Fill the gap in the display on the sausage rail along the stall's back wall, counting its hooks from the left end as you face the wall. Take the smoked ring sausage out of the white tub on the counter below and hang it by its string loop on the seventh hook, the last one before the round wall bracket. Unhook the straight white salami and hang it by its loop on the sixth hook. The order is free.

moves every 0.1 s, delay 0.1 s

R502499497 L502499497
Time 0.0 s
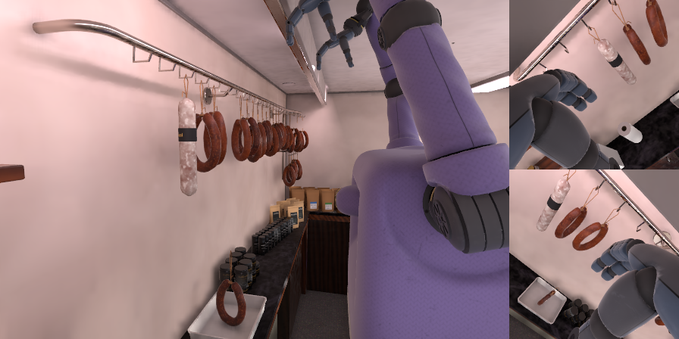C507 R566445513501600499403501525083t517489604i526592607m507592607e624463520 L533444439500600500597500474083t517511604i526408607m507408607e564457385

R501501497 L501501497e501502500
R501507498e503507497 L501508497e501509500
R501515498e505515495 L502516498e499516499
R502522497e506520498 L502522497e496518492
R502524497e506522500 L501525497e495516487
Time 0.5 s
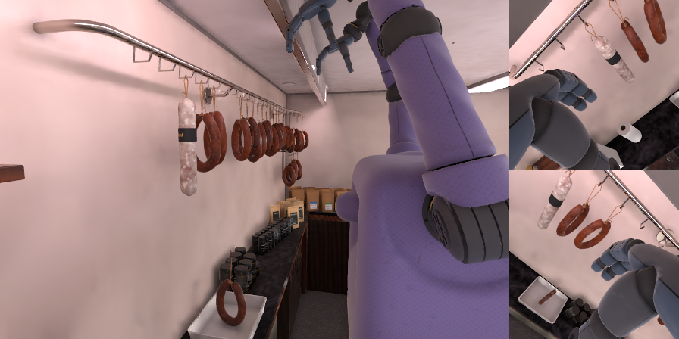C507 R566452513501600499403501525083t517489604i526592607m507592607e626469520 L533451439500600499597500475083t517511604i526408607m507408607e564462383

R502521498e504521500 L501522497e497518492
R501518498e502519498 L502518497e500520500
R501518498e501519498 L502518498e500520501
R502517497e501518497 L502518498e501520502
R502512497e498516493 L501512498e506524513
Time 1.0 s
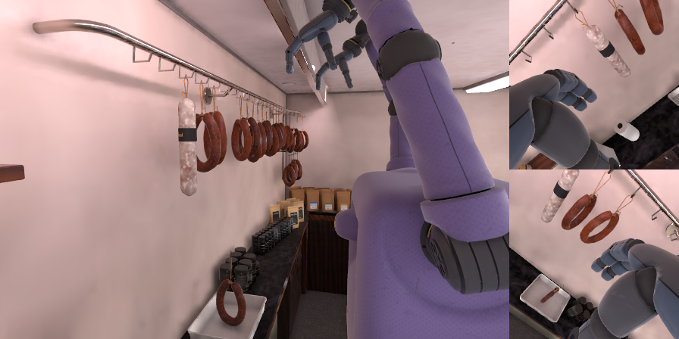C507 R566463513501600499403501525083t517489604i526592607m507592607e628480519 L533463439500600500597500474083t517511604i526408607m507408607e563473381

Re498508494 Le505516514
L502500497
hold
hold
hold
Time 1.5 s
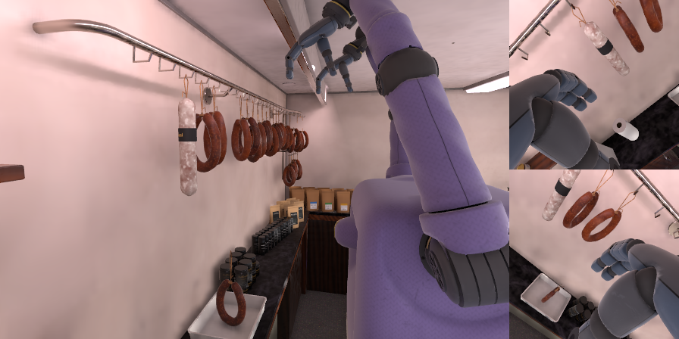C507 R566465513501600499403501525083t517489604i526592607m507592607e627482517 L533464439500600500597500475083t517511604i526408607m507408607e564476384

R498507501500501501500t500501500i500499500
R494517505499503502500t500505502i500496501m500498501
R490527509497505503500t501500500i500499500m500499500
R486535511496506505500t500500501i500499500m500499500
R484541513496508506500t500499500
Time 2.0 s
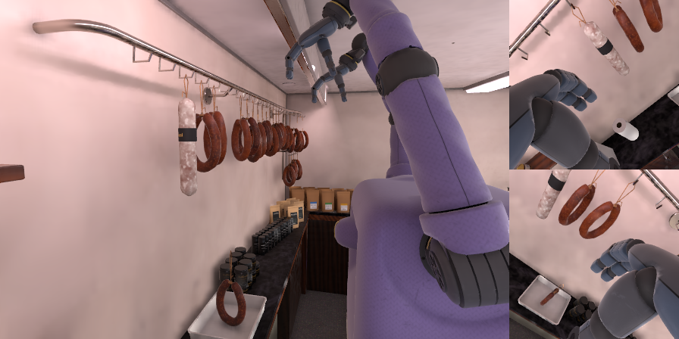C507 R561476517496600495405497532083t517491605i526590607m507590607e631489526 L533464439500600500597500474083t517511604i526408607m507408607e564476384

R483544514495509507500
R482545513494510508500
R482545513494511508500
R483545513494511508500
R483545513494512509500
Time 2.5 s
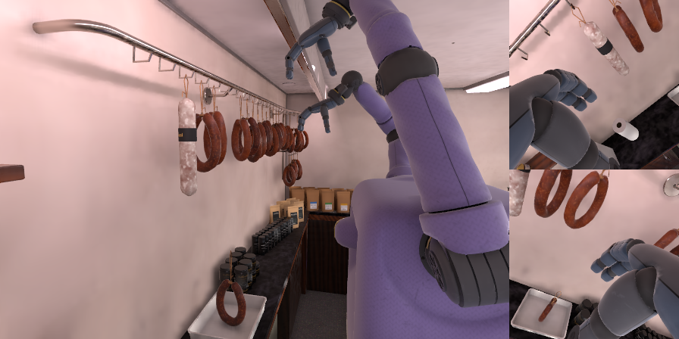C507 R550502525480597487414489551083t517491605i526590607m507590607e635507540 L533464439500600500597500474083t517511604i526408607m507408607e564476384

R483546513494512509500
R483546512494512509500e492547524
R484546511493512509500
R483547511493512508500
R483547511494511508500
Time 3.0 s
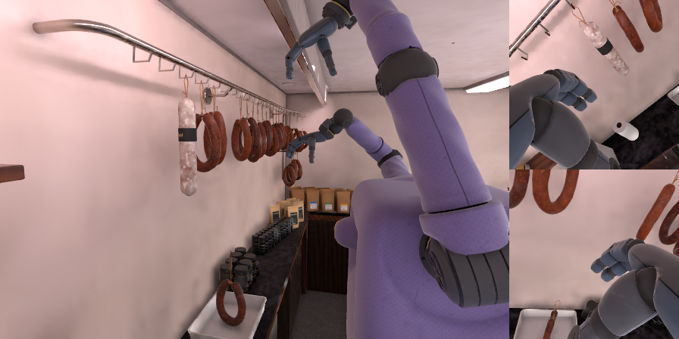C507 R539528533460590482431484571083t517491605i526590607m507590607e630533552 L533464439500600499597500474083t517511604i526408607m507408607e564477384

R484547509495510508500
R484547509495510507500e476571502
R483548509495510506500
R484548508496508506500
R485547507497507506500
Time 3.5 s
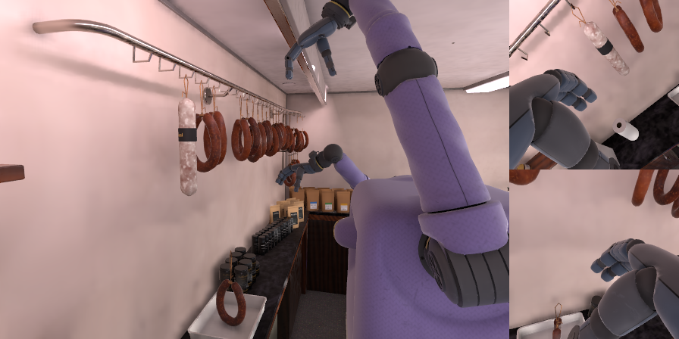C507 R529555538445582481447484583083t517491605i526590607m507590607e620570553 L533464439500600500597500474083t517511604i526408607m507408607e564476384

R485548508497508506500
R484548507496509506500
R484548507495510507500e505537480 L501499498
R485548506495511508500
R486549506494511508500
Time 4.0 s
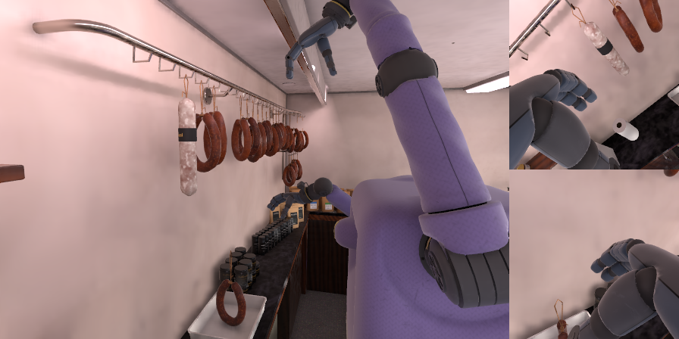C507 R519582543433572485465486593083t517491605i526590607m507590607e622593541 L533464439500600500597500474083t517511604i526408607m507408607e565477385

R486549505493512509500
R486549504493513510500e497538463
R486549504494514510500e495534461
R486549504494513509500
R487550503493513509500
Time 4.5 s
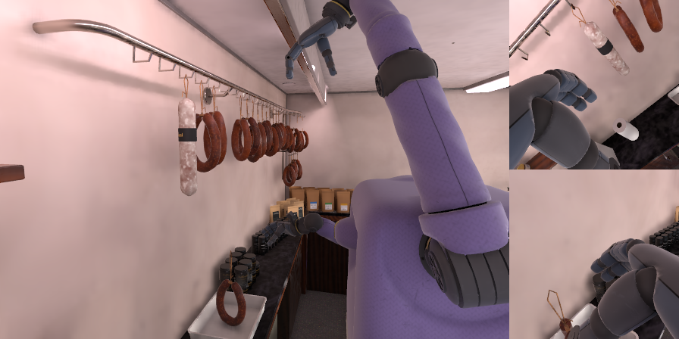C507 R510613547418557496493496600083t517491605i526590607m507590607e620613521 L533464439500600499597500474083t517511604i526408607m507408607e564477384

R487550503493513510500e486526456
R487550502494512509500e483520458
R487549502494512508500e479516459
R487548502495511508500e476512463
R488544501496509506500e479506477
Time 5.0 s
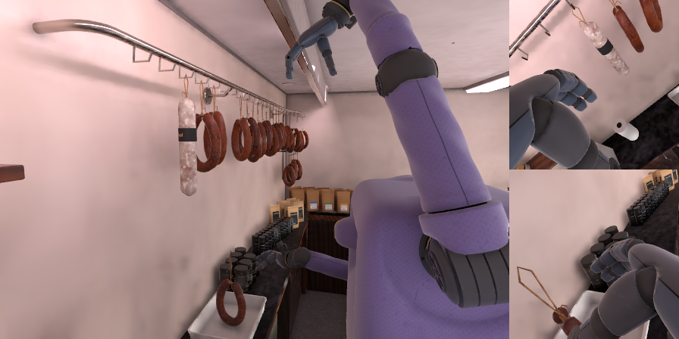C507 R502638548411544508513508599083t517491605i526590607m507590607e610623498 L533464439500600500597500474083t517511604i526408607m507408607e564477385

R490537500496507505500e482501492
R494526500497504504500e488499500
R497517500498503502500e491499499
R499507500
hold
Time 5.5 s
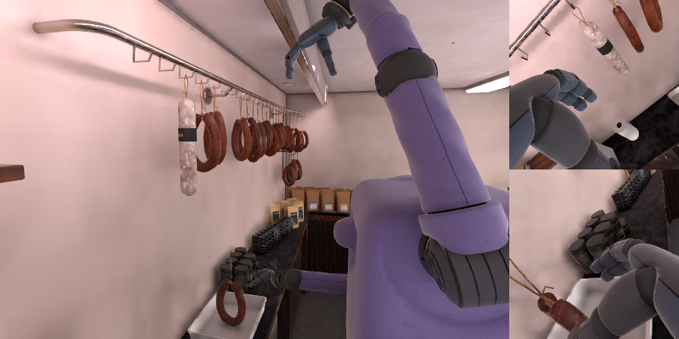C507 R498652549409539513520513597083t517491605i526590607m507590607e603624495 L533464439500600499597500474083t517511604i526408607m507408607e565477385

hold
hold
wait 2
R502497499
hold
R502497498
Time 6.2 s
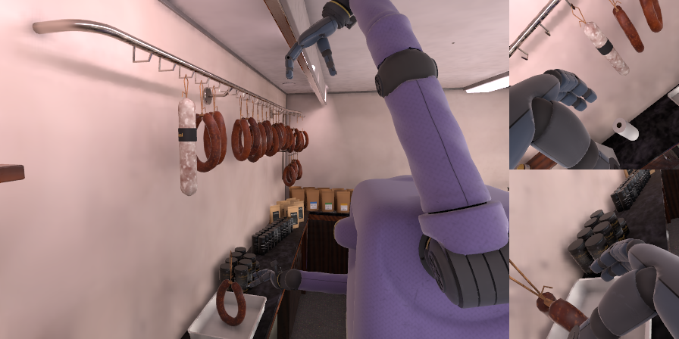C507 R499651549409539513520513597083t517491605i526590607m507590607e604624495 L533464439500600500597500474083t517511604i526408607m507408607e564477385

hold
hold
hold
R493503502501501500500t500505501i500496500m500496500
R485508506501502500500
R480511508500503500500t500506501i500496500m500496500
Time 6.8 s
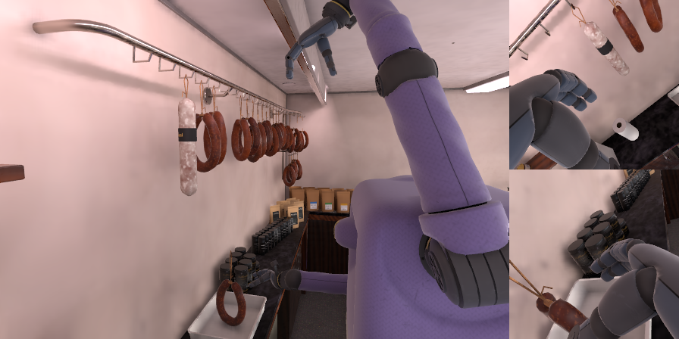C507 R497653550409539515521513597080t517493605i526588607m507588607e599623495 L533464439500600500597500474083t517511604i526408607m507408607e564477385

R479511508500503500500i500496500m500496500
R482508505t500502500i500496500m500496500
R488505503i500496500m500496500
R490504502
R490504502
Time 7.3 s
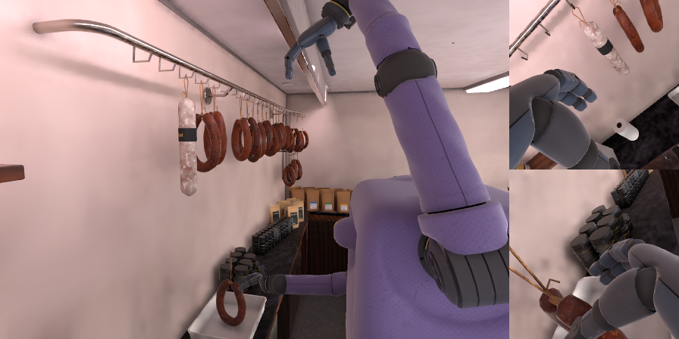C507 R487658553410539517524513596069t517498607i526582607m507582607e586620495 L533464439500600500597500474083t517511604i526408607m507408607e565477385

R489504501t500498500i500498500m500499500
R489503501t500507501i500493500m500496500
R490503501t500502500i500498500m500499500
R492502501t500509501i500495500m500498500
R496500500499501500500t500498499i500503500m500503500
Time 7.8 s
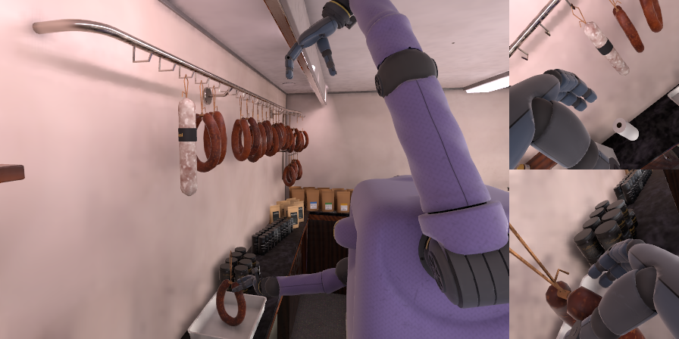C507 R480661555410539517524512596062t517501607i526579607m507579607e577615497 L533464439500600500597500474083t517511604i526408607m507408607e564477385

Rt500497499
R501498499500500500500
hold
hold
hold
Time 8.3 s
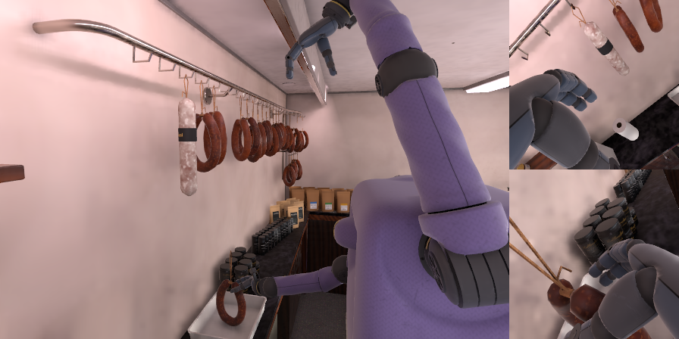C507 R479661555410539518524513596067t517499606i526581607m507581607e576615497 L533464439500600500597500474083t517511604i526408607m507408607e565477385

hold
R500498499t500504500i500496500m500496500
R499498499
R499498499i500496500m500496500
Rt500503500i500496500m500496500
Rt500503500i500496500m500496500
Rt500503500i500495500m500495500
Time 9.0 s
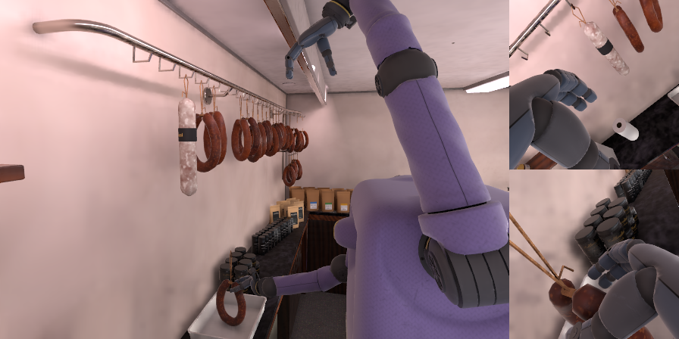C507 R479661555410539518524513596057t517504606i526576607m507576607e575614498 L533464439500600500597500474083t517511604i526408607m507408607e565477385

Rt500503500i500495500m500495500
Rt500503500i500495500m500495500
Rt500503500i500495500m500495500
Rt500503500i500495500m500495500
Rt500503500i500495500m500495500
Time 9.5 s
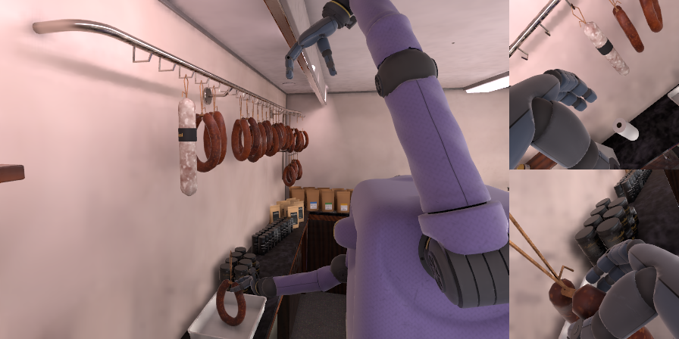C507 R479661555410539518524513596045t517508606i526568607m507568607e575614498 L533464439500600500597500474083t517511604i526408607m507408607e565477385

Rt500504500i500494500m500494500
Rt500504500i500494500m500494500
Rt500504500i500494500m500494500
Rt500505500i500494500m500494500
Rt500501500i500499500m500494500
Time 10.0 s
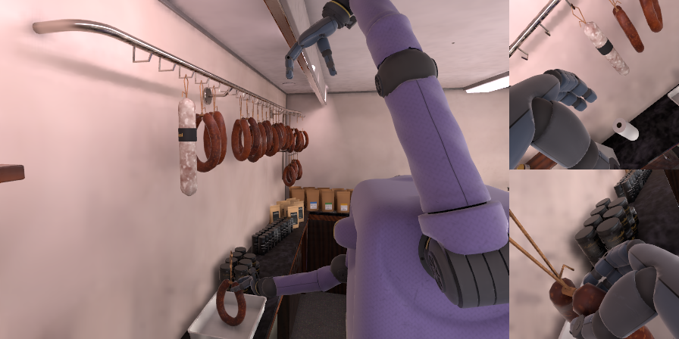C507 R479661555410539518524513596032t517512606i526560607m507560607e575614498 L533464439500600500597500474083t517511604i526408607m507408607e565477385

Rt500500499m500494499
Rm500493499
Rt500501500
R501496498
R501488498
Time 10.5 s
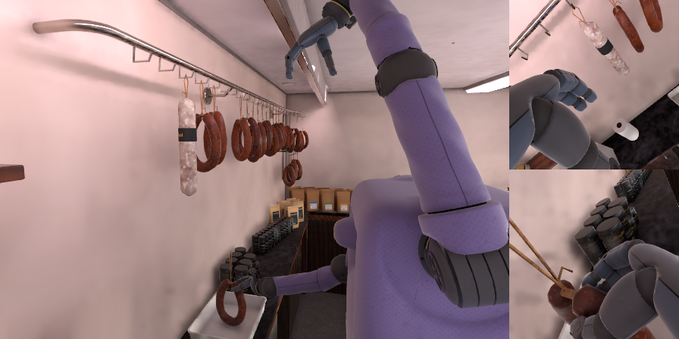C507 R479661555410539518524513596031t516511605i526557607m507557607e576614498 L533464439500600500597500474083t517511604i526408607m507408607e565477385

R502478498
R502469498m500496500
R503463499501500501500t501514498i500492497m500495498e512506500
R503462500t502525495i500484494m500491497e512504504
R504463501t503531490i500479490m500488495e511502509
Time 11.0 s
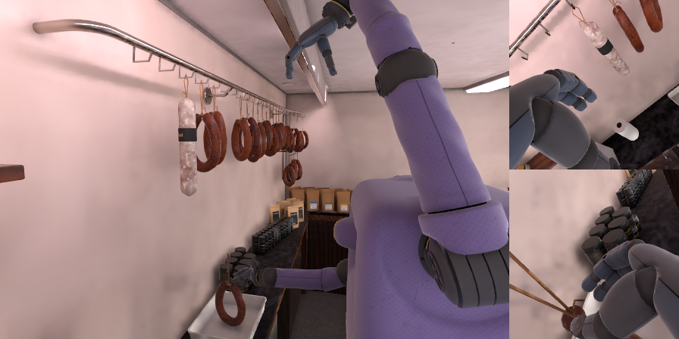C507 R480648555410539518524513596019t517518605i526553606m507553606e582618496 L533464439500600500597500474083t517511604i526408607m507408607e565477385

R505462502t500501501i500498501m500498501e510501511
R508460504t499493504i500502504m500502504e509501511
R510455508t499493504i500502504m500502504e508499512
R513452511t499500502i500498502m500498502e507497515
R515451513500501500500t500504500i500497500m500497500e506495518
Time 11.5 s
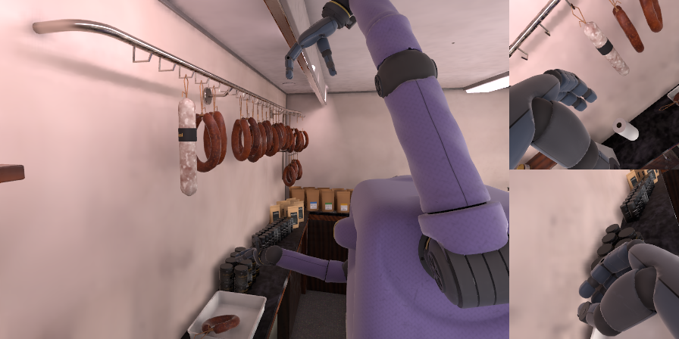C507 R483625559410539517524513596004t517527605i526547607m507547607e587618503 L533464439500600499597500474083t517511604i526408607m507408607e564477384

R516451514t500505500e504494519
R515450515t500506500e502492520
R515451515e500491520
R516451514t500504500i500499500e498489520
R516450514501501500500t501512495i500492496m500495498e496487520
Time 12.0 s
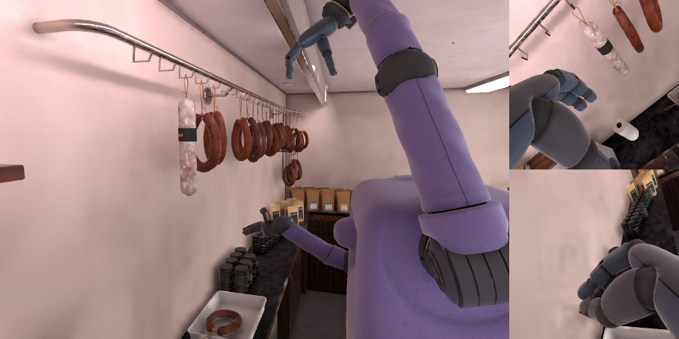C507 R492600567410539518525513596000t517533606i526544606m507544606e589613514 L533464439500600500597500474083t517511604i526408607m507408607e565477385

R514450513t503522490i500485492m500491496e493485521
R513449512t503523488i500484490m500491495e490483521
R512449511t502515493i500489494m500495497e488480520
R510449510500501501500t501506497i500495497m500499499e486477519
R509448508t500498500i500501500m500501501e483475518
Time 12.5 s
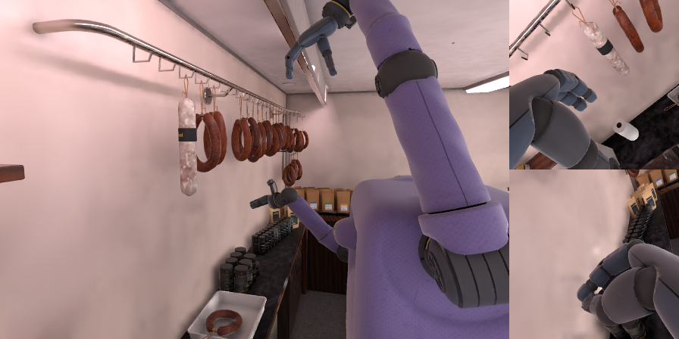C507 R498573575410539519525513596000t517537604i526542606m507542606e583603525 L533464439500600499597500474083t517511604i526408607m507408607e564477384

R508447507m500501501e482473518
R506447506t499500500e481469517
R505447505e480466515
R504447503e479464513
R502448502500501500500e479462511
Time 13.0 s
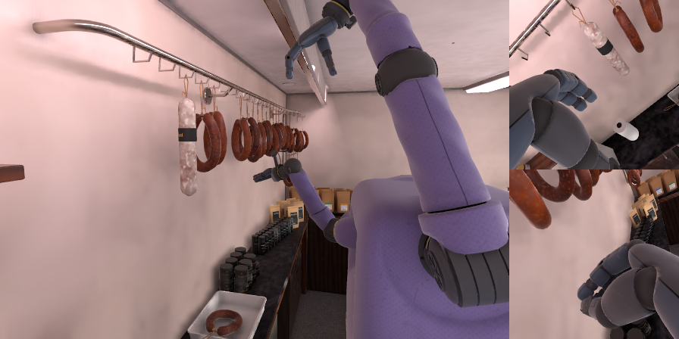C507 R501541579410539519526513596000t516535605i526543606m507543606e573586534 L533464439500600500597500474083t517511604i526408607m507408607e564476384

R501447501e479459509
R500446500500500500500e481457507
R499447500i500499499
R499447499
R498447499
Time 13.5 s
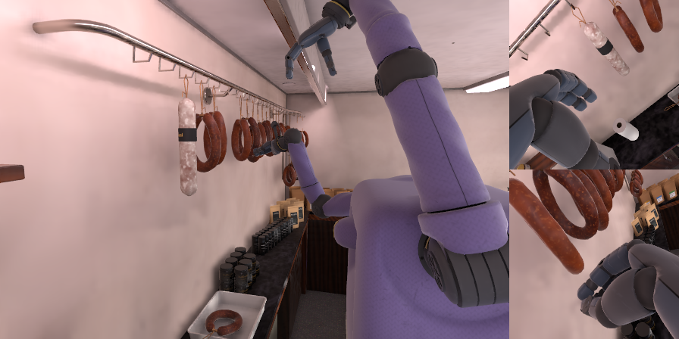C507 R500516581410539519526513596000t516535605i526543606m507543606e562562537 L533464439500600500597500474083t517511604i526408607m507408607e564477384

R498448499
R499453498
R499460498i500498499
R500470499
R501480499
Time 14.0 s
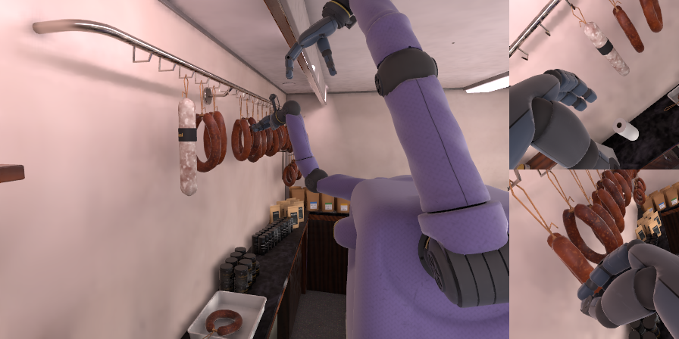C507 R499491581410539519526513596000t516535605i526543606m507543606e558540534 L533464439500600500597500474083t517511604i526408607m507408607e564477384

R501490498
R501496498
hold
R501498498
R501499497i500499499m500501500
R500507495500499499500t499492501i500508501m500510502
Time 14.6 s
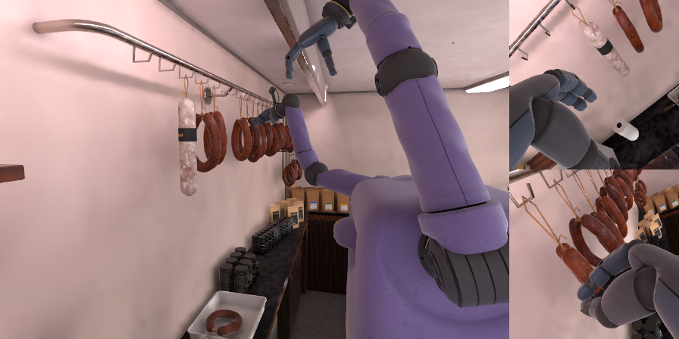C507 R499488581410539519526512596000t516535605i526543606m507543606e557538533 L533464439500600500597500474083t517511604i526408607m507408607e564477384

R499517494501497498500t499476502i500523503m500521503e503518505
R498527492503495496500t500467501i500531501m500535501e506528508
R497536490504492494500t500472499
R496543489504490493500i500517498m500517498
R495546488505489492500t501494499i500508498m500508498
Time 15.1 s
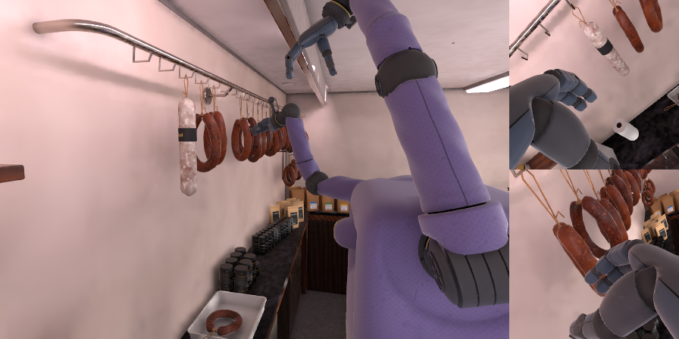C507 R497503578411545512517507598057t516503606i526576608m507576608e560554537 L533464439500600500597500474083t517511604i526408607m507408607e565477385

R494546487506488491500t501498500
R495546487506487491500
R495545487506487491500
R495544488506487490500
R495542489506487490500e518524503
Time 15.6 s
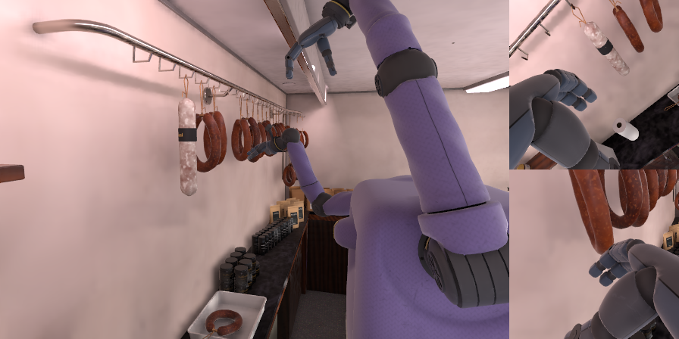C507 R494530571419558498494495600066t517499606i526581606m507581606e568573538 L533464439500600500597500474083t517511604i526408607m507408607e565477385

R495542489506487490500
R495541489506486490500
R495540489506486491500
R495539489506487491500
R495539489506487490500
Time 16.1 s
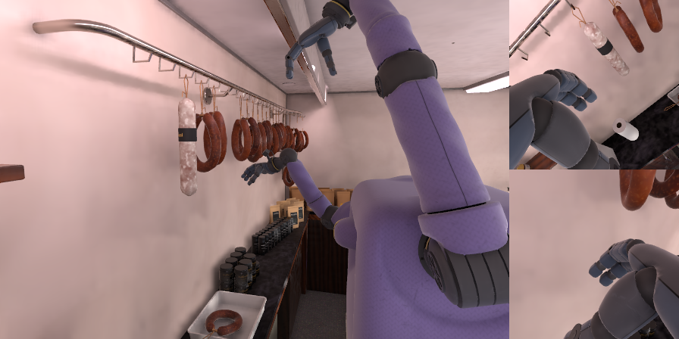C507 R491556565435574486464486592066t517499606i526581606m507581606e577584538 L533464439500600500597500474083t517511604i526408607m507408607e565477385

R495539489506487490500
R495540489506487490500
R495540489506487491500
R495540489506487491500
R495541489507487490500
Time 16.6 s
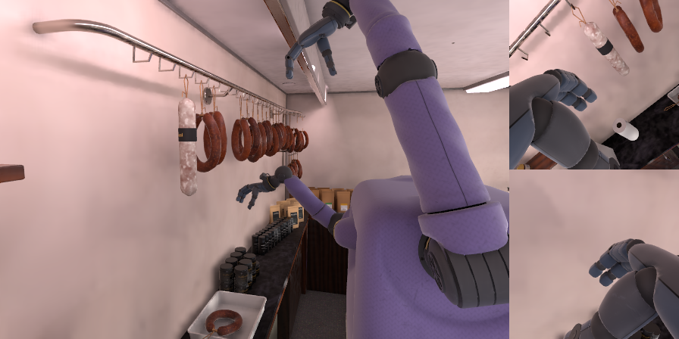C507 R488580560454587481440485578066t517499606i526581606m507581606e582590537 L533464439500600500597500474083t517511604i526408607m507408607e565477385

R495542489507487490500
R494543488506487491500
R494545487506487491500
R494546488506487490500
R494548487506487490500
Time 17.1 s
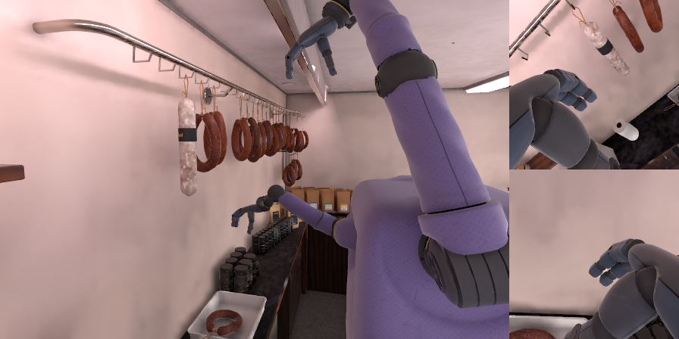C507 R485602555473595483422489561066t517499606i526581606m507581606e583594535 L533464439500600500597500474083t517511604i526408607m507408607e565477385

R494548487506488492500
R495547487505489493500
R496541489504491493500
R496534491504493495500
R497524493503496497500
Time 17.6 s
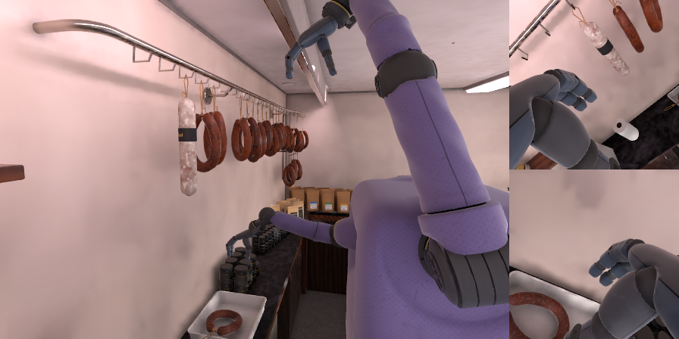C507 R482628549491599488409497542066t517499606i526581606m507581606e580597530 L533464439500600500597500474083t517511604i526408607m507408607e565477385

R499516494501498498500
R500506496501499499500
hold
hold
hold
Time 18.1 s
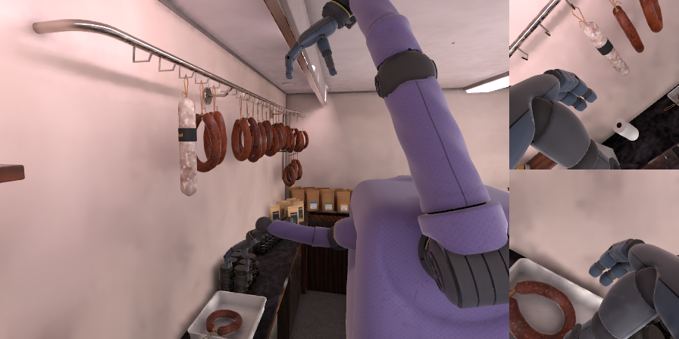C507 R481635547494599490408498539066t517499606i526581606m507581606e579598528 L533464439500600500597500474083t517511604i526408607m507408607e565477385

hold
hold
R501498498
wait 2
R501499498
R501502498 L502503497e499502498
R501507498e499508500 L502509497e499508498
R501514498e498515499 L501514497e499515500
R501518499e498520498 L501520498e497518497
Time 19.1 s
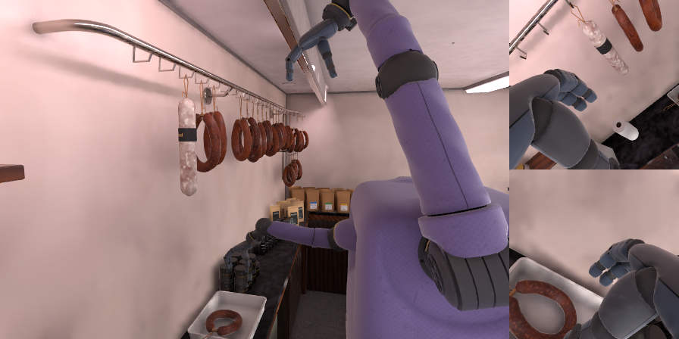C507 R481639547494599490408498539066t517499606i526581606m507581606e579601528 L533468439500600500597500474083t517511604i526408607m507408607e565480384

R501523499e498523497 L501525498e494517489
R501523498e498522497 L501524497e495518491
R501519498e498521498 L501520497e498520498
R501517499e498520499 L502519498e499520501
R501518499e498520499 L502519498e499520500
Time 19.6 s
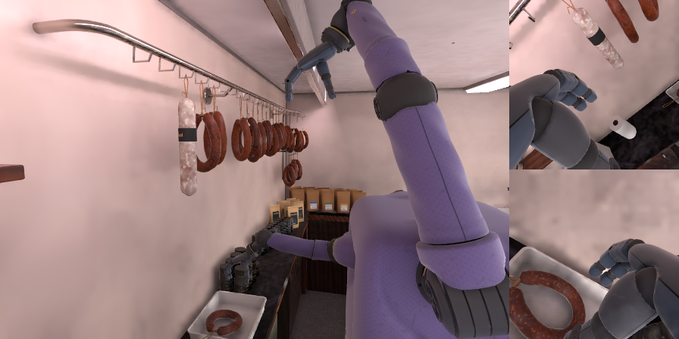C507 R481650547494599490408498539066t517499606i526581606m507581606e579614527 L533479439500600500597500475083t517511604i526408607m507408607e563490380

R501517499e498520499 L501518498e499521502
R501517498e498520499 L501518497e499521502
R501518498e498520499 L501519497e499521502
R501519499e498521499 L501520497e498521500
R501519499e498521499 L501520498e498521500
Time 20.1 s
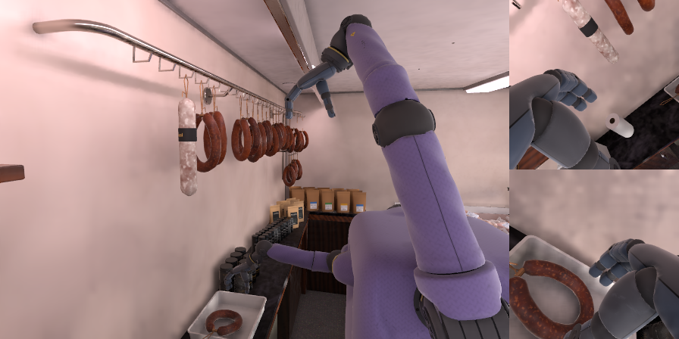C507 R481663547494599490408498539066t517499606i526581606m507581606e578625527 L533492439500600500597500474083t517511604i526408607m507408607e563501380

R501518498e498521499 L501519498e499520501
R501517498e498520499 L501518498e499520501
R501517499e498520499 L502518498e499520502
R501515499e498520500 L502516497e501522506
R501510498e498518501 L502511497e504523513
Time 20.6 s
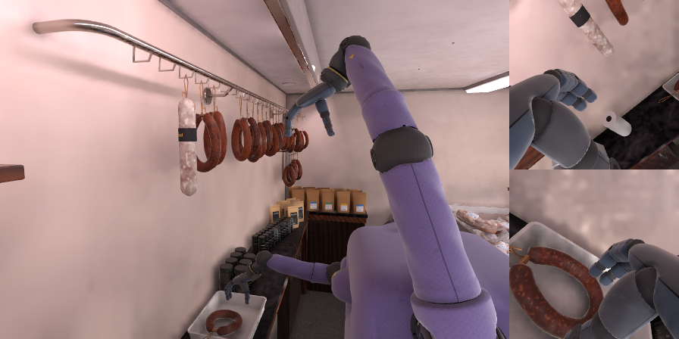C507 R481673547494599490408498539066t517499606i526581606m507581606e578637527 L533502439500600499597500474083t517511604i526408607m507408607e563512381

Re498509500 Le503513510
hold
hold
hold
hold
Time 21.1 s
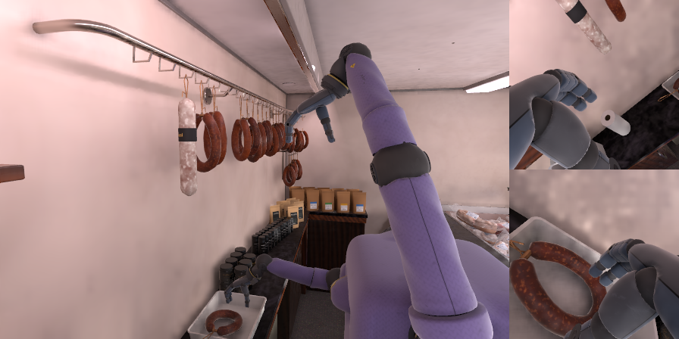C507 R481674547494599490408498539066t517499606i526581606m507581606e578640527 L533503439500600500597500474083t517511604i526408607m507408607e564515383

R500509497500499500500t500502500i500496500m500496500 L501500499
R500518495t500503500i500497500m500498500
R500522494500499499500t500513501i500490500m500495500
R499522495t500503500i500497500m500498500
R499520496t500512500i500490500m500495500
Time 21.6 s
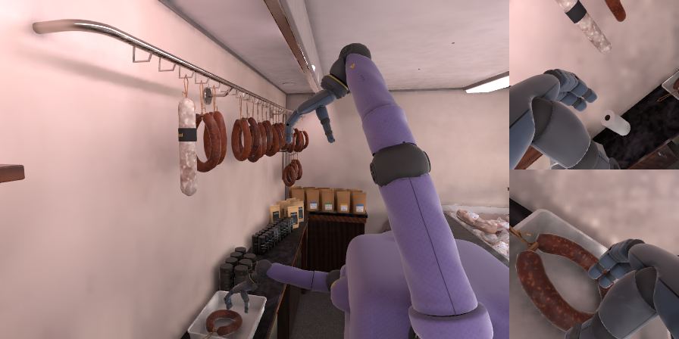C507 R481682546495599490408499538054t517506606i526576606m507576606e577641524 L533503439500600500597500474083t517511604i526408607m507408607e564516383

R500518496t500496499i500502500m500502500
R501516496
R500515497
R500515497i500501500m500501500
R500514497
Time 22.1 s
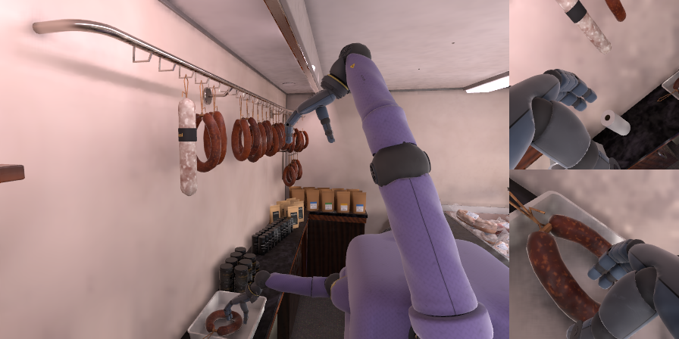C507 R480693544495599490407499538058t517504606i526577607m507577607e576643521 L533503439500600500597500474083t517511604i526408607m507408607e564516383

R500514498
R500511498
R500505498
R501501498
hold
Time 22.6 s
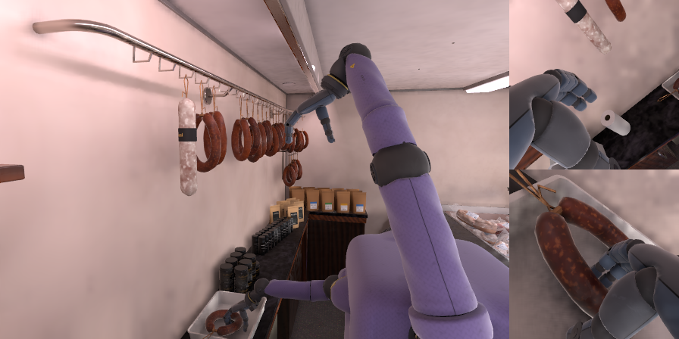C507 R480699544495599490407499538058t517503605i526577607m507577607e575643520 L533503439500600500597500474083t517511604i526408607m507408607e564516383

hold
Rt500506500i500495500m500495500
hold
Ri500495500m500495500
Rt500505500i500495500m500495500
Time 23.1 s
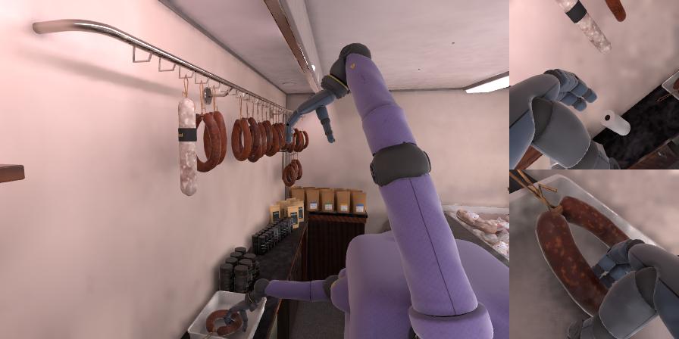C507 R480699544495599490408499538048t517508606i526572607m507572607e575643520 L533503439500600500597500474083t517511604i526408607m507408607e564516383

Rt500504500i500495500m500495500
Rt500504500i500495500m500495500
Rt500504500i500495500m500498500
Rt500504500i500495500m500501500
Rt500504500i500495500
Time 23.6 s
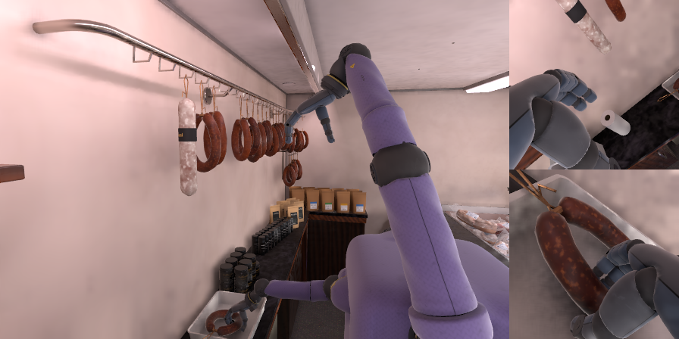C507 R480699544495599490407499538037t517514606i526567607m507567607e575643520 L533503439500600500597500474083t517511604i526408607m507408607e564516383

Rt500504500i500495500m500502500
Rt500504500
Rt500504500i500495500
Rt500504500i500494500
Rt500498500
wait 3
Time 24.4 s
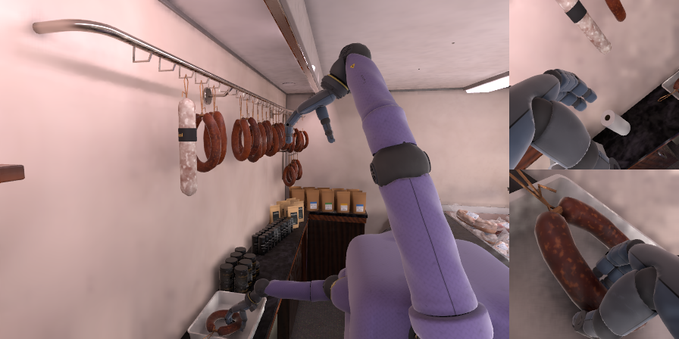C507 R480699544495599490408499538034t517516606i526565607m507565607e575643520 L533503439500600500597500474083t517511604i526408607m507408607e564516383

Rt500506499i500496499m500497499
Rt501517496i500488496m500493498
Rt502526492i500482494m500490497
Rt502525492i500482494m500491497
Rt502526491i500481493m500490497
hold
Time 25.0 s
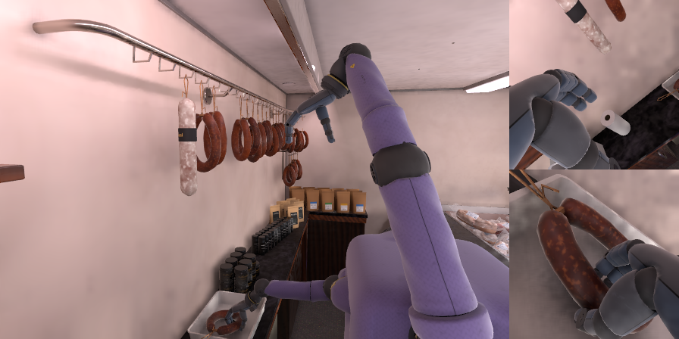C507 R480699544495599490407499538025t517522605i526562606m507562606e575643520 L533503439500600500597500474083t517511604i526408607m507408607e564516383

Rt502526491i500480493m500489497
Rm500489497
hold
hold
hold
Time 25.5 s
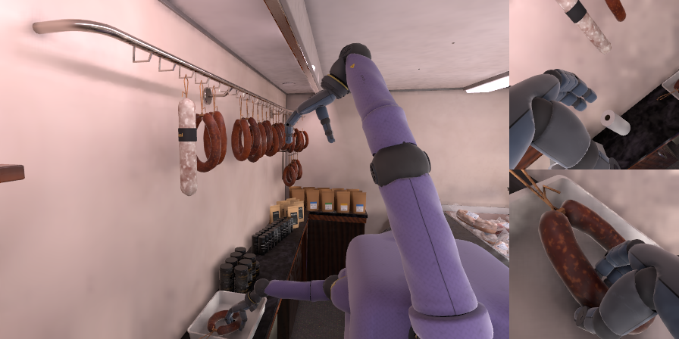C507 R480699544495599490407499538023t518522605i526561606m507561606e575643520 L533503439500600500597500474083t517511604i526408607m507408607e564516383

hold
hold
hold
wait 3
R501497499
R501491499
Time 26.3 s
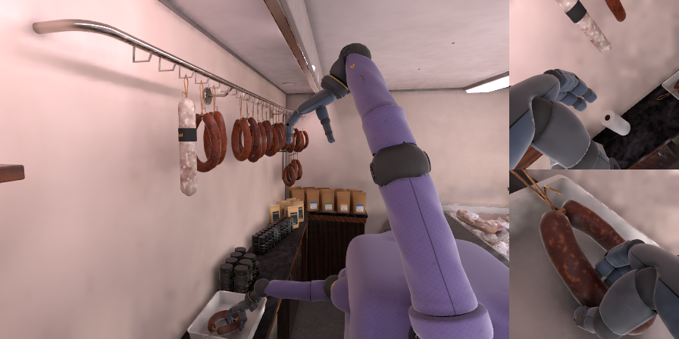C507 R480699544495599490407499538023t518523605i526561606m507561606e575643520 L533503439500600500597500474083t517511604i526408607m507408607e564516383

R500484499t500525491
R500479498t500526490i500480492m500489497
R500478498t500521493i500482493
R501477499t501514496i500487495m500494499
R501477499t502516495i500486495m500494499
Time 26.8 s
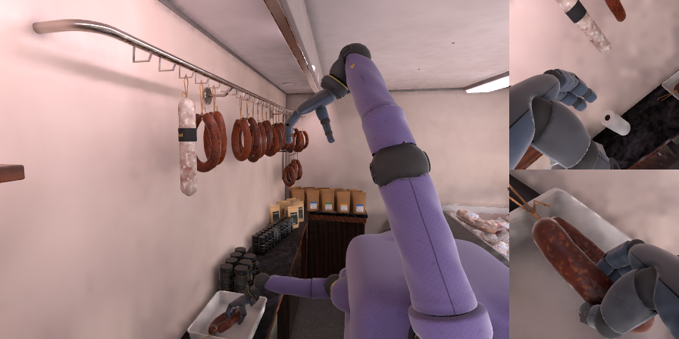C507 R480691544495599490407499538011t516529603i526556605m507556605e576643522 L533503439500600500597500474083t517511604i526408607m507408607e564516383

R501480499t502518493i500485493m500494498
R501484499t502517493i500485493m500494498
R500490499t502515494i500484493m500493498
Rt502511496
R501498498t502510497i500487494m500496500
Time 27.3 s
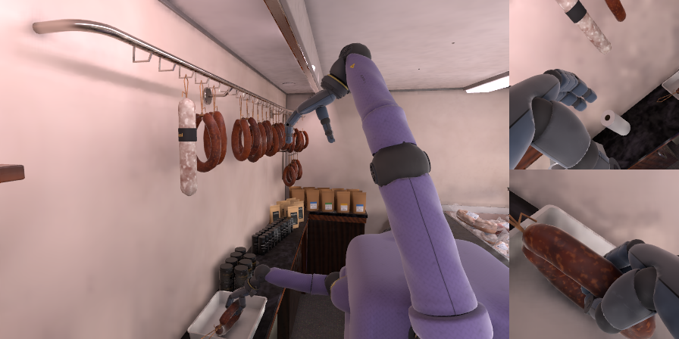C507 R480684544495599490408499538000t517539600i526548603m507548603e577642523 L533503439500600500597500474083t517511604i526408607m507408607e564515383

Rt502511496i500487494m500496500
Rt502512495
R501495499t502513495i500487494m500496500 L501496498e499498501
R501489499i500487493m500496499e499491499 L502490497e500492501
R501482499i500486493m500495499e498484498 L502484497e500485500
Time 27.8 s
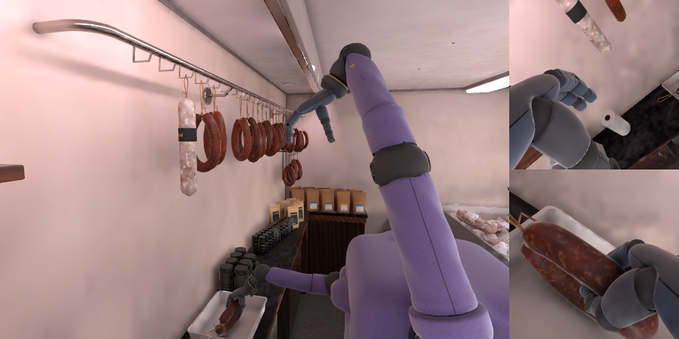C507 R480683544495599490408499538000t517540601i526546604m507546604e577640523 L533502439500600500597500474083t517511604i526408607m507408607e564514384

R501475498t502514494e498480498 L502478497e501482505
R501471498t502515493i500486492m500495498e498477499 L502474498e505485515
R500471499i500485492m500495498e498477499 L502473498e507485517
R501473500e498477499 L502475499e504482509
R501475499e499478499 L501477498e499479501
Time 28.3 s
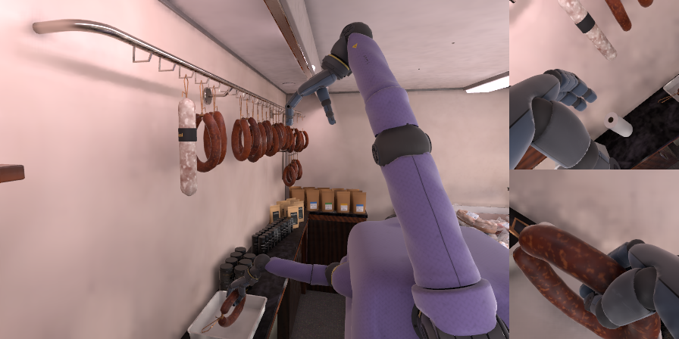C507 R480669544495599490408499538000t517540602i526545604m507545604e577628522 L533488439500600500597500474083t517511604i526408607m507408607e567504389

R501475497t502516493i500485491m500495498e499478499 L500477497e498479500
R500476497e498478499 L500478496e498479499
R501475498e498478499 L501477498e499480501
R501475499t502517492m500494498e499478499 L502477498e500480502
R501476499e499478499 L502477498e499479500
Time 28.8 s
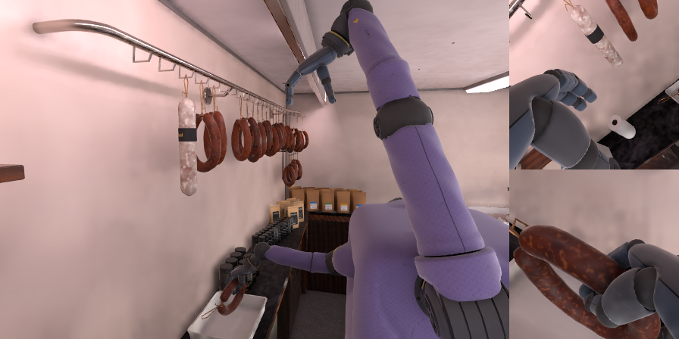C507 R480658544495599490408499538000t517540603i526545604m507545604e576616522 L533477439500600500597500474083t517511604i526408607m507408607e567492389

R501476499i500484490e498478499 L502477498e498479499
R501475498e498478499 L501477497e499479501
R501476498e498478499 L501479497e497478498
R501481499e498479498 L501483498e492474486
R501487499e498485498 L501489498e492480485
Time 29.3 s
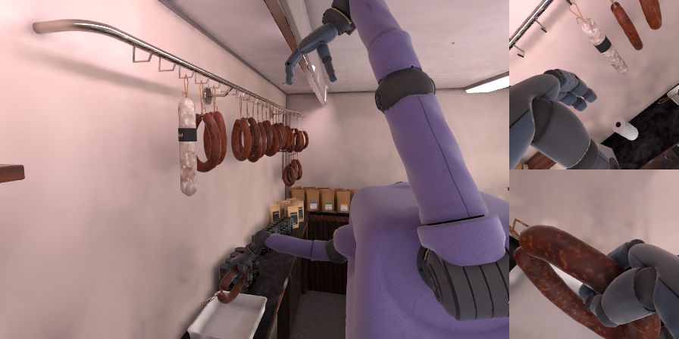C507 R480646544495599490407499538000t517540603i526545604m507545604e576604521 L533466439500600499597500474083t517511604i526408607m507408607e565479386

Le496492494
hold
hold
hold
hold
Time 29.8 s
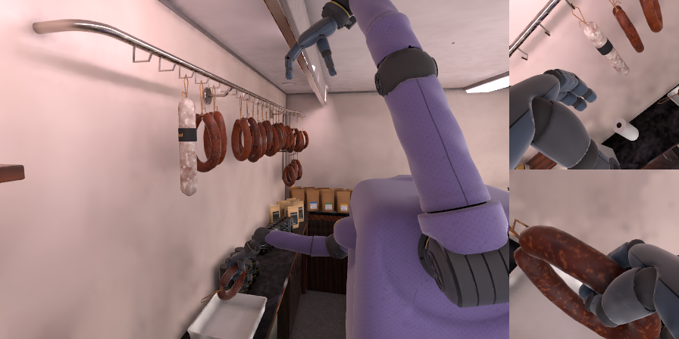C507 R480645544495599490407499538000t517540603i526545604m507545604e576603520 L533464439500600499597500474083t517511604i526408607m507408607e565476384

R503491501500502503500
R505485504499504506500i500484490
R507481508498507508500
R509478510496509510500
R510477510496511512500
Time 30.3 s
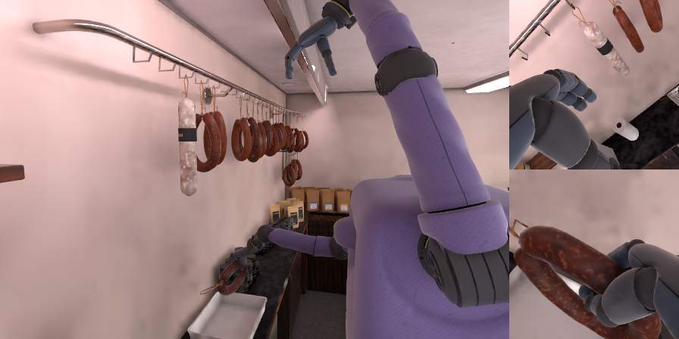C507 R481639547485598488411492546000t517540603i526545604m507545604e582605522 L533464439500600500597500474083t517511604i526408607m507408607e565476384

R509477509496512512500
R508477508495512512500t503517492
R508478508495511513500
R509480507496511513500
R508481507496512513500i500483489
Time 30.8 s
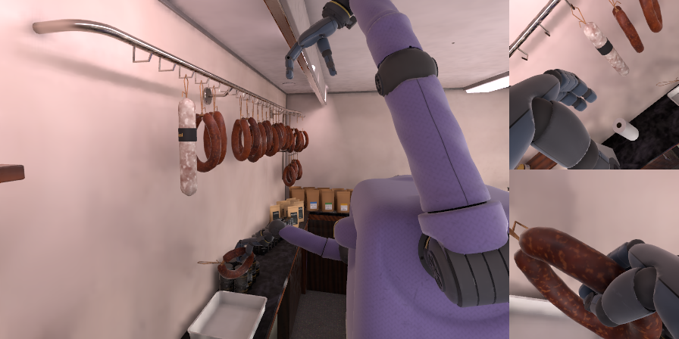C507 R485628553460590485427478565000t517540603i526545604m507545604e590610519 L533464439500600500597500474083t517511604i526408607m507408607e564476384

R508481507496512513500 L502499497
R508481507496512513500
R507482507496512513500
R507483506495512513500
R507482506495511513500
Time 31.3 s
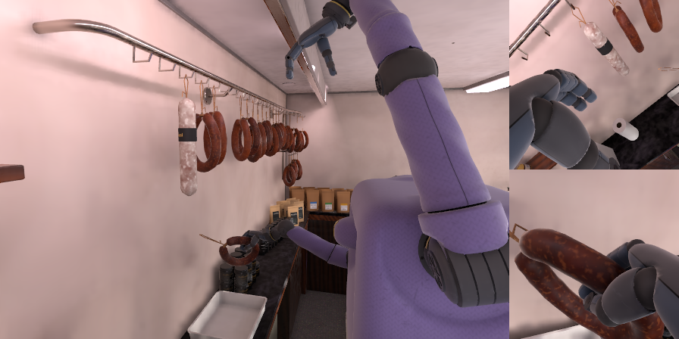C507 R488619558437577490451470582000t517540603i526545604m507545604e592616511 L533464439500600500597500474083t517511604i526408607m507408607e564476384

R507482506496511512500
R508483506496512512500
R507483506496512513500e495506482
R507483505496512513500e496504487
R507483505496512513500e495503488
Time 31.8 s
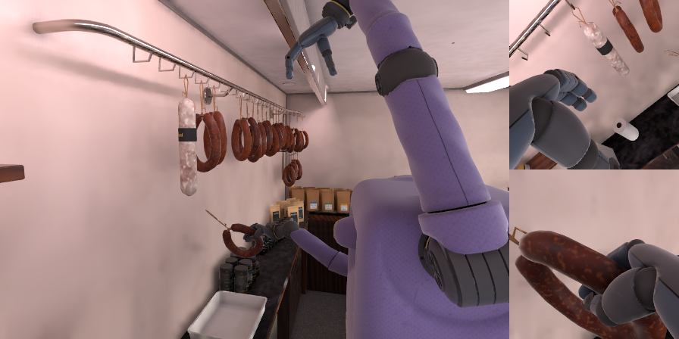C507 R492610563418557502481470594000t517540603i526544604m507544604e590619501 L533464439500600500597500474083t517511604i526408607m507408607e565477385

R507482506496512513500e493502487
R506482506495512513500e491501487
R506481505495512513500e489500486
R506482505496512512500e487499485
R506481505496512513500e485497485
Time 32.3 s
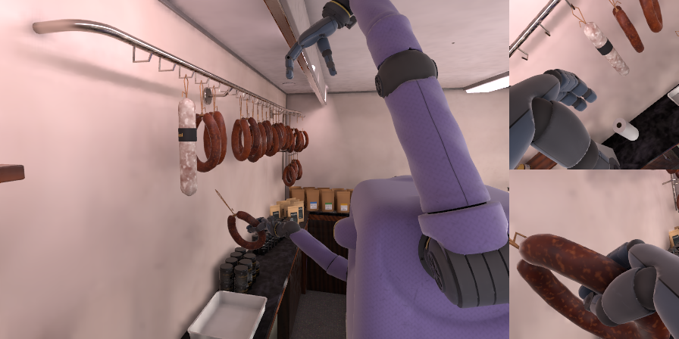C507 R495601568409538518510478597000t517540603i526544604m507544604e586620494 L533464439500600500597500474083t517511604i526408607m507408607e565477385

R505480505496512513500e483496485
R505479504496511513500e481495486
R505478504496511513500e480493487
R505477505496512512500e479491488
R505474505496512512500e479490492
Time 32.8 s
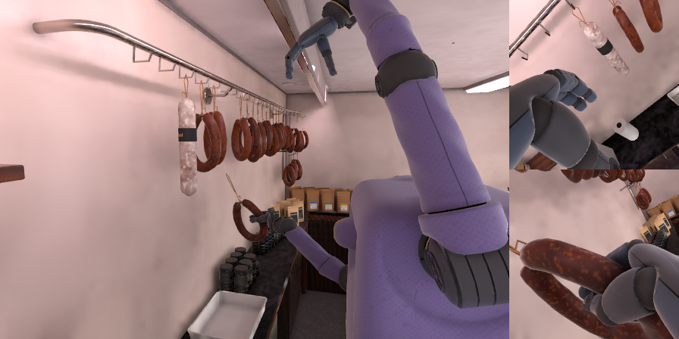C507 R497591572408519534533490594000t517540603i526544604m507544604e576617486 L533464439500600499597500474083t517511604i526408607m507408607e565477385

R505469506496511511500e483490502
R505462506497508509500e488491514
R505454507499505505500e494491530
R504449507500502502500e499489544
R503446506e499484549
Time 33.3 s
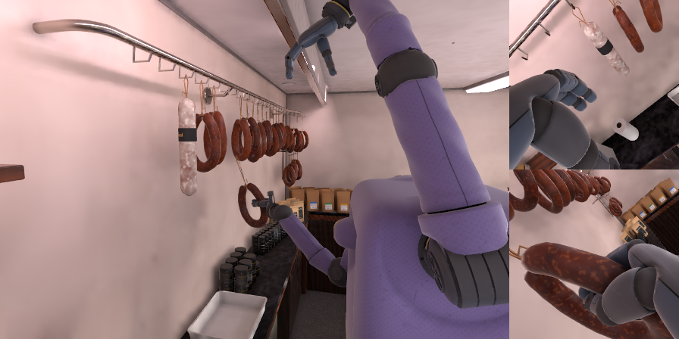C507 R499569577413508548548502588000t517540603i526544604m507544604e571612497 L533464439500600500597500474083t517511604i526408607m507408607e565477385

R501445503e493478542
R500445500e483474528
R499445498e477471517
R498445497e475468514
R498444498e475464513
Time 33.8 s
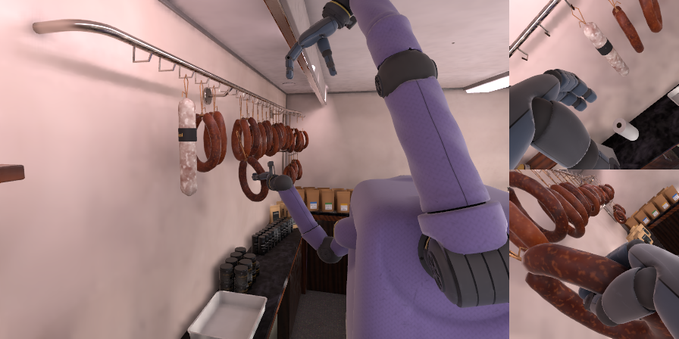C507 R498542579412508547548502588000t517540603i526544604m507544604e562597512 L533464439500600499597500474083t517511604i526408607m507408607e565477384

R499445499500500500500e476462512
R500447500i500483488e478461511
R500452499e482463509
R500458499e486467506
R499468497e490475503
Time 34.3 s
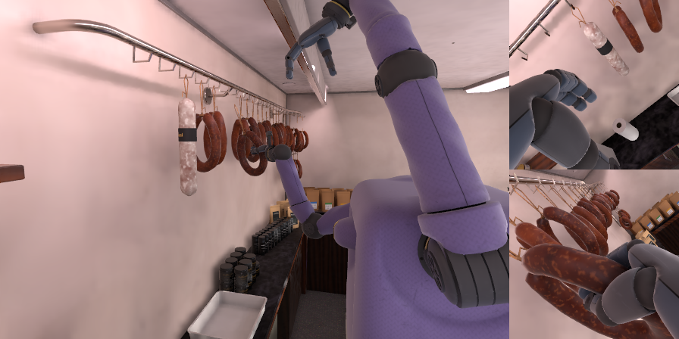C507 R497515579412508547547502588000t517540603i526544604m507544604e551577518 L533464439500600499597500474083t517511604i526408607m507408607e565476384

R500479497e494483503
R501489498
hold
hold
hold
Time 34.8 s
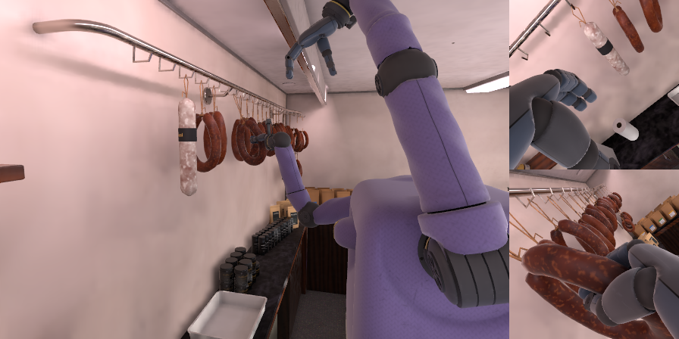C507 R496508579412508547547502588000t517540603i526544604m507544604e550573518 L533464439500600500597500474083t517511604i526408607m507408607e565477384

R501497497i500482488
hold
R503498498501500502500
R506501499503500504500
R507503500504500507500
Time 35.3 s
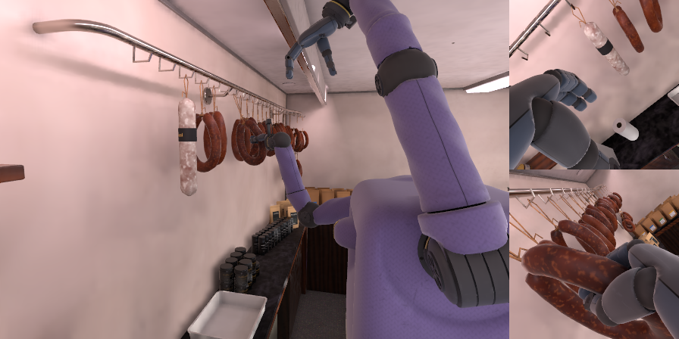C507 R497508579412506547547502588000t517540603i526544604m507544604e551575518 L533464439500600500597500474083t517511604i526408607m507408607e565477384

R506504502505500509500
R503503502505500509500
R500501502506500509500
R498499501506500509500
R495498499505500509500
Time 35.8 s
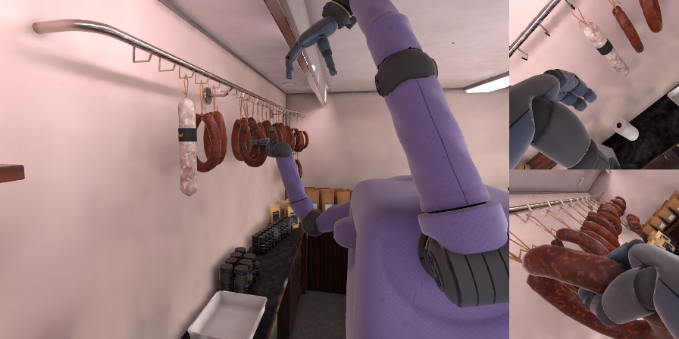C507 R497511582413486547547501588000t517540603i526544604m507544604e554582517 L533464439500600500597500474083t517511604i526408607m507408607e565477384

R494495498505500508500
R492492497505499508500
R492490495504499507500
R493489493504500506500
R496490493503500504500
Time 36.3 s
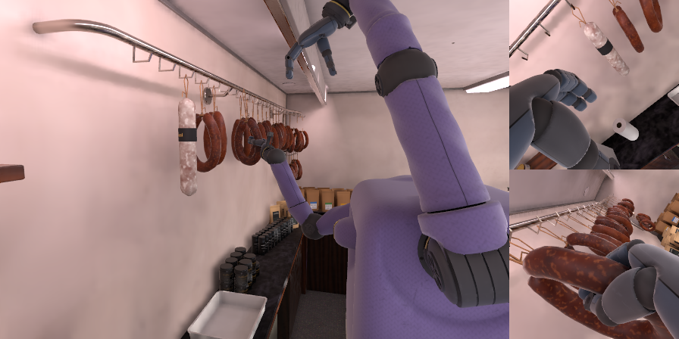C507 R493508581415472545547501588000t517540603i526544604m507544604e552582515 L533464439500600500597500474083t517511604i526408607m507408607e565477384

R499494496501500502500
hold
hold
hold
hold
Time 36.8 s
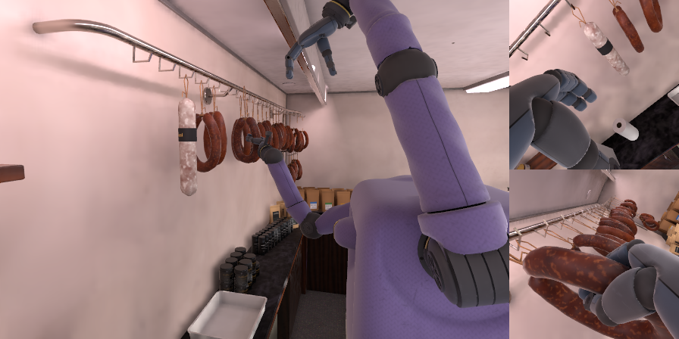C507 R492506580416469545547501588000t517540603i526544604m507544604e551582514 L533464439500600500597500474083t517511604i526408607m507408607e565477384

R501497497i500482487
R502497496
hold
hold
hold
R494497499
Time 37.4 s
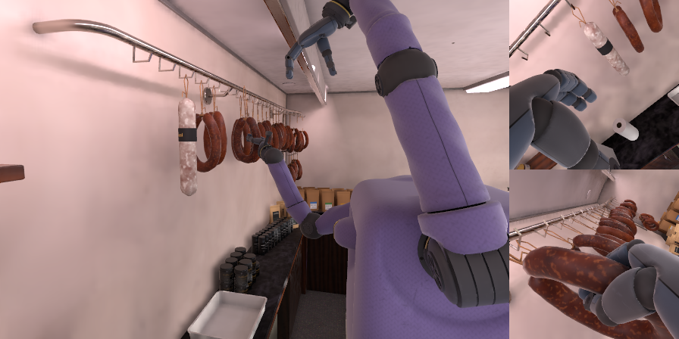C507 R492506580416469545547501588000t517540603i526544604m507544604e551582514 L533464439500600500597500474083t517511604i526408607m507408607e565477384

R486496500e496491501
R484496501
R485497502
R485501502
R486504502501500501500
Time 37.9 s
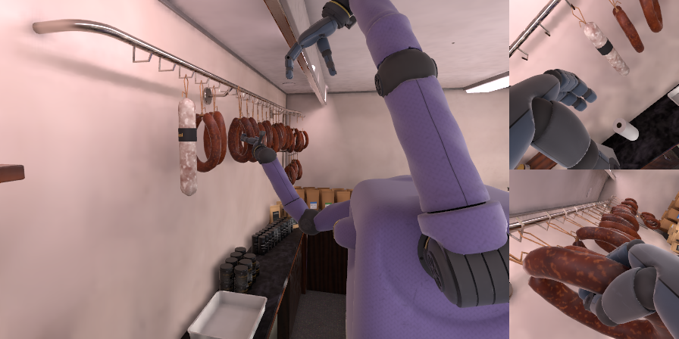C507 R484506582416469545547501588000t517540603i526544604m507544604e549577514 L533464439500600500597500474083t517511604i526408607m507408607e565477384

R488508503502500502500
R490510503503499503500
R492511503502499503500
R495509502502500502500
R498504500
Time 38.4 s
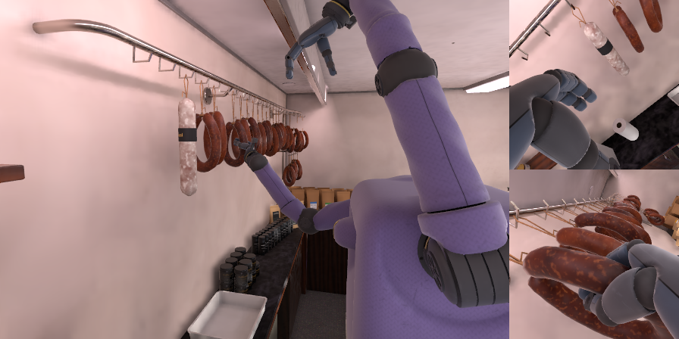C507 R478513585418464543547500589000t517540603i526544604m507544604e549578513 L533464439500600500597500474083t517511604i526408607m507408607e565477384

R500500498
hold
hold
R502498498t502513494i500486491m500497499
Rt501504498i500495497m500499499
Rt500499500i500501500m500501500
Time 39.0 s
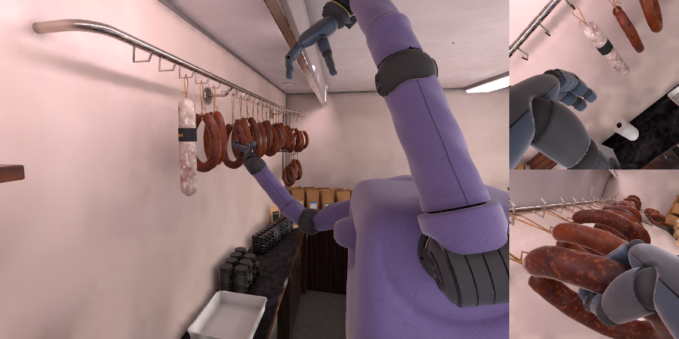C507 R477513585418464543547500588000t517539603i526544604m507544604e549578513 L533464439500600500597500474083t517511604i526408607m507408607e565477384

Rt500497500i500503500m500503500
Rt500496500i500504500m500504500
Rt500479502i500518501m500518501
Rt500469502i500533500m500530501
Rt500468502i500527502m500525502
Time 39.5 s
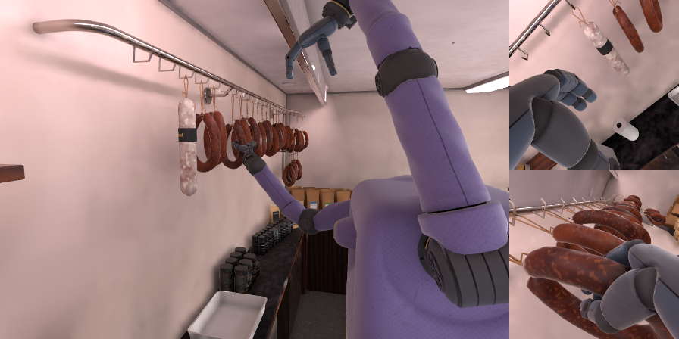C507 R477513585418463543547500588026t517521605i526563606m507563606e549578514 L533464439500600500597500474083t517511604i526408607m507408607e565477384

Ri500518500m500518500
Rt500489500
hold
hold
Rt500499500
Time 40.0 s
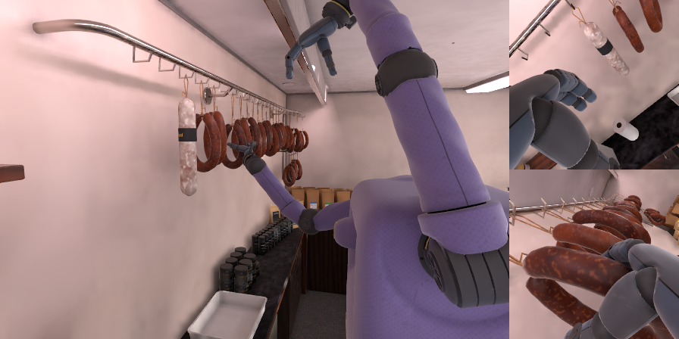C507 R477513585418463543547500588066t517500606i526581606m507581606e549578514 L533464439500600500597500474083t517511604i526408607m507408607e565477384

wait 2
R509500494t500493499i500507500m500507500
R516501490
R520502487
R521502487t500498500
R521503487e510517499
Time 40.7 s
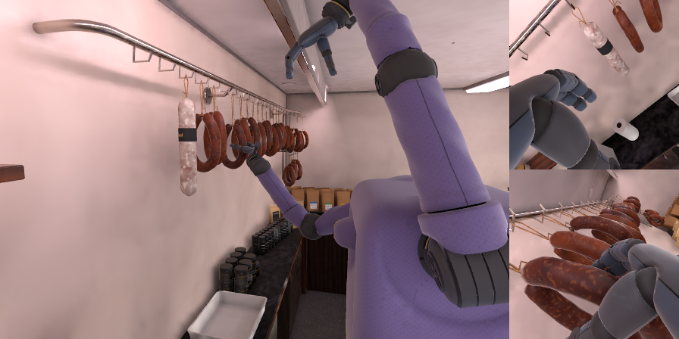C507 R485515581417464543546500589079t517493605i526587606m507587606e552585512 L533464439500600500597500474083t517511604i526408607m507408607e565477384

R522503487e511517500
R525503485e512518497
R528504482e513520495
R529502475e514520496
R528500469e517518501
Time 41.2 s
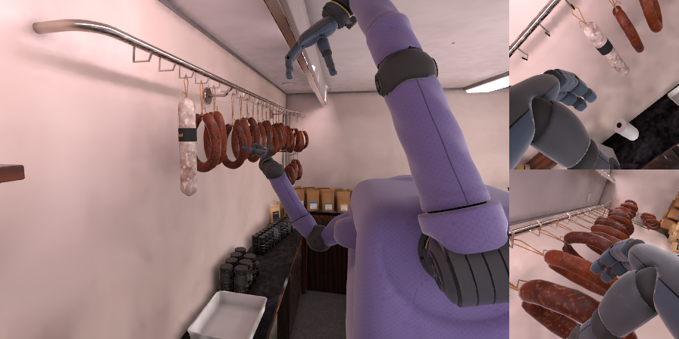C507 R499518572417464543547500589079t517493605i526588606m507588606e559596510 L533464439500600500597500474083t517511604i526408607m507408607e565477385

R520495465500498499500e511511500
R511491462500497498500e501505494
R502487457499496497500e495497497
R496483453499494495500e490490500
R492481452499494495500e484485497
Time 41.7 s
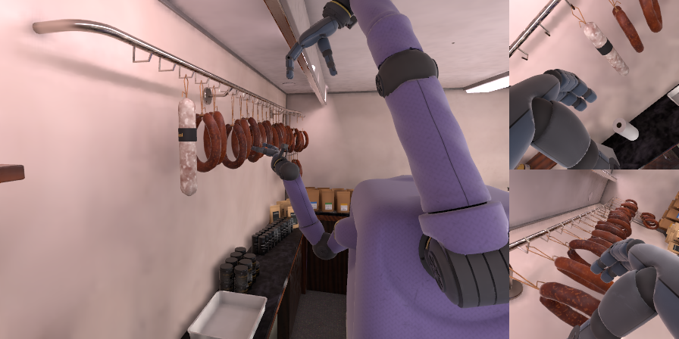C507 R504514553414468539542499591079t517493605i526588606m507588606e560597510 L533464439500600500597500474083t517511604i526408607m507408607e565477385

R490481452499493495500e483481499
R488481452498493494500e483475504
R487481453498493493500e482472503
R485481454499492494500e481469501
R483481455499492494500e481467500
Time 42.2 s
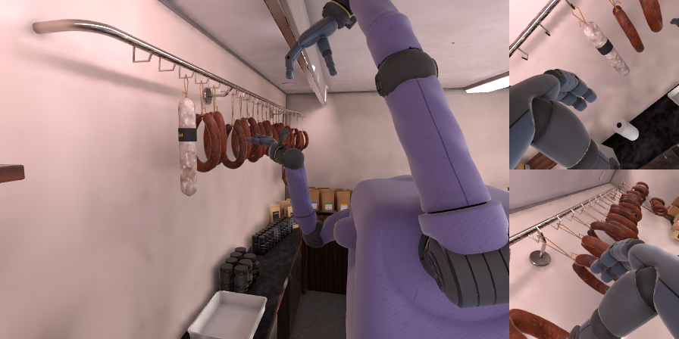C507 R497504527406479528529498596079t517493605i526588606m507588606e550583510 L533464439500600500597500474083t517511604i526408607m507408607e565477385

R482482456498493493500e480466494
R481481456498493494500e479469482
R479481456499492494500e480472475
R478481456499493494500e482473472
R477482458498494495500e484472470
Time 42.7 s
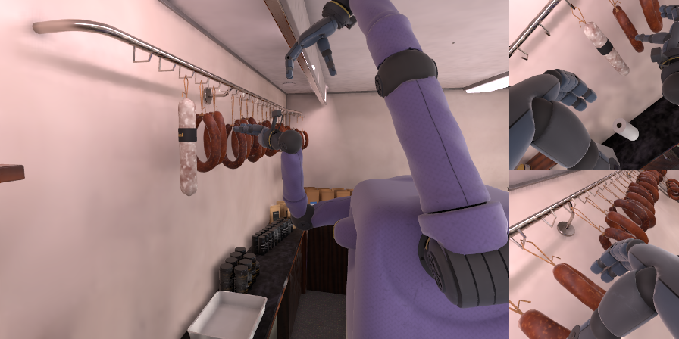C507 R485495503401491515515498599079t517493605i526588606m507588606e539566500 L533464439500600500597500474083t517511604i526408607m507408607e565477385

R476482460498494496500e488474474
R478484464499494496500e492473484
R482486470500496497500e495471493
R488490479500497498500e498476499
R493493486e499482501
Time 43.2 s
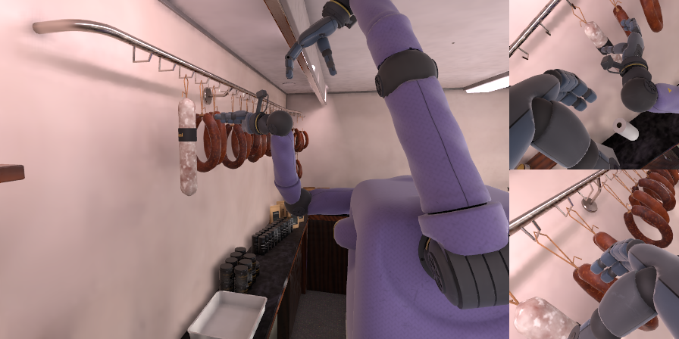C507 R473487483400499506506499600079t517493605i526588606m507588606e535551492 L533464438500600500597500474083t517511604i526408607m507408607e565477385

R497496493e500491501
Re500497502
hold
hold
hold
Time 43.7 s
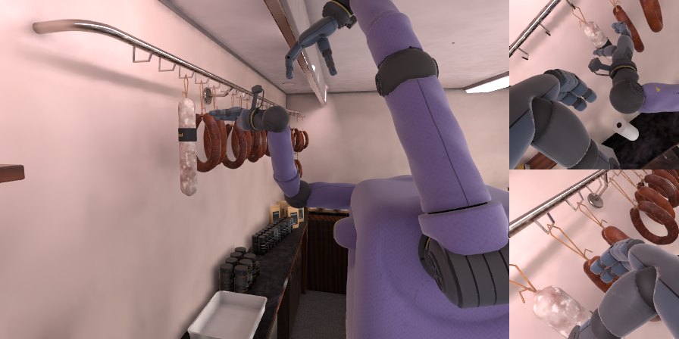C507 R471486481400499505505499600079t517493605i526588606m507588606e535549493 L533464439500600500597500474083t517511604i526408607m507408607e565477384

hold
hold
R502499500
hold
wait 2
R493500502499500500500t500504501i500497501m500498501
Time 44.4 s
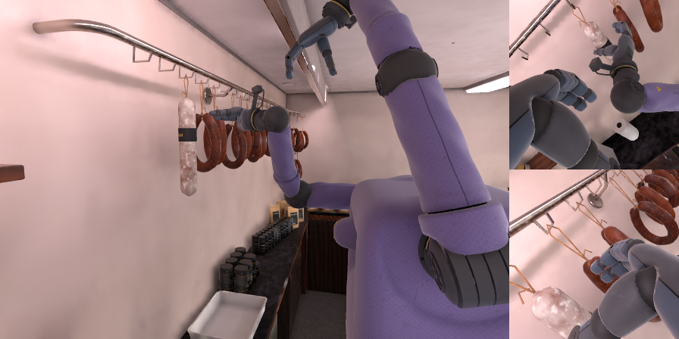C507 R471487481400499505505499600079t517493605i526588606m507588606e535549493 L533464439500600500597500474083t517511604i526408607m507408607e565477384

R483500504t500512502i500491501m500495501
R476500506499500499500t500505501i500496500m500498500
R473500506t500513502i500490500m500495500e500490500
R475500505t500499500i500498500m500500499e501486503
R480499504t500508500i500492500m500497500e501489501
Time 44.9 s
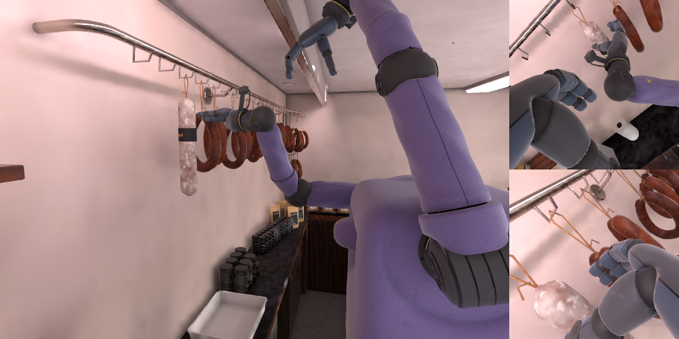C507 R459487484400500505505500600062t517504607i526581607m507581607e535545492 L533464439500600500597500474083t517511604i526408607m507408607e565477384

R483499502t500493498i500503500m500503500e499490496
R484499500e500490496
R485499499e501487499
R487499500
R494498501
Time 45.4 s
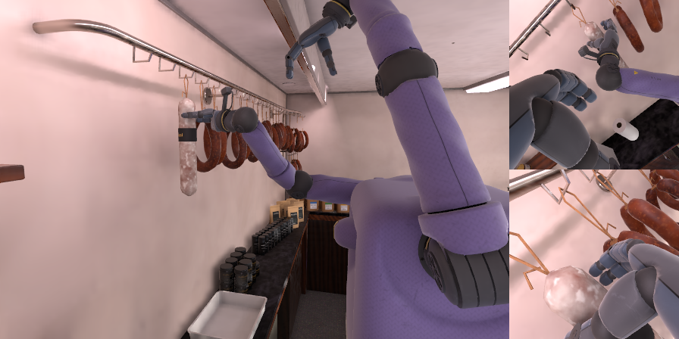C507 R449488485400500505505500600069t516498606i526583607m507583607e535539491 L533464438500600500597500474083t517511604i526408607m507408607e565477385

hold
hold
hold
hold
R504499496t500505500i500496500m500496500
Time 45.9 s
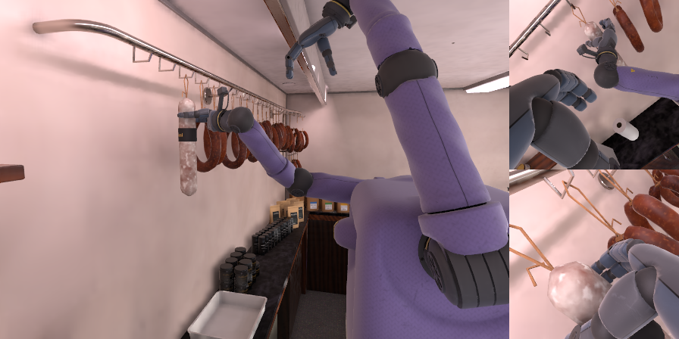C507 R448487485400500505505500600070t516497606i526583607m507583607e535539491 L533464439500600500597500474083t517511604i526408607m507408607e565477385

R507498494
Ri500496500m500496500
Rt500504500i500496500m500496500
R502499499t500504500i500496500m500496500
Rt500504500i500496500m500496500
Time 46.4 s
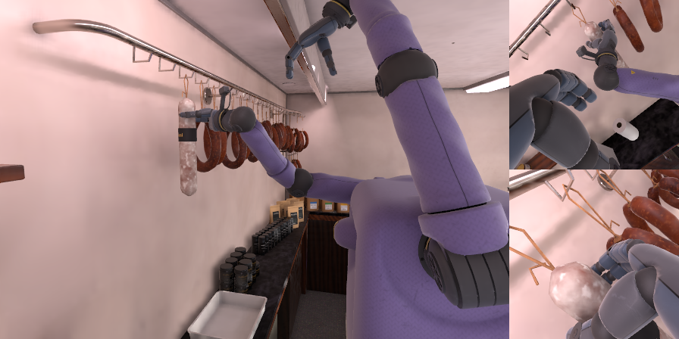C507 R449487484400500505505500600056t517505606i526577607m507577607e535539491 L533464439500600500597500474083t517511604i526408607m507408607e565477385

Rt500504500i500495500m500495500
Rt500504500i500495500m500495500
Rt500504500i500495500m500495500
Rt500499500i500500499m500495500
Rt500505500i500497499m500499499
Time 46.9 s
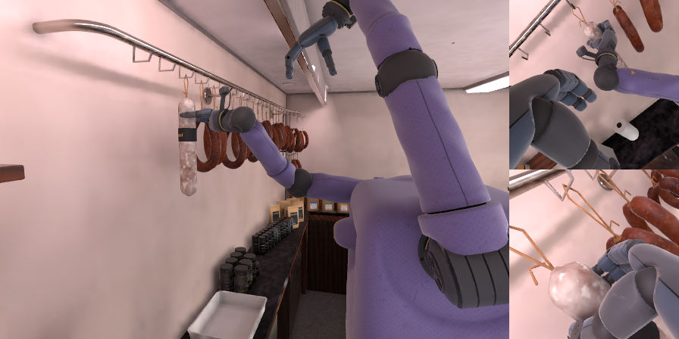C507 R449487484400500505505500600049t517507606i526572607m507572607e535540491 L533464439500600500597500474083t517511604i526408607m507408607e565477385

Rt501515499i500491498m500495499
Rt501525497i500485497m500492499
R502498499t501525496i500483497m500491499
R502492499t502526495i500481496m500489499e501490501
R503485499e503482503
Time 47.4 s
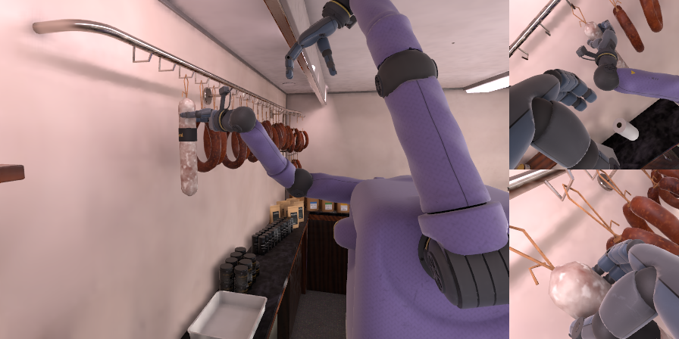C507 R449486484400501505505500600046t515510606i526571607m507571607e535538491 L533464439500600500597500474083t517511604i526408607m507408607e565477385

R506479498500500501500
R510479497
R516485495
R521491493
R524496493
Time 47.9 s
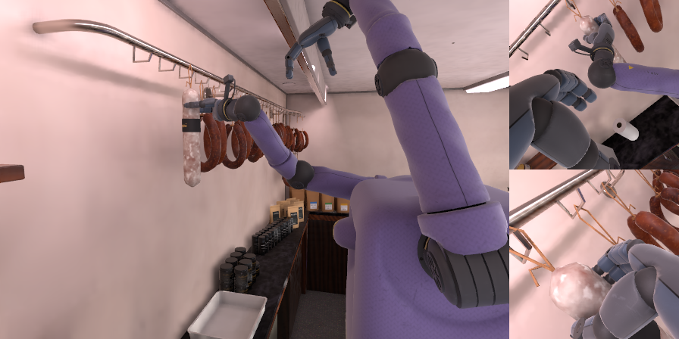C507 R454480482400500505505500600046t515510606i526571607m507571607e536534492 L533464438500600500597500474083t517511604i526408607m507408607e565477385

R527497493
R533498493e501504510
R539499494e503505515
R540498500
R538498509t505526495m500490498
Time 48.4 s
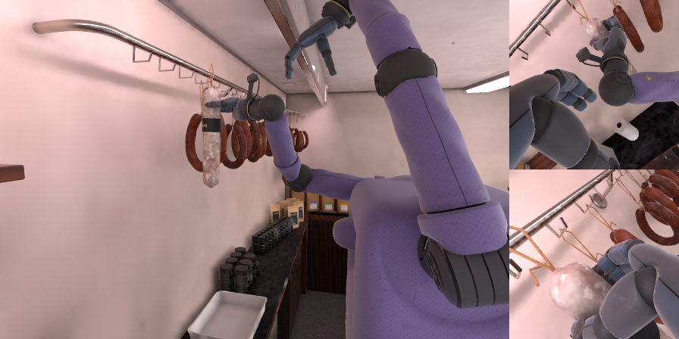C507 R472480480400500505505500600046t515510606i526571607m507571607e537537499 L533464439500600500597500474083t517511604i526408607m507408607e565477385

R533498522
R527499532
R522498541
R518498547
R516498549
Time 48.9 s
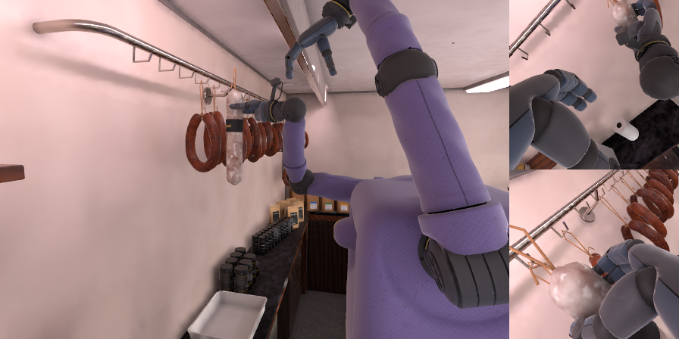C507 R486480500400500505505501600046t516510606i526571607m507571607e542543514 L533464439500600500597500474083t517511604i526408607m507408607e565477385

R516498549
R516497549e520510531
R516497548e521509530
R516497548e522509527
R515498548e521509523
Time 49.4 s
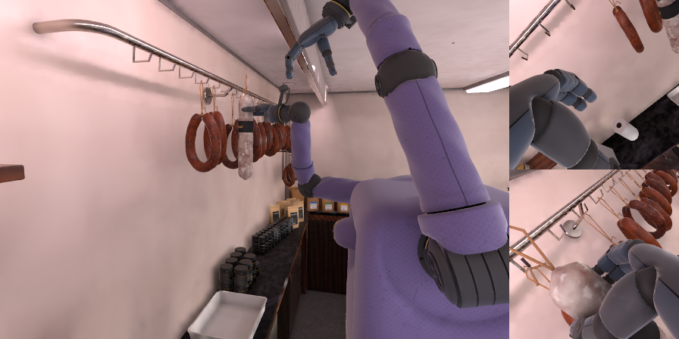C507 R494480531400500505505501600046t516510606i526571607m507571607e553549530 L533464439500600500597500474083t517511604i526408607m507408607e565477385

R512498547500501500500e521508521
R507498544
R499497538
R489498532
R479498524
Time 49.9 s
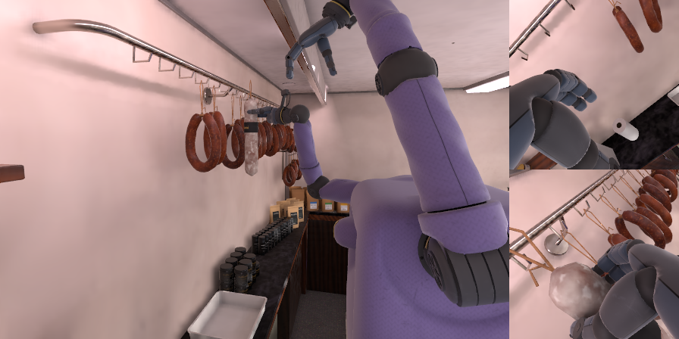C507 R494481552400501505505501600046t516510606i526571607m507571607e561551537 L533464439500600500597500474083t517511604i526408607m507408607e565476384

R475497518
R478497510t506526495
R485498504
R494497500
hold
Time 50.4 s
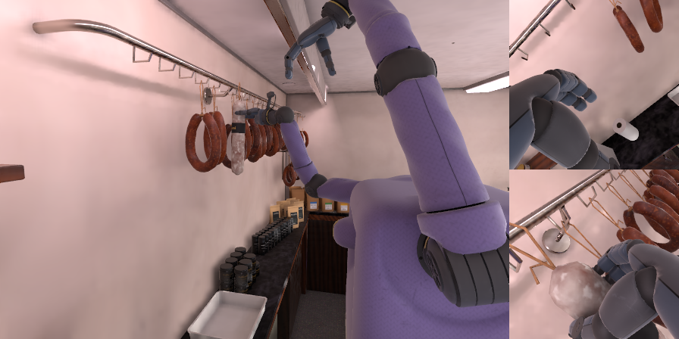C507 R483481559400500505505501600046t517510606i526571607m507571607e558550535 L533464439500600500597499474083t517511604i526408607m507408607e565476384

hold
hold
hold
hold
R501497496
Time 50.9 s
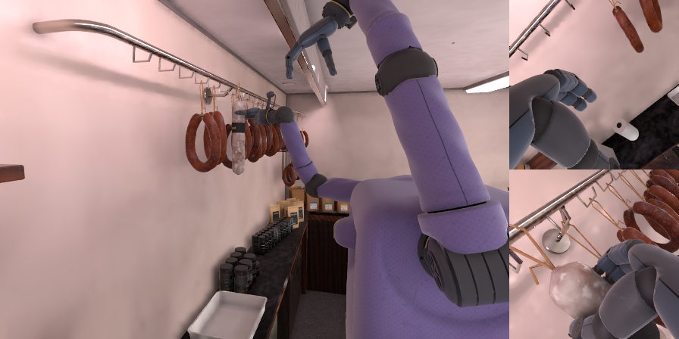C507 R483481559400500505505501600046t517510606i526571607m507571607e558549535 L533464439500600500597500474083t517511604i526408607m507408607e565476384

R501496495
hold
hold
hold
R495496500
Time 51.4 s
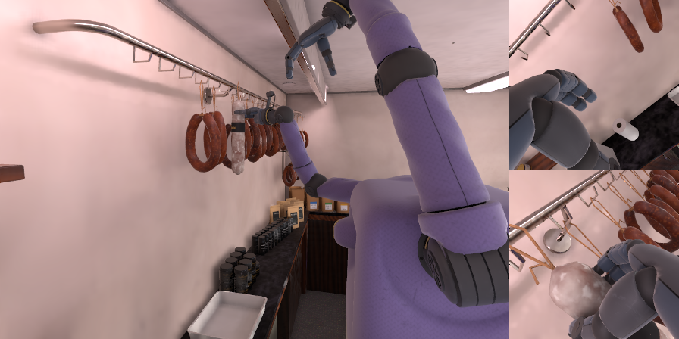C507 R483481558400500505505501600046t517510606i526571607m507571607e558549535 L533464439500600500597500474083t517511604i526408607m507408607e565476384

R489495502e497493498
R486496502
R486497502
R486498502
R488498502
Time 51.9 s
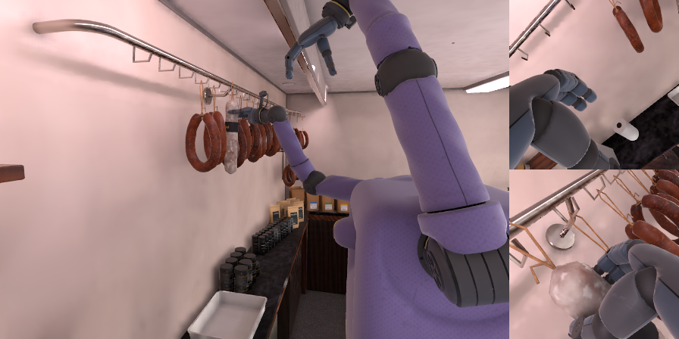C507 R475480561400500505505501600046t517510606i526571607m507571607e556546532 L533464439500600500597500474083t517511604i526408607m507408607e565477384

R490501501
R492504500
R494508499
R497509498
R499509498
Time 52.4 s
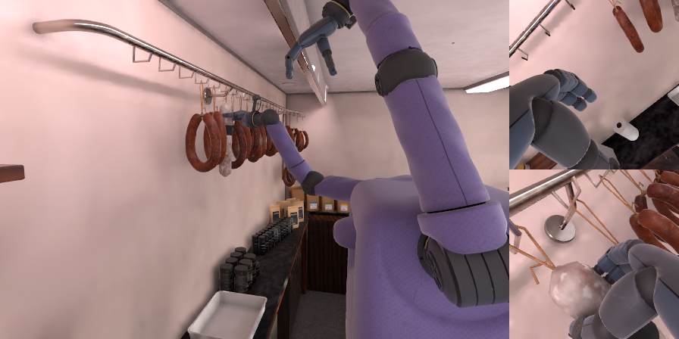C507 R469485562400500505505501600046t517510606i526571607m507571607e554548531 L533464439500600500597500474083t517511604i526408607m507408607e565477384

R500507498
R501502498
R501499498
hold
hold
hold
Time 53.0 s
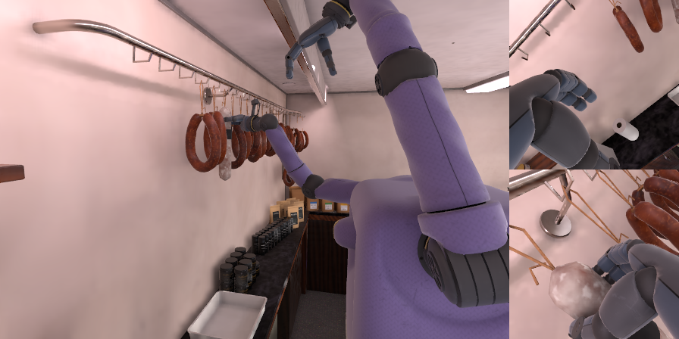C507 R469487562400500505505500600046t517510606i526571607m507571607e555550531 L533464439500600500597500474083t517511604i526408607m507408607e565477384

hold
hold
R502497499
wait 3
R503499498t502513498i500491498m500495499
Rt501500500i500501500m500501500
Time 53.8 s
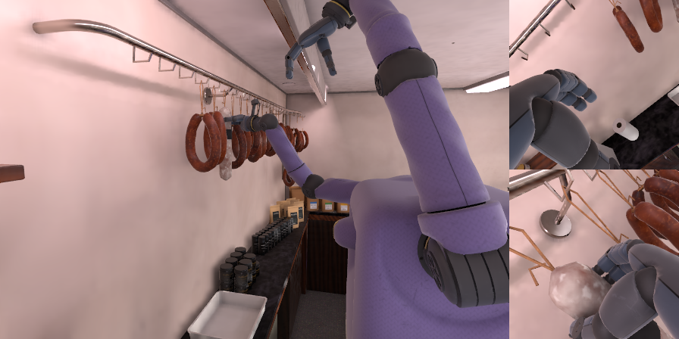C507 R469487563400500505505500600046t516509606i526571607m507571607e555550532 L533464439500600500597500474083t517511604i526408607m507408607e565477384

Rt500498500i500502500m500502500
R501498497t500497500i500504500m500504500
Rt500490500i500510500m500510500
Rt501487500i500513500m500514500
Rt501490500i500509500m500509500
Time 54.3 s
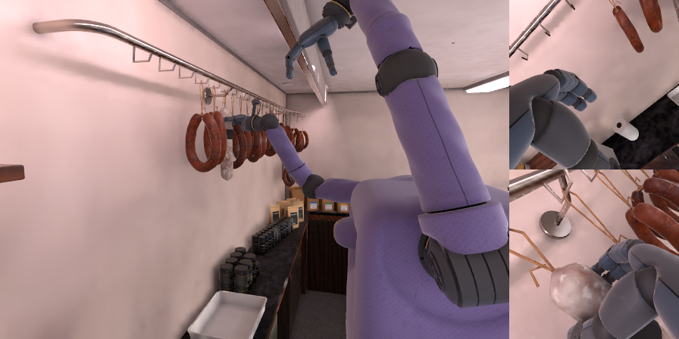C507 R469487562400500505505501600067t516499606i526581607m507581607e555550531 L533464439500600500597500474083t517511604i526408607m507408607e565477384

R501499498t500496500
hold
R502499498t500501500
R506499498
R511498497
R516498496
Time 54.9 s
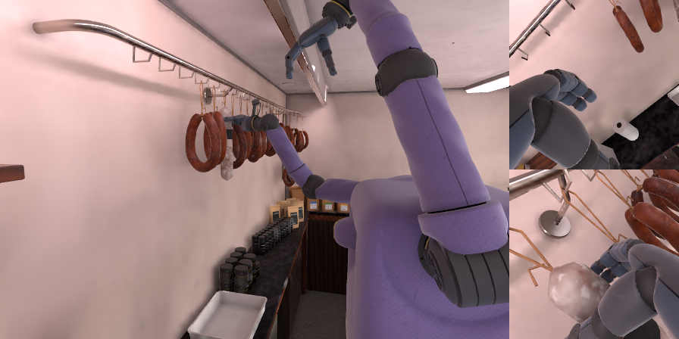C507 R471487562400500505505501600074t517495606i526585607m507585607e556551532 L533464439500600500597500474083t517511604i526408607m507408607e565477384

R520498497e510504510
R525498497
R531498496
R537498495
R544497495
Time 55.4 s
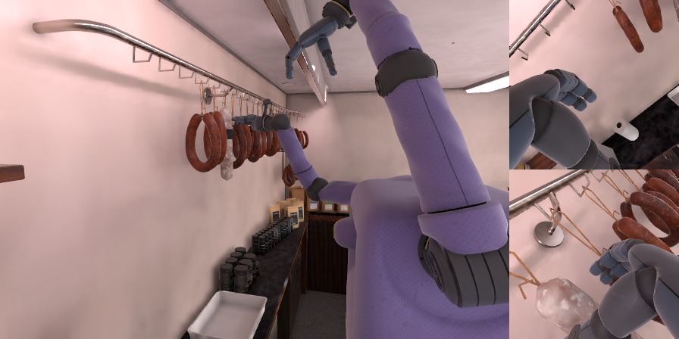C507 R486487562400500505505501600074t517495606i526585607m507585607e563555538 L533464439500600500597500474083t517511604i526408607m507408607e565477385

R545498495
R541498495e522507514
R532498496
R523498497
R513498497
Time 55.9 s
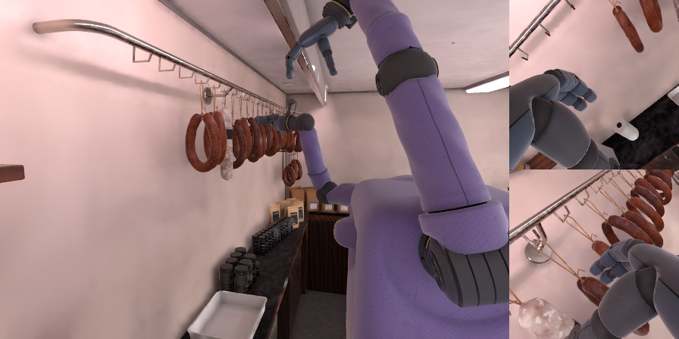C507 R505487561400500505505501600074t517495606i526585607m507585607e573558545 L533464439500600500597500474083t517511604i526408607m507408607e565476384

hold
hold
hold
hold
hold
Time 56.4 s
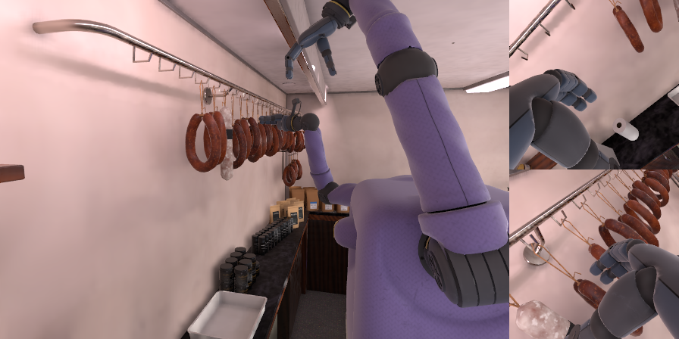C507 R507487561400500505505501600074t517495606i526585607m507585607e573558545 L533464439500600500597500474083t517511604i526408607m507408607e564476384

hold
hold
hold
hold
hold
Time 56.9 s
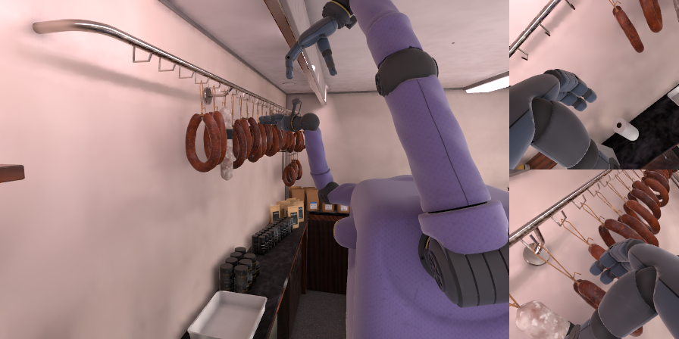C507 R507487561400500505505501600074t517495606i526585607m507585607e573558545 L533464439500600500597500474083t517511604i526408607m507408607e565476384

hold
hold
hold
hold
hold
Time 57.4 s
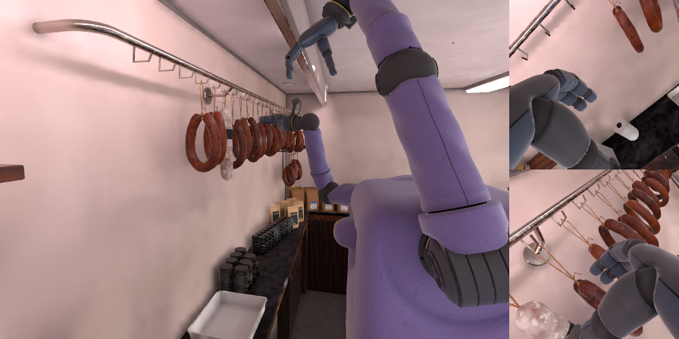C507 R507487561400500505505501600074t517495606i526585607m507585607e573558545 L533464439500600500597500474083t517511604i526408607m507408607e565476384

done
